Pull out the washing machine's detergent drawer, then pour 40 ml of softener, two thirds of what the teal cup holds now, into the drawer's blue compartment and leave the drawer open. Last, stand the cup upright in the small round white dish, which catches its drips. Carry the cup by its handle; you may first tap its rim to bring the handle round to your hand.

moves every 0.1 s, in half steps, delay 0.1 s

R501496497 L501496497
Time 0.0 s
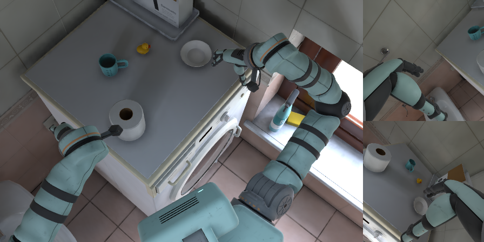C567 R534729384500600500424500565081t513490603i518589604m503590605e604737362 L439718328500600500576500435081t513510603i518411604m503410605e427694246

R501488495 L501488495e506490499
R505472493501500502500e508472493 L505472493501500502500e516464488
R507454492e514452488 L507454492e523442484
R507446492e514438488 L507444492e524438486
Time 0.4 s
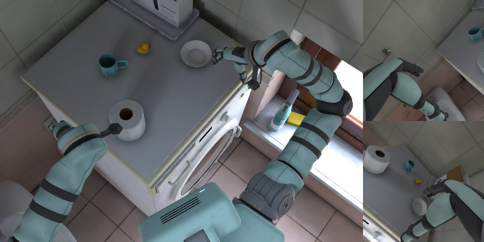C567 R534725384499600500424499565081t513490603i518589604m503590605e605734362 L439714328499600500576501435081t513510603i518411604m503410605e429690245

R501450495e512438489 L501450495e521446492
R496460500e508444491 L496462500e514456496
R493474504e506458494 L491480505e507468500
R494490501499500498500 L490496503499500498500e501488502
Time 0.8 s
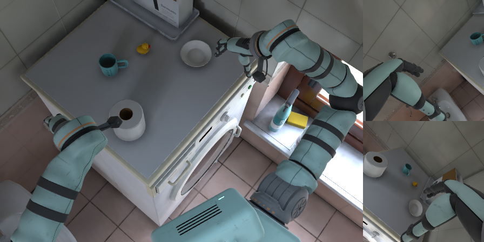C567 R535716383499600500424499565081t513490603i518589604m503590605e607721359 L440703327499600500576501435081t513510603i518411604m503410605e434677242

R497500499
L499498498
hold
hold
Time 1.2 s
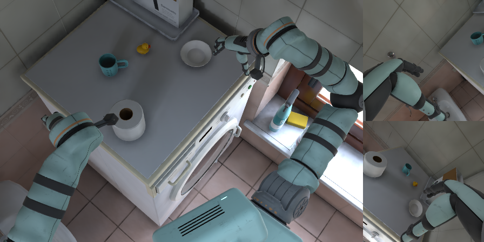C567 R534716384500600500424501565081t513490603i518589604m503590605e608719359 L438704328500600499576499435081t513510603i518411604m503410605e434676242

R498492497506500506500t500502501i500498501m500497500
R494490501509500511500t500508501i500492501m500492500
R491486508511500519500t500511501i500489501m500488500
R485486511514500524500t500512500i500488500m500488500
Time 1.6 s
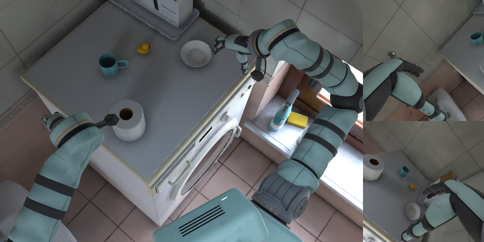C567 R533715385494600504424493565077t513494604i518584606m503585605e608720359 L439704328500600500576500435081t513510603i518411604m503410605e434675242

R482486513517500529500t500512500i500489500m500488500
R481484515519500533500t500512500i500489500m500488500
R481484515519500533500t500513500i500488500m500488500
R480484514519500533500t500513500i500489500m500488500
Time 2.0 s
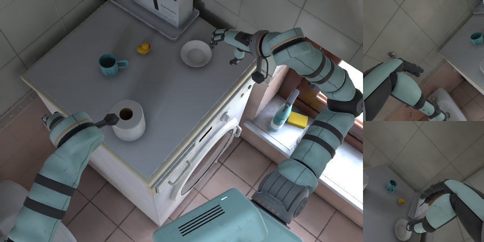C567 R528712389472595516429468562049t513509605i518570606m503570605e609728359 L439704328500600499576500435081t513510603i518411604m503410605e434675242

R479486512521500532500t500511500i500488500m500488500
R479490512521500532500t500509500i500494500m500495500
R480492509519498533500t500503500i500495500m500495500
R480496509521498532500t500503500
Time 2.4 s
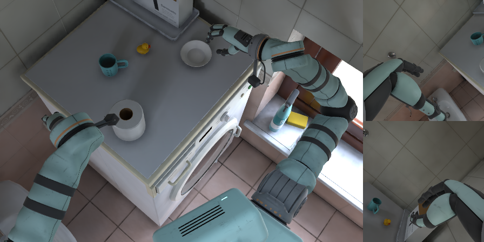C567 R523710393450582530439443556025t513521605i518558606m503558605e609739360 L439704328500600499576500435081t513510603i518411604m503410605e434675242

R480498509521498532500t501506498i500493498m500496499
R481500507520498530500t500501500i500499500m500499500
R480504505520498530500
R479506503521498532500
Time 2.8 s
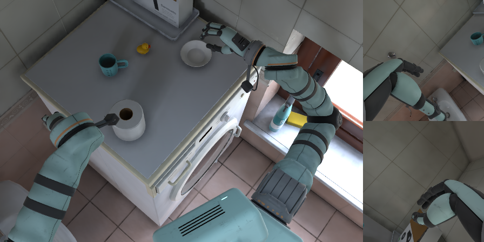C567 R517710396433563540454423544018t513524604i518554605m504555605e605755360 L439704328500600499576500435081t513510603i518411604m503410605e434675242

R477512500521496532500
R477518497522496531500
R479526491521496529500
R479534487521494529500
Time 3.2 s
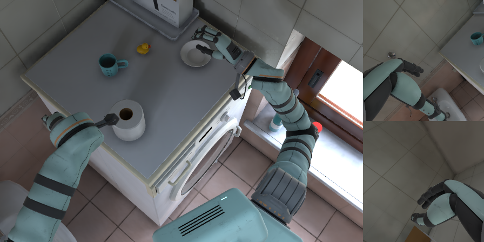C567 R512713396420538546474408530021t513523605i518556606m503556605e594775356 L439704328500600499576500435081t513510603i518411604m503410605e434675242

R477550476521492529500
R477566465520490527500
R482578453518488524500
R491586445515488519500
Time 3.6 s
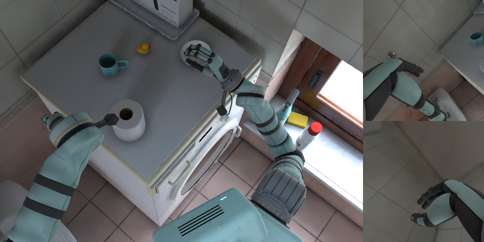C567 R506725391411512545493401513021t513523605i518556606m503556605e587793341 L438704328500600499576500435081t513510603i518411604m503410605e435675242

R503588441509490511500
R510588437504490502500
R510584434502488499500
R510584434498488497500
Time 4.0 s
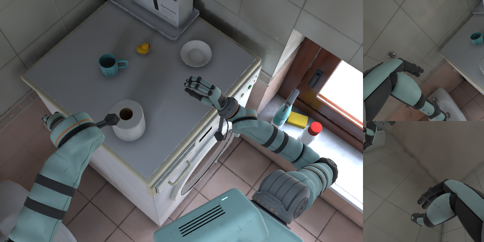C567 R507744378408503539500400507021t513523605i518556606m503556605e609786330 L439704328500600499576500435081t513510603i518411604m503410605e435675242

R510584434496488493500
R512582433495488491500
R512584433494488490500
R511584436493488488500
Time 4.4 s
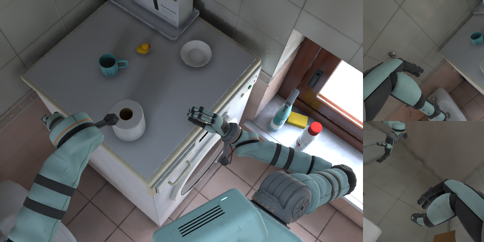C567 R510763363406507533496401510021t513523605i518556606m503556605e619780322 L439704328500600499576500435081t513510603i518411604m503410605e434675242

R510584437493488488500
R508588438490488487500
R504588440488488484500
R502588443487488482500
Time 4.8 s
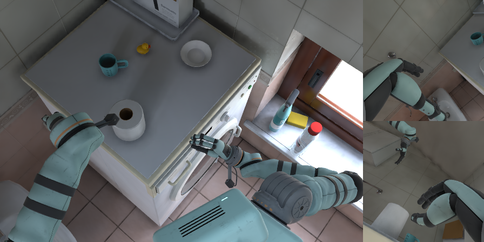C567 R512782349405516525487402516021t513523605i518556606m503556605e623778316 L439704328500600499576500435081t513510603i518411604m503410605e435675242

R500590444487490482500
R499590445486490483500
R499582450486490483500
R498572457488490484500
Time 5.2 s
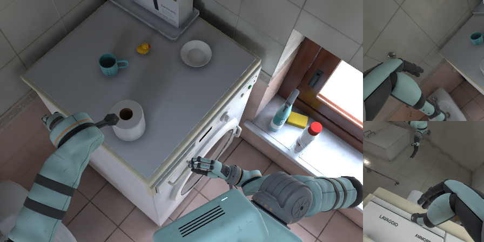C567 R512803337406530516474406524021t513523605i518556606m503556605e622779313 L439704328500600499576500435081t513510603i518411604m503410605e435675242

R499554466491494489500e492508507
R499534478493496492500e494506506
R500516488
hold
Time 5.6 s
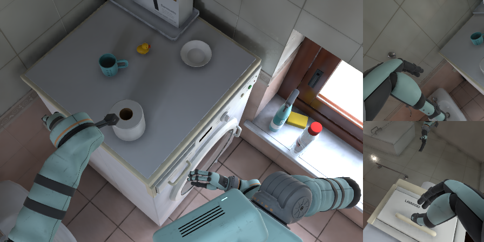C567 R511814331408537510467410529021t513523605i518556606m503556605e621781313 L439704328500600499576500435081t513510603i518411604m503410605e435675242

hold
hold
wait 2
R501494497
hold
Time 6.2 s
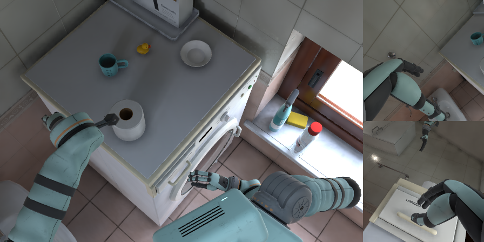C567 R512814331408538510466410529021t513523605i518556606m503556605e621781313 L439704328500600499576500435081t513510603i518411604m503410605e435675242

hold
hold
R491502505
R483506510
R480510514
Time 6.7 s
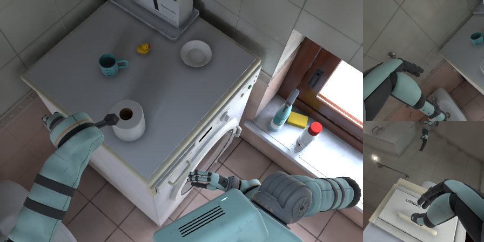C567 R511814331408538510466410529021t513523605i518556606m503556605e620782313 L439704328500600499576500435081t513510603i518411604m503410605e435675242

R479512516
R478514517
R478514517
R480512514
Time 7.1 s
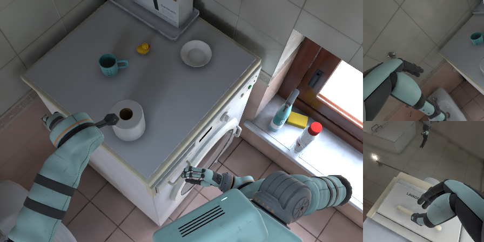C567 R506818335408537510467410529021t513523605i518556606m503556605e616786316 L439704328500600499576500435081t513510603i518411604m503410605e435675242

R484508512
hold
R497498502
Rt500503500i500496500m500500501
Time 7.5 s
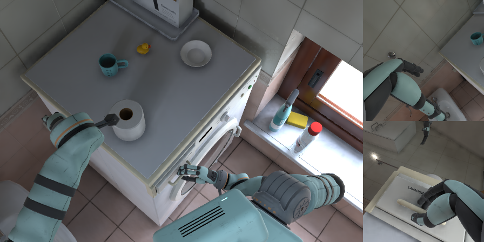C567 R503820338408537510467410529019t513523605i518556606m504553604e613788318 L439704328500600500576500435081t513510603i518411604m503410605e435675242

Rt500505500i500494500m500497501
Rt500505500i500494500
Rt500505500i500494500m499497501
Rt500501500i500494500m499497501
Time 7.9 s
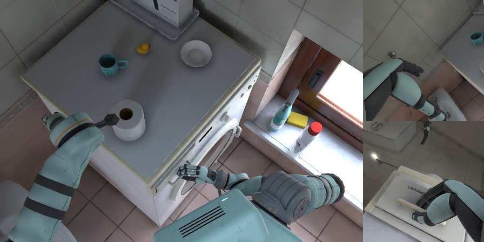C567 R503820338408538510466410529012t513526605i518551606m504550604e613788318 L439704328500600499576500435081t513510603i518411604m503410605e435675242

Ri500494500m500497501
Ri500494500m500496501
Ri500497499m500496500
Rt501509497i499493497m500499499
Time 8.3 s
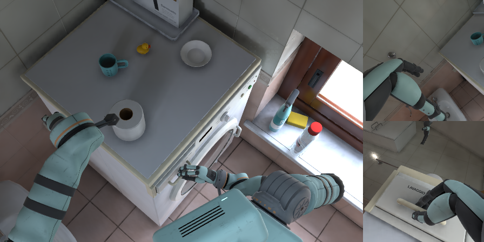C567 R503820338408538510466410529007t513526605i518546606m504545605e612788318 L439704328500600499576500435081t513510603i518411604m503410605e435675242

Rt502523491i498485493m500496496
Rt504534483i498478488m501492495
Rt505536480i497477486m501492495
Rt505536480i494476486m500493497
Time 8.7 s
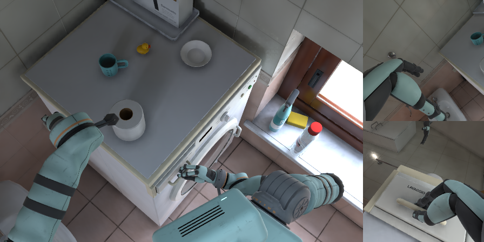C567 R502820339408538510466410529000t513529604i521543606m504541602e612789318 L438704328500600499576500435081t513510603i518411604m503410605e435675242

Ri496474485
Rt505533481
hold
hold
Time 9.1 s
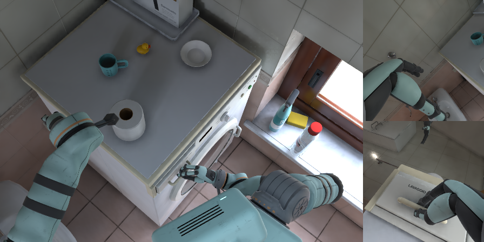C567 R502820338408538510466410529000t512531604i518543606m503538602e612789318 L439704328500600499576500435081t513510603i518411604m503410605e435675242

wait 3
R509492492
R515494487i497473484
R521494481
R526492478
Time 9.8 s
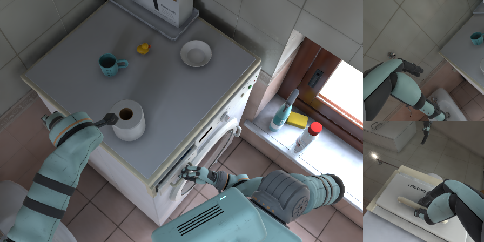C567 R504821337408538510466410529000t512532603i518542605m503536601e613788317 L438704328500600499576500435081t513510603i518411604m503410605e435675242

R538492469
R545492462
R551492457
R555494455
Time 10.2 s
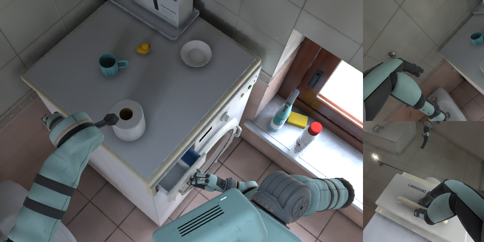C567 R512821330408538510466410529000t512532603i518542605m503536601e618784313 L438704328500600499576500435081t513510603i518411604m503410605e435675242

R555494455
R555494455
R553494456
R550494459
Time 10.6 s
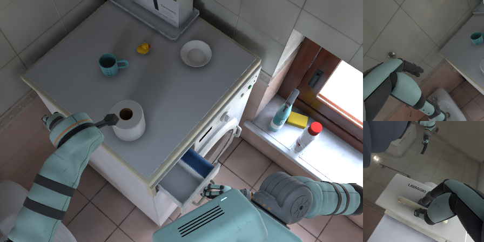C567 R523821321408538510466410529000t512532603i518542605m503536601e624778307 L439704328500600499576500435081t513510603i518411604m503410605e435675242

R541494467
R528494477
R516494488
hold
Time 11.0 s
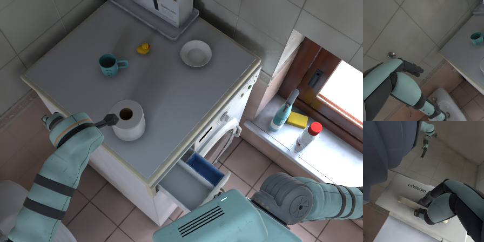C567 R530821315408538510466410529000t513532603i518542605m503536601e628774303 L439704328500600499576500435081t513510603i518411604m503410605e435675242

hold
R503492498
Rt504525488i498481490
Rt501509497i499493497m500499500
R505492497t500499500i500501500m500501500
Ri500501500m500502500
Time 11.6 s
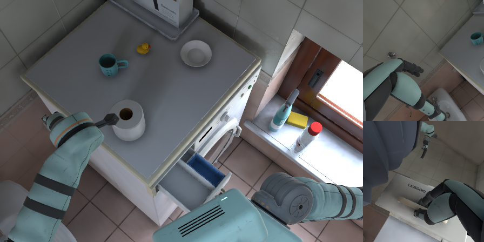C567 R530820315408538510467410529000t512530604i517542605m503536601e628773303 L439704328500600499576500435081t513510603i518411604m503410605e435675242

R508492493t500500499i500502500m500503500
R517486486t500500499i500502500m499503500
R526480481t501497499i500506499m499507500
R536470482501496502500t501498500i500508499m499508500
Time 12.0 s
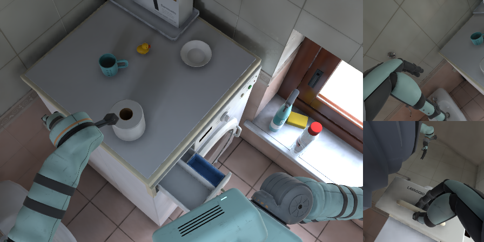C567 R532819313408538510466410529007t511525604i517545606m502544604e629771303 L438704328500600499576500435081t513510603i518411604m503410605e435675242

R540460493501490506500i500506500m501509501
R541448518499480514500t500500501m501506503
R540436542500474521500t500502500i500498500m502500502
R537428560500472521500t500505500i500495500
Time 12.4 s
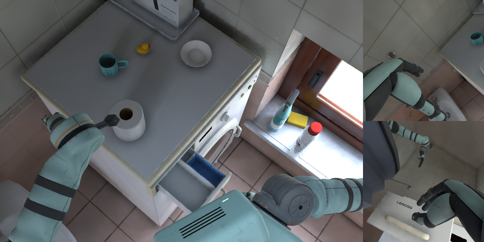C567 R541809314405531500470408525015t512524604i517552605m502552605e633762308 L439704328500600500576500435081t513510603i518411604m503410605e435675242

R530424568502472520500t500505500i500495500m501495500
R517424573504474514500i500495500m500495500e487440586
R504428579506478510500t500504500i500495500m500495500e482438582
R488432583506484506500t500504500i500495500m500495500
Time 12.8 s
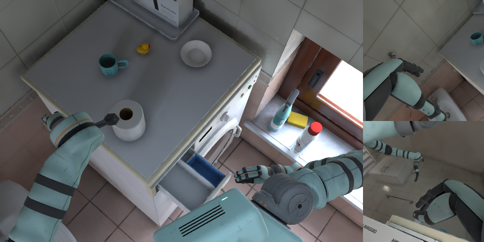C567 R547793329404521480475405518004t512529604i517546605m503546605e633749326 L439704328500600499576500435081t513510603i518411604m503410605e434676242

R475436588506488499500t500504500m500496500
R463444588506494494500t500504500
R455450586507498492500t500504500
R447456584506502487500t500502500i500498499
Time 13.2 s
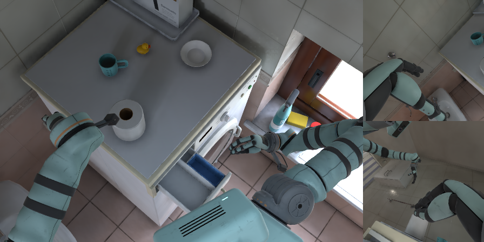C567 R541781348407524473472405512000t512533604i518543606m503542605e626736342 L439704328500600499576500435081t513510603i518411604m503410605e434675242

R440462583507504484500t501509497i499492497m500497498e450448554
R436466581508506482500t502513495i499490496m500495498e444450551
R431468581506508478500t501504498i500496498m500498499e441450546
R427472577506510478500t501502499i500497499e448460537
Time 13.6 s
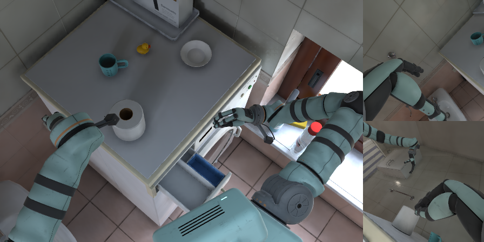C567 R528775367411538476459409508000t512535604i517542605m503540605e615724354 L439704328500600499576500435081t513510603i518411604m503410605e434676242

R426474575508512477500e462480526
R426476575507514475500e473496520
R425478573504514475500e481518520
R422482573505514472500i500497499
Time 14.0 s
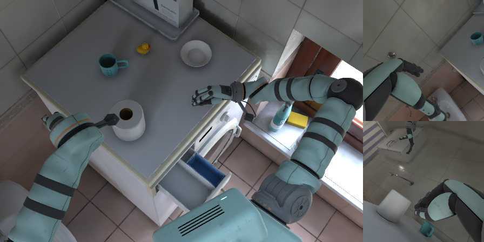C567 R511771384418554483444417508000t512534604i518542605m503540604e606719360 L439704328500600499576500435081t513510603i518411604m503410605e434675242

R418484570504516470500
R416486571504516470500
R415486570505516472500
R414488568505518472500
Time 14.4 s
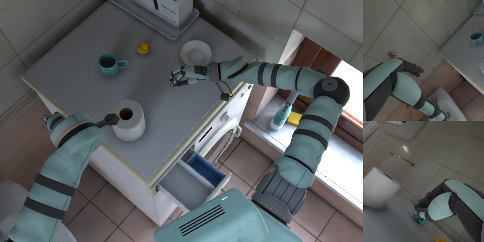C567 R494769400430571492429431512000t512534604i518542605m503540604e600727366 L439704328500600499576500435081t513510603i518411604m503410605e434675242

R415488565504518470500
R412488564504518470500
R411490565504518470500
R410490564503518468500
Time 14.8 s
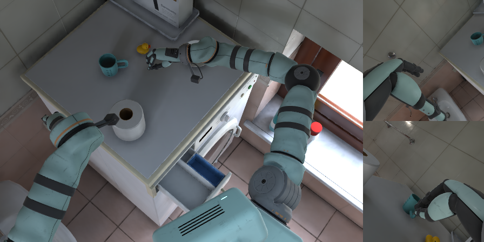C567 R476769415446584500417447520000t512534604i518542605m503540604e582726374 L439704328500600499576500435081t513510603i518411604m503410605e434675242

R410490564504518467500
R415488561505516469500
R423488554506516474500
R442488540505514481500
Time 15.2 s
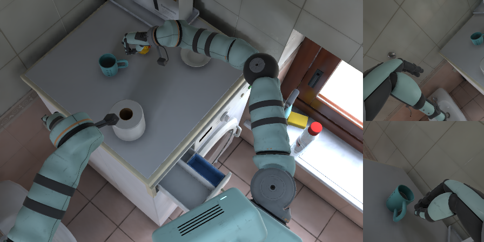C567 R458769429467594505410467529000t512534604i518542605m503540604e554718378 L438704328500600499576500435081t513510603i518411604m503410605e435675242

R461490525505508485500
R478492510
R491492501503502498500
hold
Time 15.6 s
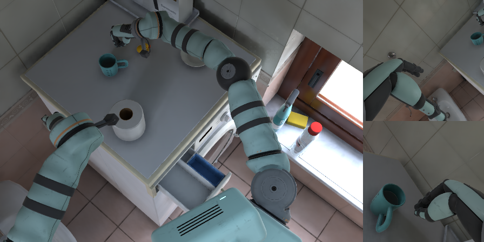C567 R451769434476597509409475533000t512534604i518542605m503540604e536719375 L439704328500600499576500435081t513510603i518411604m503410605e435675242

hold
Ri500498499
hold
R501496495
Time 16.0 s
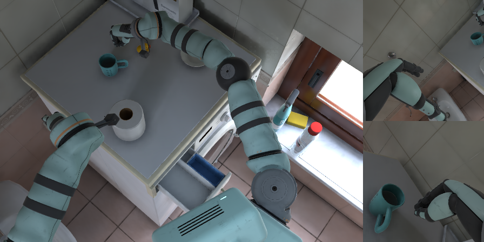C567 R451769434476597509409474533000t512534604i518542605m503540604e536718375 L439704328500600499576500435081t513510603i518411604m503410605e435675242

R502494492
hold
Ri499497499
hold
hold
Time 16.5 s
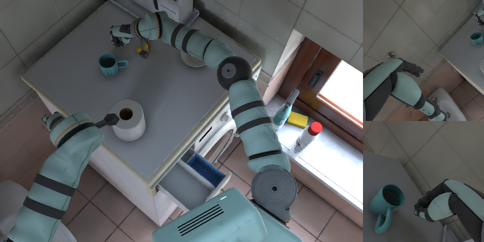C567 R451768434476597510409474533000t512534604i518542605m503540604e537718375 L439704328500600499576500435081t513510603i518411604m503410605e435675242

R501514497
R501532497
R502546496
R504554495498500501500
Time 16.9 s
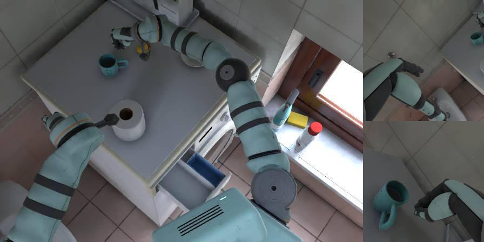C567 R451774434476597509409474533000t512534604i518542605m503540604e536720375 L439704328500600499576500435081t513510603i518411604m503410605e435675242

R506542487497494499500
R512524477500488500500
R515508470502484499500
R514498464500480500500
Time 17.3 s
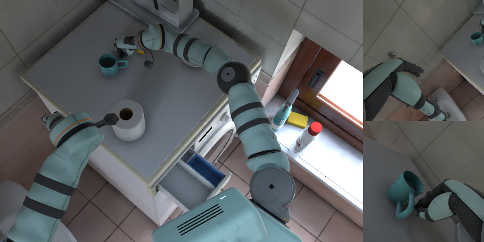C567 R453783431476597507407475528000t512534604i518542605m503540604e538726376 L439704328500600499576500435081t513510603i518411604m503410605e435675242

R512494461500478500500
R509496463500478500500
R503496461500478500500
R499496462500476500500
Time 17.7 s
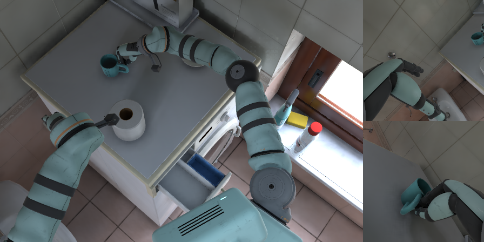C567 R455783424475597504404475513000t512534604i518542605m503540604e543726377 L439704328500600499576500435081t513510603i518411604m503410605e435675242

R494496462500476500500i500498499
R490496462500476500500
R486496464499476498500
R484494468497478499500m501500500
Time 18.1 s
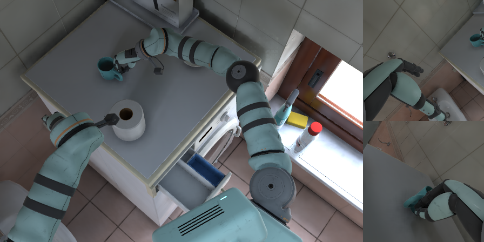C567 R453782416475597499403475495000t512534604i518542605m503540604e543727377 L439704328500600499576500435081t513510603i518411604m503410605e435675242

R490478478498482501500t500499500i500502501m500504501
R498460489501488502500t501493501i500509501m500510501
R508446498503494501500t500488500i500511500m500514501
R512442500506494503500i499512500m500513500
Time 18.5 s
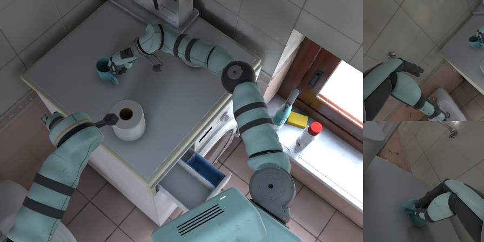C567 R451777413475597496405474484003t513531604i518546607m503546605e540726377 L438704328500600499576500435081t513510603i518411604m503410605e435675242

R514456496514490508500t500493500i500511499
R514474492520484514500i500506499
R510486490521480520500
R506494490516480523500
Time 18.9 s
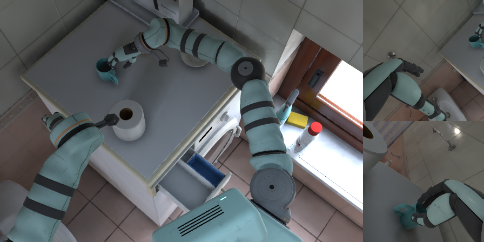C567 R454769413467594504409469472022t512522604i518557606m504557605e546722378 L439704328500600500576500435081t513510603i518411604m503410605e435675242

R497502490503486526500
R491506492492492526500
R490508494489498518500
R492506493490500510500
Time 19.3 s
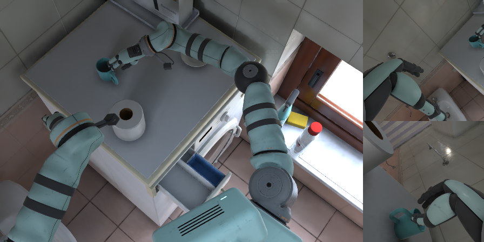C567 R452771412450587501419454464022t513522605i518557605m504557605e549729378 L439704328500600499576500435081t513510603i518411604m503410605e435675242

hold
hold
R502498496500502500500
hold
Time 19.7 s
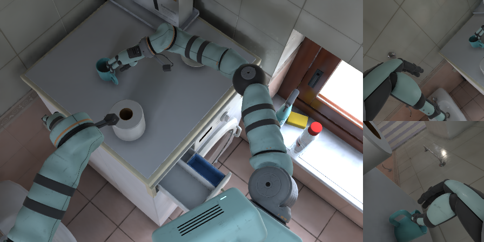C567 R451771411448585499420450466022t513522605i518557605m504557605e549732378 L439704328500600500576500435081t513510603i518411604m503410605e435675242

hold
R497500495500494500500
R493506495500490500500
R491514496500486500500
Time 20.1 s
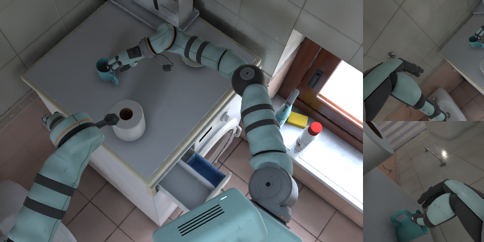C567 R451772411448585497421450464022t513522605i518557605m504557605e548733378 L439704328500600499576500435081t513510603i518411604m503410605e435675242

R489520497500484500500
R487524494500488500500
R486524492502494499500
R484524493
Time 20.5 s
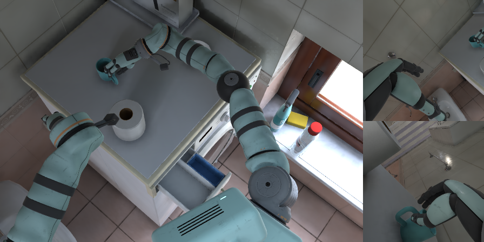C567 R448778411448585492425450457022t513522605i518557605m504557605e538737376 L438704328500600499576500435081t513510603i518411604m503410605e435675242

R484522493
R487520494500500500500
R489516493
R494508494
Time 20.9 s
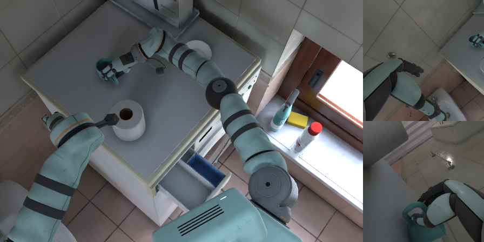C567 R445783411448585491425450456022t513522605i518557605m504557605e531741373 L439704328500600499576500435081t513510603i518411604m503410605e435675242

hold
hold
Rt500503500i500497500m500497500
Rt500506500i500495500m500495500
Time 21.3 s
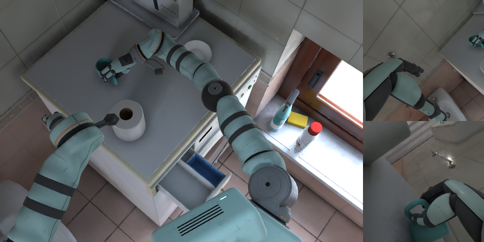C567 R444784411448585492425450456022t513522605i518557605m504557605e528743372 L439704328500600499576500435081t513510603i518411604m503410605e435675242

Ri500495500
Rt500505500i500495500m500495500
Rt500505500i500495500m500495500
Rt500505500i500494500m500495500
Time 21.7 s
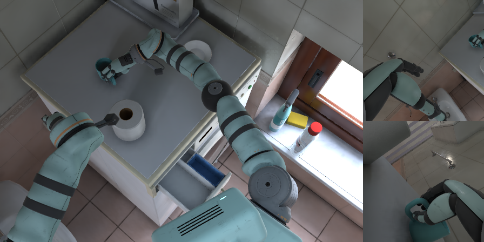C567 R444784411448585492425450456011t513528605i518551606m504552605e528743372 L439704328500600499576500435081t513510603i518411604m503410605e435675242

Rt500505500i500494500m500495500
Rt500505500i500494500m500495500
R502496492t500505500i500495500m500494500
Rt501507498i499494498m500497499
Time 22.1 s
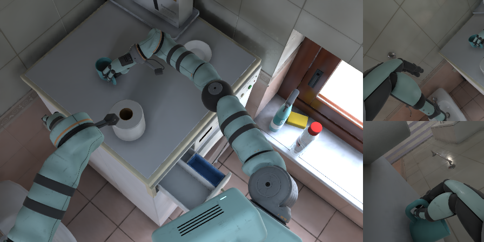C567 R444784411448585492425450456000t513533605i518545606m504546606e528743372 L439704328500600499576500435081t513510603i518411604m503410605e435675242

Rt502521491i498485493m500493496
Rt504532481i497477487m501489493
Rt506535478i497476486m501489494
Ri496479487
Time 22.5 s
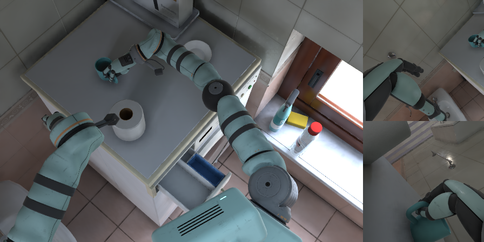C567 R444785411448585492425450456000t511539603i518538604m502540603e528743372 L439704328500600499576500435081t513510603i518411604m503410605e435675242

Rt508530482i497482489m502490495
Rt508529482m502490494
Rm502489494
Ri497481488m501490494
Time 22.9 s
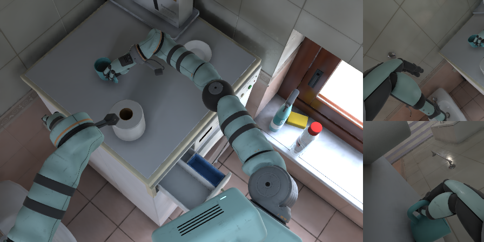C567 R444784411448585492425450456000t511541602i518538604m504540604e528743372 L439704328500600499576500435081t513510603i518411604m503410605e435675242

hold
hold
hold
R503494494
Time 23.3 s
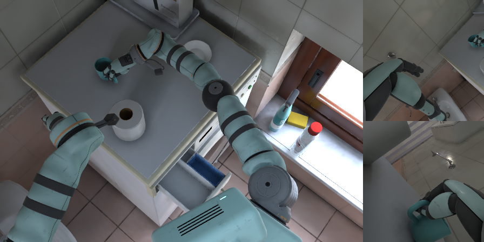C567 R444785411448585492425450456000t511541602i518537604m503540604e528743372 L439704328500600499576500435081t513510603i518411604m503410605e435675242

R505494493
hold
Ri497481489
Rt508528482m502490494
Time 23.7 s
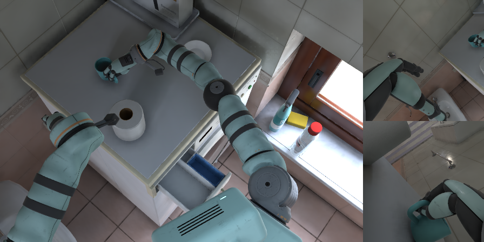C567 R444784410448585492425450456000t511541602i518537604m503540604e529743373 L439704328500600499576500435081t513510603i518411604m503410605e435675242

R502494492
R502490492503500501500i497480487
R503482494505500504500i497479487m502489493
R503476494508500507500
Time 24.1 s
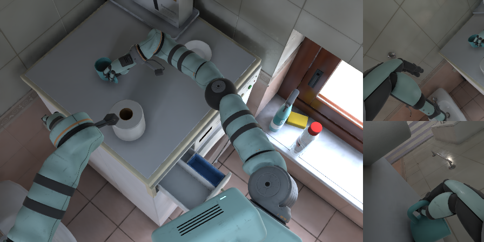C567 R444784410448585493425450456000t511541602i518538604m503540604e530742373 L439704328500600499576500435081t513510603i518411604m503410605e435675242

R503476494508500507500i497481488
R503480494505500504500t509528482
hold
R501494495501500502500
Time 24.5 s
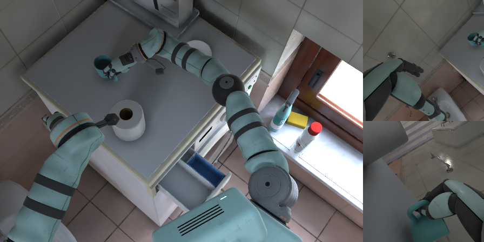C567 R444780410445583496427450453000t511541602i518538604m503540604e535740375 L439704328500600499576500435081t513510603i518411604m503410605e435675242

hold
Rm501488492
hold
hold
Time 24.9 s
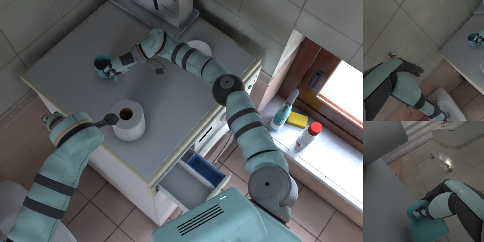C567 R444780410444583496428449453000t511541602i518538604m504540604e535740375 L439704328500600499576500435081t513510603i518411604m503410605e435675242

R502496496i497481489m501488492
hold
hold
Rt509528483i497480488
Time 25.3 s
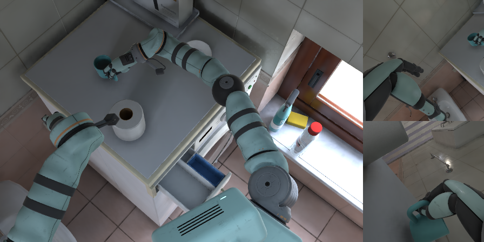C567 R444780410444583496428449453000t511541602i518538604m503540604e535740375 L439704328500600499576500435081t513510603i518411604m503410605e435675242

hold
R503494494
R514494488501498502500m501488491
R528492481501494502500
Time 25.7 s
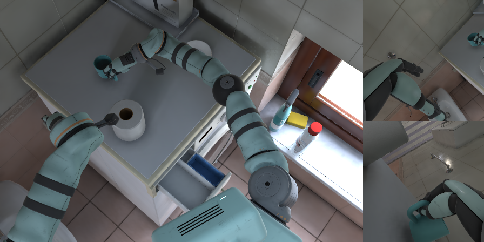C567 R445780410444583496428449453000t511541602i518538604m503540604e535740375 L439704328500600499576500435081t513510603i518411604m503410605e435675242

R547488473500492504500
R560486463499490505500
R568488458500486504500
R573490455499482503500m501487491
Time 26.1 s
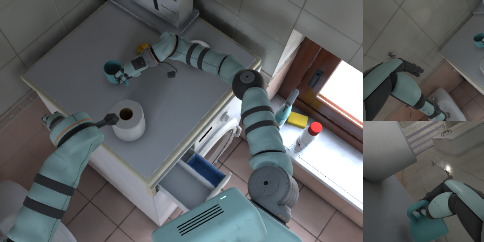C567 R455779404442581493432447449000t511541602i518538604m504540604e549738378 L439704328500600499576500435081t513510603i518411604m503410605e435675242

R577492453498478501500
R578494455498474501500
R578494455500472500500
R580494454500472500500
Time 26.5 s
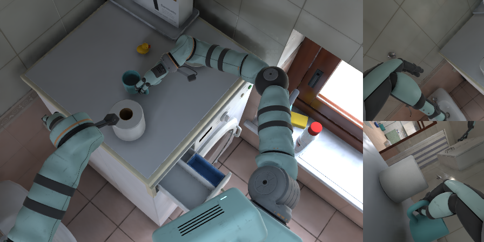C567 R472778395443581483442446438000t511541602i518538604m503540604e565735378 L439704328500600499576500435081t513510603i518411604m503410605e435675242

R579494452500472500500t510528483m501486490
R579494452499472498500
R578492451497476499500
R575494450496480498500
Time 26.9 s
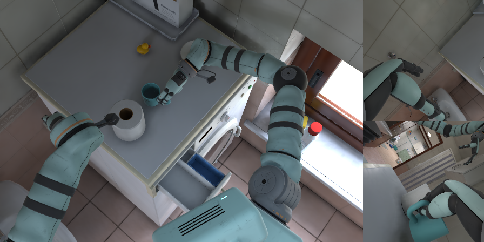C567 R489778385448581472455447428000t511541603i518538604m504540604e576731377 L439704328500600499576500435081t513510603i518411604m503410605e435675242

R573494446497484495500
R573492442496490493500
R569490439493496492500
R567490436491502489500
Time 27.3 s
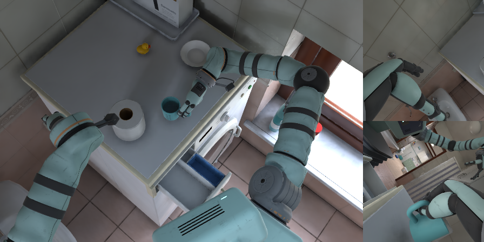C567 R505777373453582466459446426000t511541603i518538604m504540604e588724372 L439704328500600499576500435081t513510603i518411604m503410605e435675242

R563492434492508486500t510527483m501485489
R562490432492512486500
R562490432490514487500
R561492430489514485500
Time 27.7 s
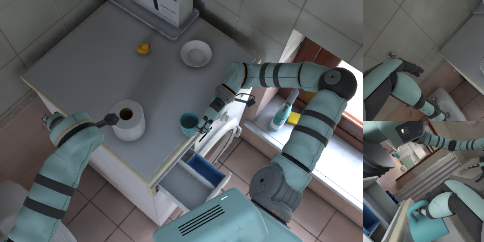C567 R519776359459584465449447433000t511541603i518538604m504540604e599713364 L439704328500600499576500435081t513510603i518411604m503410605e434675242

R554504430488512484500e527462459
R547518429487510482500e518478471
R533536433485506478500e504500495
R522550439484502477500
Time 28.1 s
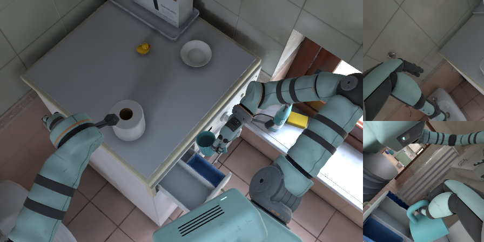C567 R531779344466585461437448443000t511541603i518538604m504540604e605703354 L439704328500600499576500435081t513510603i518411604m503410605e434676242

R516552444485500481500t511527483i497481489m501485488
R511546452486500483500
R509534463490498487500
R506522474495498491500
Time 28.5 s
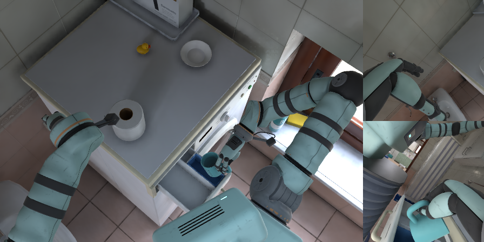C567 R534790332478584451429451449000t512541603i518539604m504540604e603708359 L439704328500600499576500435081t513510603i518411604m503410605e435675242

R504508486
R501498495i497480488m501484487
hold
hold
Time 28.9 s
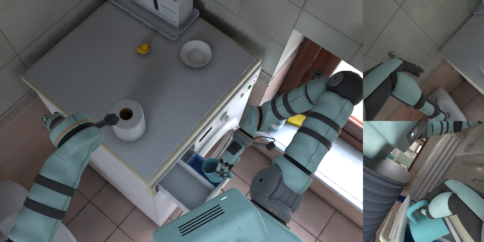C567 R535793330481584449428453449000t511541603i518538604m504540604e602711360 L439704328500600500576500435081t513510603i518411604m503410605e435675242

hold
hold
R499498498
R498498501
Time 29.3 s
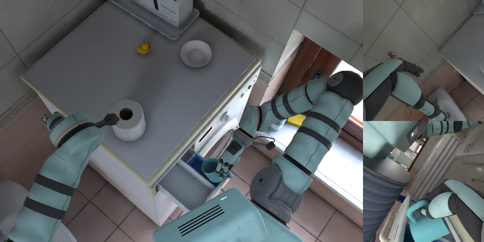C567 R535793330481584450428453449000t511541603i518538604m504540604e602711360 L439704328500600499576500435081t513510603i518411604m503410605e434675242

hold
Rt512527484i497481489m502483486
hold
hold
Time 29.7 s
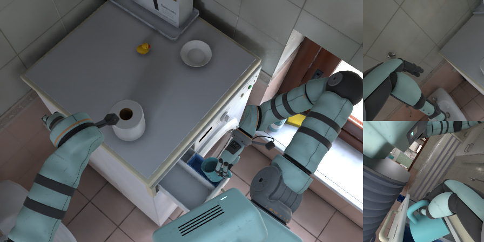C567 R534793330481584450428453449000t511541603i518538604m503540604e602711360 L439704328500600499576500435081t513510603i518411604m503410605e434675242

hold
R499494498497500495500
R497492499492500491500t512526483i497479487m501491492
R496492500489500485500
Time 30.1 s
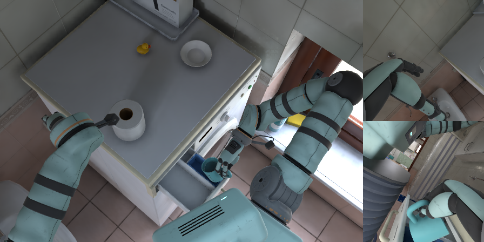C567 R534793330483584448427454450000t512542603i518539604m504534599e602711361 L439704328500600499576500435081t513510603i518411604m503410605e434675242

R497492502488500484500
R497492502489500485500
R496492500490500487500m501491494
R496492500491500489500
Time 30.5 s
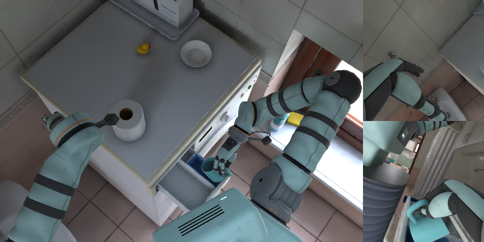C567 R534792331492580441422458454000t512542602i518539604m504534599e601713362 L439704328500600499576500435081t513510603i518411604m503410605e435675242

R496492500491502489500
R496492500491500489500m501492494
R496492500491500489500i497479487
R497492502491500489500
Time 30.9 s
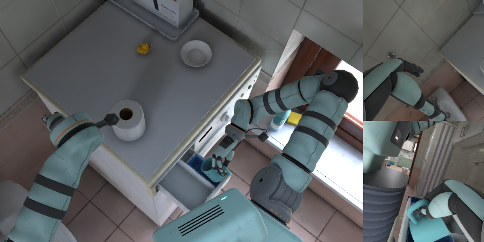C567 R533790331499576435418462457000t512542602i518539604m504534599e600714363 L439704328500600499576500435081t513510603i518411604m503410605e435675242

R497492502493500488500
R496490500492500486500t512526483
R494492501490500487500m501493495
R494492501491500489500
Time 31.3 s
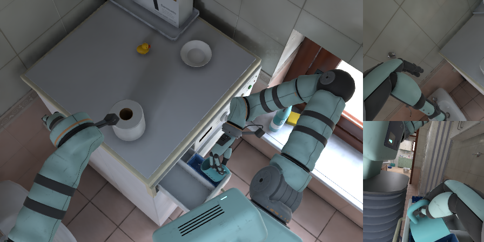C567 R532789332506571430415467459000t512542602i518538604m504534599e599716365 L439704328500600499576500435081t513510603i518411604m503410605e435675242

R495492503491500489500
R495492503491500489500
R494494501491500489500i497478486
R494494501491500489500t513526483
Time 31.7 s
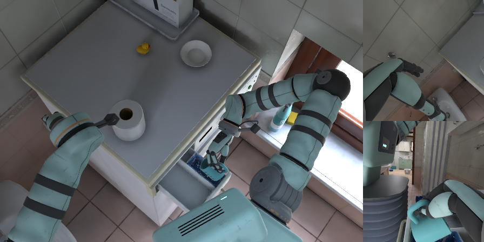C567 R531788333512565425412472461000t512542602i518538604m504534599e597718366 L439704328500600499576500435081t513510603i518411604m503410605e435675242

R494494501491500489500m501494496
R494494501491500489500
R495496503491500489500
R495496503491500489500
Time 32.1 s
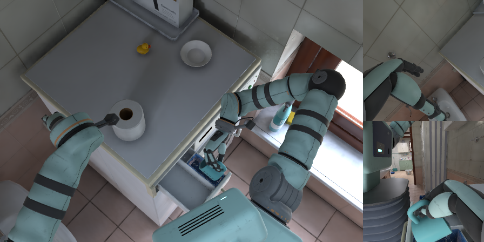C567 R530787334518558421410477463000t512542602i518538604m504534599e596721368 L439704328500600499576500435081t513510603i518411604m503410605e435675242

R492496502493500488500
R494498501493500488500m501495497
R496498500492500491500
hold
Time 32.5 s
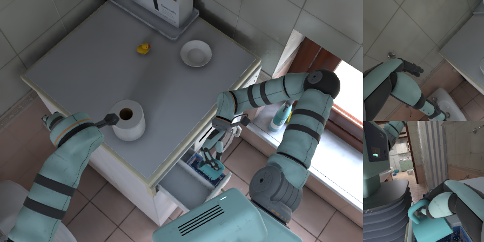C567 R529787335523551417408483464000t512542602i518538604m504534600e594724369 L439704328500600499576500435081t513510603i518411604m503410605e435675242

R499496498
hold
Rm500496498
Rt514527483i497477486
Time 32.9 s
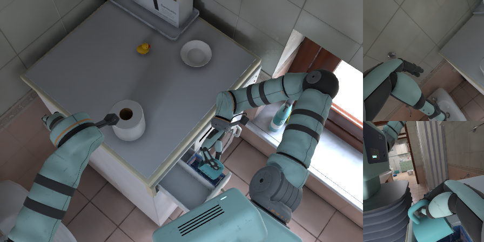C567 R528787335523550417408484464000t512543602i518538604m504534600e593724370 L439704328500600499576500435081t513510603i518411604m503410605e435675242

hold
Ri497477485m500495496
Rt514527482
hold
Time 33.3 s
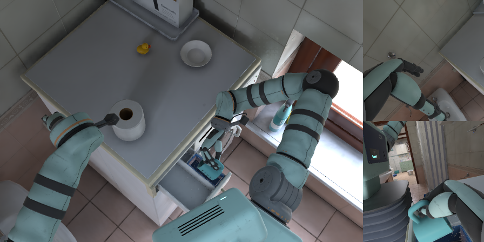C567 R528787335523550417408484464000t512542602i518538604m504533599e593724370 L439704328500600499576500435081t513510603i518411604m503410605e435675242

Rm500495497
hold
Rm500496497
hold
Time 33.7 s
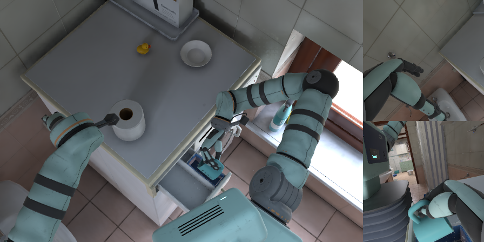C567 R528787335523550417408484464000t512543602i518538604m504533600e593724370 L439704328500600499576500435081t513510603i518411604m503410605e435675242

Rm500496498
hold
Ri497477485
hold
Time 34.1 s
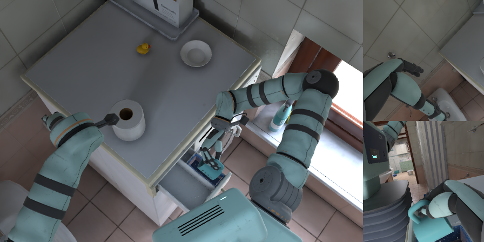C567 R528787335523550417408484464000t512543602i518538604m504533600e593724370 L439704328500600499576500435081t513510603i518411604m503410605e435675242

Rm500497498
hold
hold
hold
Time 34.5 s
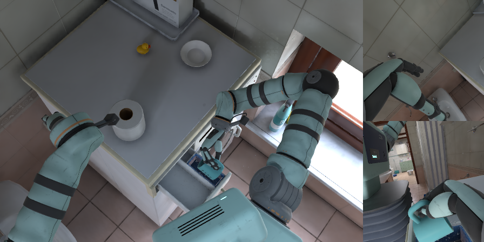C567 R528787335523550417408484464000t512543602i518538604m504533600e593724370 L439704328500600499576500435081t513510603i518411604m503410605e435675242

hold
Rm500497499
hold
Rm500498499
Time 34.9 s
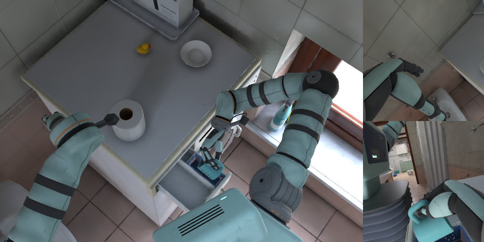C567 R528787335523550417408484464000t512543602i518538604m504533600e593724370 L439704328500600499576500435081t513510603i518411604m503410605e435675242

Rt515527481i497476484
hold
hold
hold
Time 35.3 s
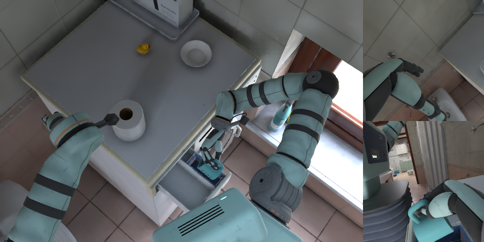C567 R528787335523550417408484464000t512543602i518538604m504534600e593724370 L439704328500600499576500435081t513510603i518411604m503410605e435675242

hold
hold
Rm500499500
hold
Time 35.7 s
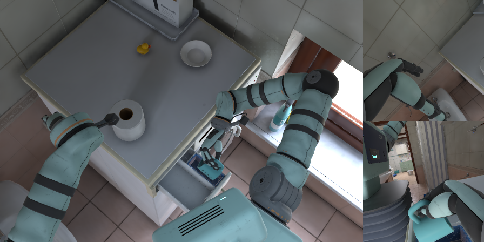C567 R528787335523550417408484464000t512543602i518538604m504534600e593724370 L439704328500600499576500435081t513510603i518411604m503410605e435675242

hold
hold
hold
hold
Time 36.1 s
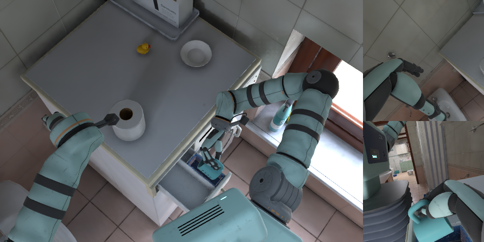C567 R528787335523550417408484464000t512543602i518538604m504534600e593724370 L439704328500600499576500435081t513510603i518411604m503410605e435675242

hold
hold
hold
hold
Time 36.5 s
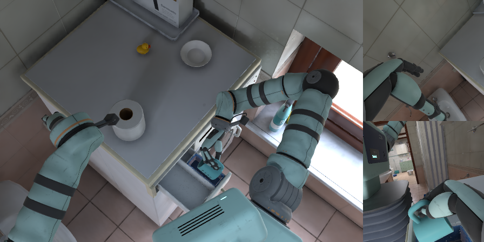C567 R528787335523550417408484464000t512543602i518538604m504534600e593724370 L439704328500600499576500435081t513510603i518411604m503410605e435675242

Ri496475483m500500501
Rt515528481
hold
hold
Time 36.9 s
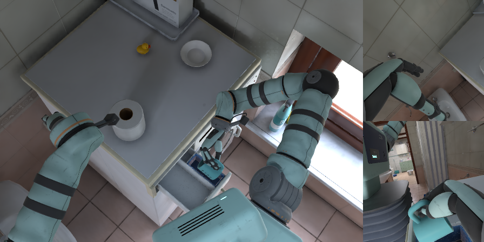C567 R528787335523550417408484464000t512543602i518538604m504534600e593724370 L439704328500600499576500435081t513510603i518411604m503410605e435675242

hold
hold
hold
hold
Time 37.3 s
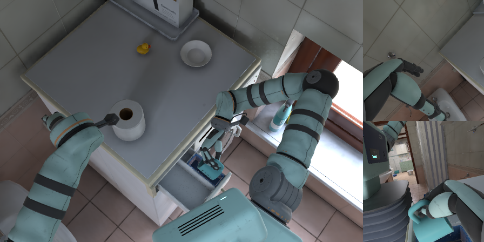C567 R528787335523550417408484464000t512543602i518538604m504534600e593724370 L439704328500600499576500435081t513510603i518411604m503410605e435675242

hold
hold
Rm500501502
hold
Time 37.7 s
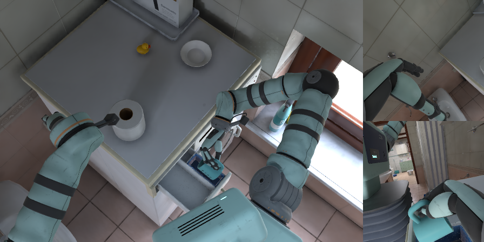C567 R528787335523550417408484464000t512543602i518538604m504534600e593724370 L439704328500600499576500435081t513510603i518411604m503410605e435675242

hold
hold
hold
hold
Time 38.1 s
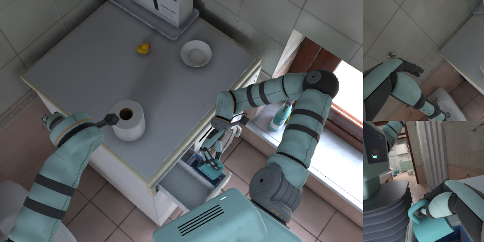C567 R528787335523550417408484464000t512543602i518538604m504533600e593724370 L439704328500600499576500435081t513510603i518411604m503410605e435675242

hold
hold
hold
hold
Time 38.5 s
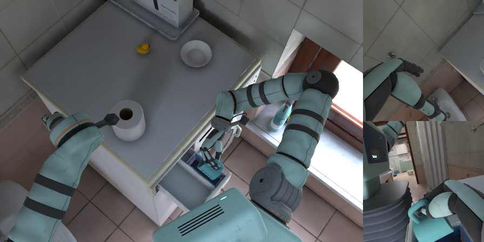C567 R528787335523550417408484464000t512543602i518538604m504533600e593724370 L439704328500600499576500435081t513510603i518411604m503410605e435675242

hold
R502498496499500498500t515528480i496474482m500503502
R504498495495498496500
R503498494493496495500
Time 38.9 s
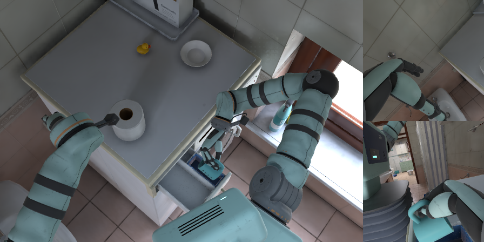C567 R529787335524549416408484464000t512543602i518538604m504533600e593724370 L439704328500600499576500435081t513510603i518411604m503410605e435675242

R503498494493496495500
R504498495494498497500
R504496495495498499500
hold
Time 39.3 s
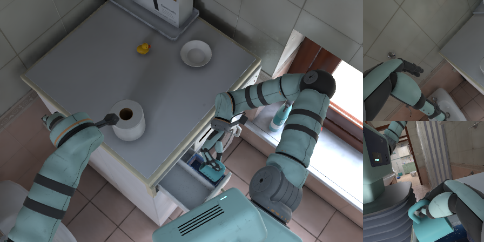C567 R530787334527544414408485463000t512543602i518538604m504534600e592726370 L439704328500600499576500435081t513510603i518411604m503410605e435675242

R500498496499500498500
R501498497
R501496497
hold
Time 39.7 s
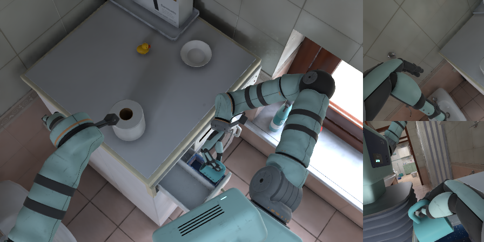C567 R530787334528542414408485463000t512543602i518538604m504534600e592727371 L439704328500600499576500435081t513510603i518411604m503410605e435675242

Rm500503503
hold
hold
hold
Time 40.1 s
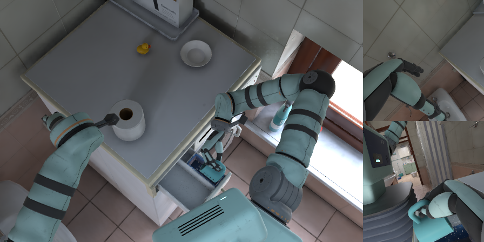C567 R530787334528542414408485463000t512543602i518538604m504534600e592727371 L439704328500600499576500435081t513510603i518411604m503410605e435675242

hold
R502496496505500504500
R506496494508500509500i496473481m500504504
R508496491510500513500
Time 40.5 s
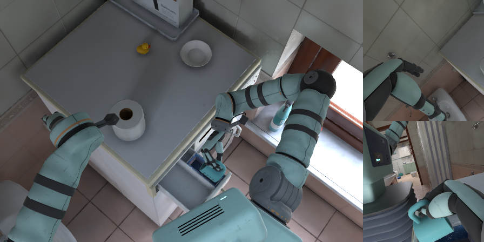C567 R530787334527545415409484463000t512543602i518538604m504534600e592726370 L439704328500600499576500435081t513510603i518411604m503410605e435675242

R510496490514500517500
R512496489517500522500
R512498489519498526500
R512500489519498526500
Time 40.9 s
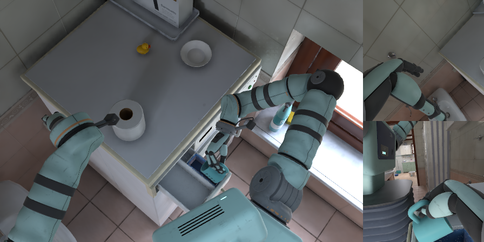C567 R532788332520557420412475460000t512543602i518538604m504533600e595722368 L439704328500600499576500435081t513510603i518411604m503410605e435675242

R512502489519500526500
R512502489519500526500
R510500490519500526500
R508502491522500526500
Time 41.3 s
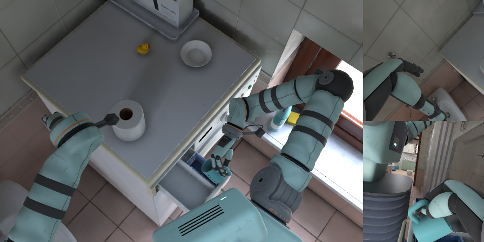C567 R534789330507571430418464455000t512543602i518538604m504533600e599717365 L439704328500600499576500435081t513510603i518411604m503410605e435675242

R508500493522500526500
R505490501519500526500
R500480512519502526500
R494462526519504526500
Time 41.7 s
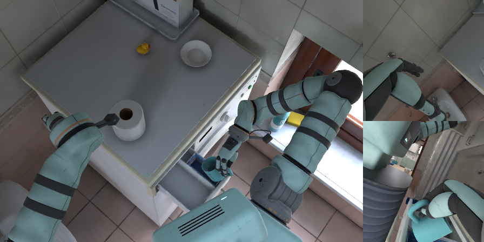C567 R535789331491581442426456449000t512543602i518538604m504533600e601712362 L439704328500600499576500435081t513510603i518411604m503410605e434675242

R491446540519504526500
R489440545519504526500
R488440546519504526500e516476472
R483444554518506524500
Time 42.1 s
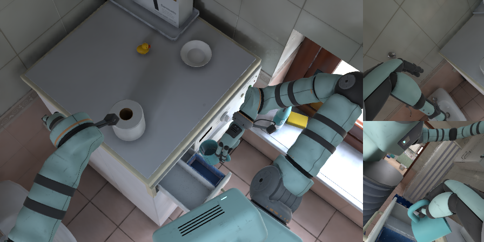C567 R532778341473586456433451444000t512543602i518538604m504533600e604703355 L439704328500600499576500435081t513510603i518411604m503410605e435675242

R478450561517512522500i496472480m499505504
R473460569515518519500
R467470575515522514500
R463476577513524511500m499508505
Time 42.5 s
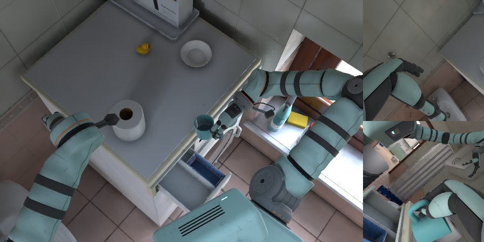C567 R526769356457585470435448444000t512543602i518538604m504533600e607700351 L439704328500600499576500435081t513510603i518411604m503410605e434675242

R463478577513526511500
R464480578513526511500
R467482579512526509500
R474488582509528508500
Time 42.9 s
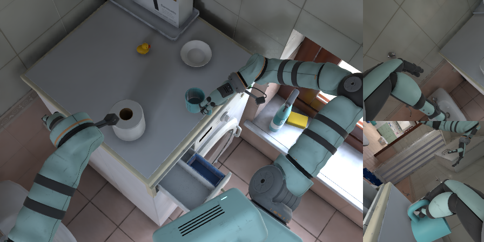C567 R518765374446583487430447452000t512543602i518538604m504534600e605703354 L439704328500600499576500435081t513510603i518411604m503410605e434675242

R479496584509528508500
R485504587507528505500
R493512587505530504500
R499518586504530502500
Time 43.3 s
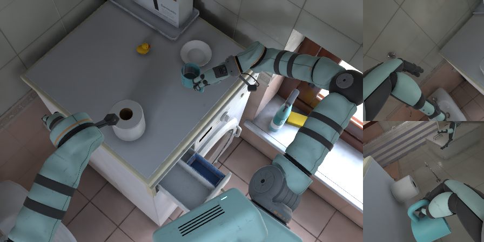C567 R514765394441581503424446464000t512543602i518538604m504534600e603707358 L439704328500600500576500435081t513510603i518411604m503410605e434675242

R505522585502528499500
R507526584502528499500
R507526584500528500500
R506524575500524500500
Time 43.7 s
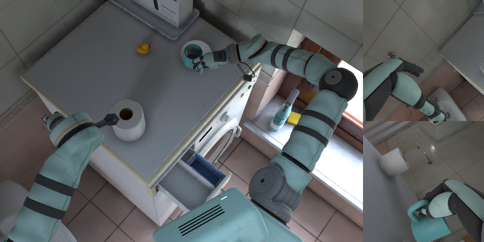C567 R514770414443581516418446480000t512543602i518538604m504534601e599712363 L439704328500600500576500435081t513510603i518411604m503410605e434675242

R505520564502522499500
R504514546502516499500
R503508529502510499500
R502502511502506499500
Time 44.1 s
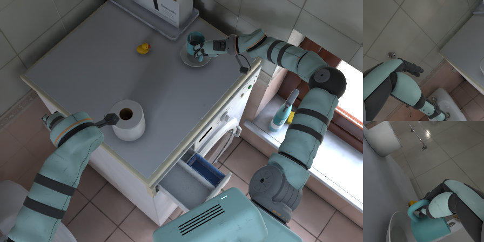C567 R515775428445581523416446490000t512543602i518538604m504534601e595718368 L439704328500600499576500435081t513510603i518411604m503410605e434675242

hold
R501496497500502500500
Ri496472478
hold
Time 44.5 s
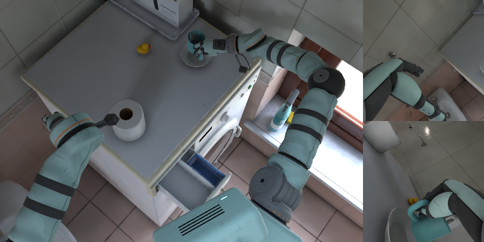C567 R515775429446581524416446492000t512543602i518538604m504534601e595719368 L439704328500600500576500435081t513510603i518411604m503410605e434675242

hold
Ri496473479
hold
Ri496473480
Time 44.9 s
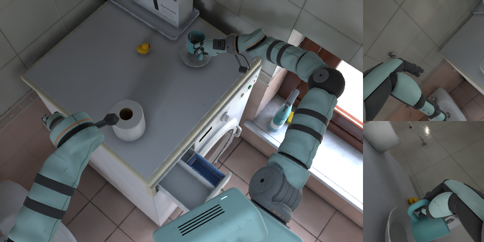C567 R515775429446581524416446492000t512543602i518537603m504534600e595719368 L439704328500600499576500435081t513510603i518411604m503410605e434675242

hold
hold
Ri496472479
hold
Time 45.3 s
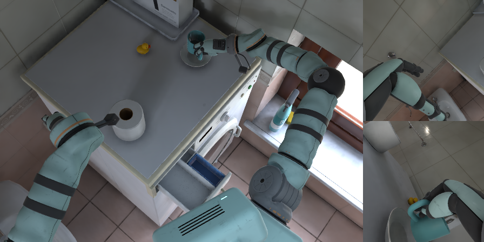C567 R515775429446581524416446492000t512543602i518537604m504534600e595719368 L439704328500600499576500435081t513510603i518411604m503410605e434675242

hold
hold
hold
hold
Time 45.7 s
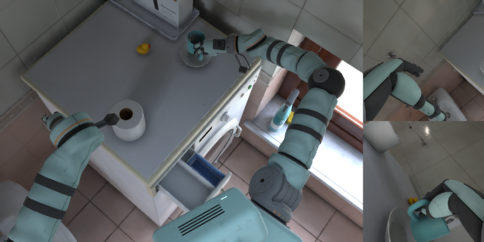C567 R515775429446581524416446492000t512543602i518537604m504534600e595719368 L439704328500600499576500435081t513510603i518411604m503410605e434675242

hold
R501510495501498497500
R501522495500496493500
R502526496500496493500
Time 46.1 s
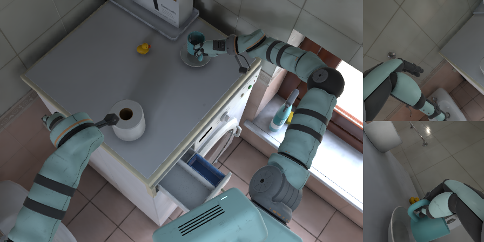C567 R516777429447581524415448491000t512543602i518537604m504534600e594719368 L439704328500600500576500435081t513510603i518411604m503410605e434675242

R501522497501498495500
R501516497501500497500
R500512496
R500506496
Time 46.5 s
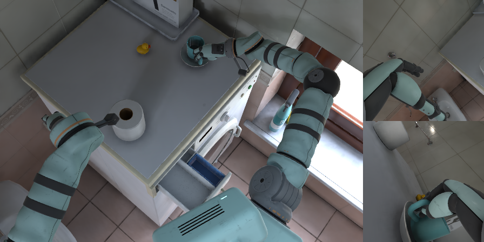C567 R516783429449583523414450490000t512543602i518537604m504534600e593722369 L439704328500600499576500435081t513510603i518411604m503410605e434675242

R501498497
hold
Ri496472478
Rt512521487i496478485m499506504
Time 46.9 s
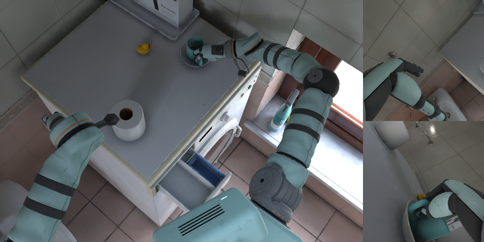C567 R516783429450583523414450490000t512543602i518537604m504534600e593723370 L439704328500600499576500435081t513510603i518411604m503410605e434675242

Rt505508496i498492496m500502501
Rt500499500i500501500m500501500
Ri500502500m500502500
Rt500498500i498502500m500503501
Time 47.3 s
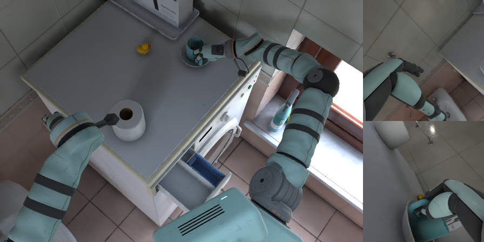C567 R516783429450583523414450490000t512543602i519539604m504534600e593723370 L439704328500600499576500435081t513510603i518411604m503410605e434675242

Rt500497500i499502499m500504501
Rt500491501i500505500m499510503
Rt500486502i501510502m498516505
Rt499483503i501511503
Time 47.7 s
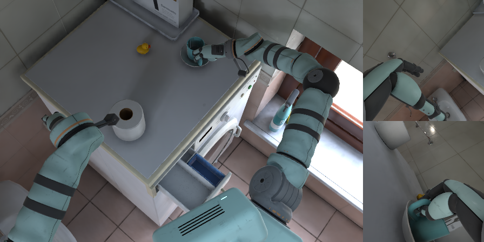C567 R516783429449583523414450490000t512543600i519541603m504535598e593723370 L439704328500600499576500435081t513510603i518411604m503410605e434675242

Rt499482504i502510503m498516508
Rt498486503m498513506
Rt500492502i499502500m500507503
Rt501493502i498503500m500507502
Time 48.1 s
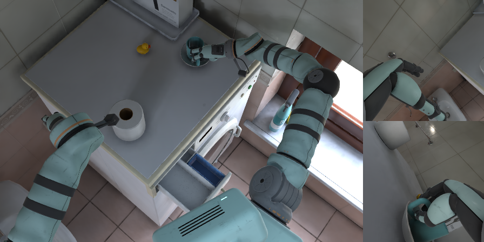C567 R516783428450583523414450490011t511528603i520552606m502551605e593722370 L439704328500600500576500435081t513510603i518411604m503410605e434675242

R501494497i498504500m501507501
R500490496m501505500
R500486493t501497500i499504499m502504499
R502484492t501499500i499501499m501499499
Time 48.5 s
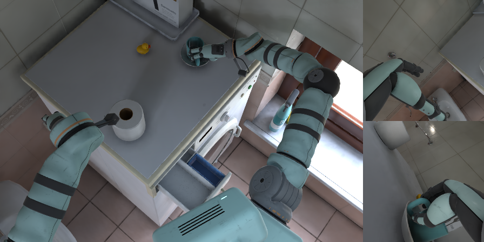C567 R516783428450583523414450490021t512523605i518555606m503558606e593722369 L439704328500600499576500435081t513510603i518411604m503410605e434675242

R508482493t500496500i500504499m500501499
R510480494t500497500i500503500
R513476490
R515470489
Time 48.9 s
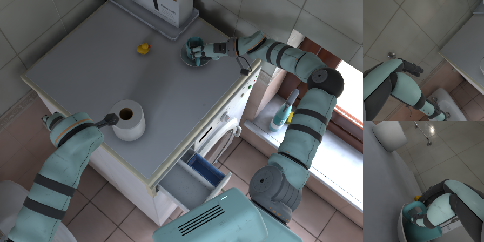C567 R517779428450583523414450490027t512520604i518559605m503559605e594720368 L439704328500600499576500435081t513510603i518411604m503410605e434675242

R519466489
R521462488
R524452486
R528444484
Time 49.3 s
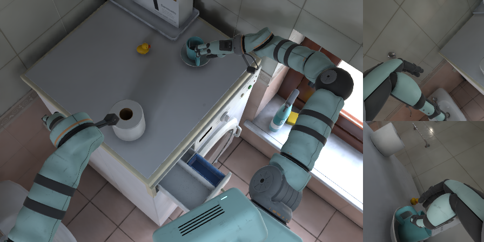C567 R522772426450583523414450490028t513519604i518559605m503559605e598715365 L439704328500600499576500435081t513510603i518411604m503410605e434675242

R529444486
R525448488
R517460490
R512474493
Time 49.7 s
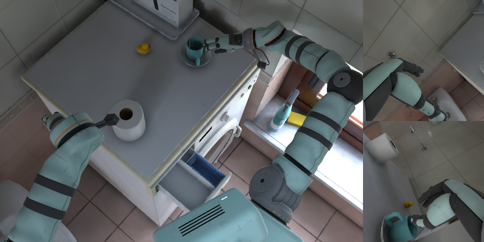C567 R527761423450583524414450490028t513519604i518559605m503559605e602708360 L439704328500600499576500435081t513510603i518411604m503410605e434675242

R507486496
hold
hold
R500496496
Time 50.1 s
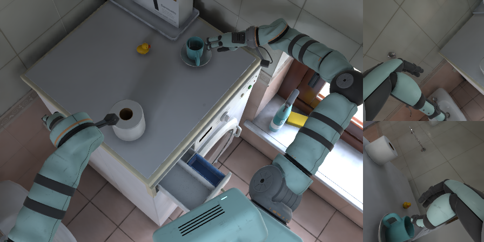C567 R528759423450583523414450490028t513519604i518559605m503559605e603706358 L439704328500600499576500435081t513510603i518411604m503410605e434675242

hold
hold
hold
hold
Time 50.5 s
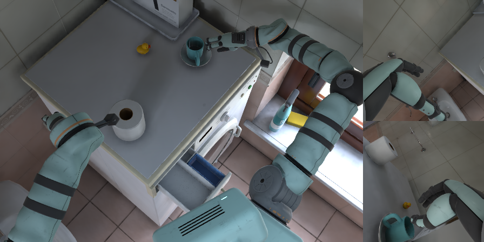C567 R528759423450583523414450490028t513519604i518559605m503559605e603706358 L439704328500600499576500435081t513510603i518411604m503410605e434675242

hold
hold
hold
hold
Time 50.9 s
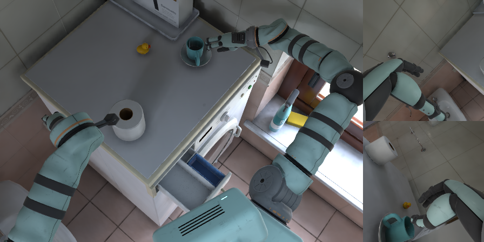C567 R528759423450583523414450490028t513519604i518559605m503559605e603706358 L439704328500600499576500435081t513510603i518411604m503410605e434675242

hold
hold
hold
hold
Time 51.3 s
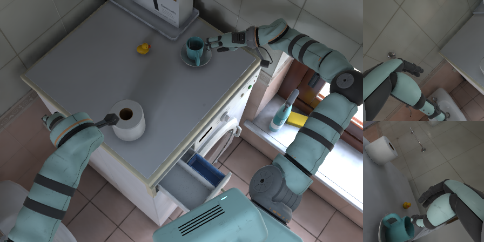C567 R528759423450583523414450490028t513519604i518559605m503559605e603706358 L439704328500600499576500435081t513510603i518411604m503410605e434675242

done
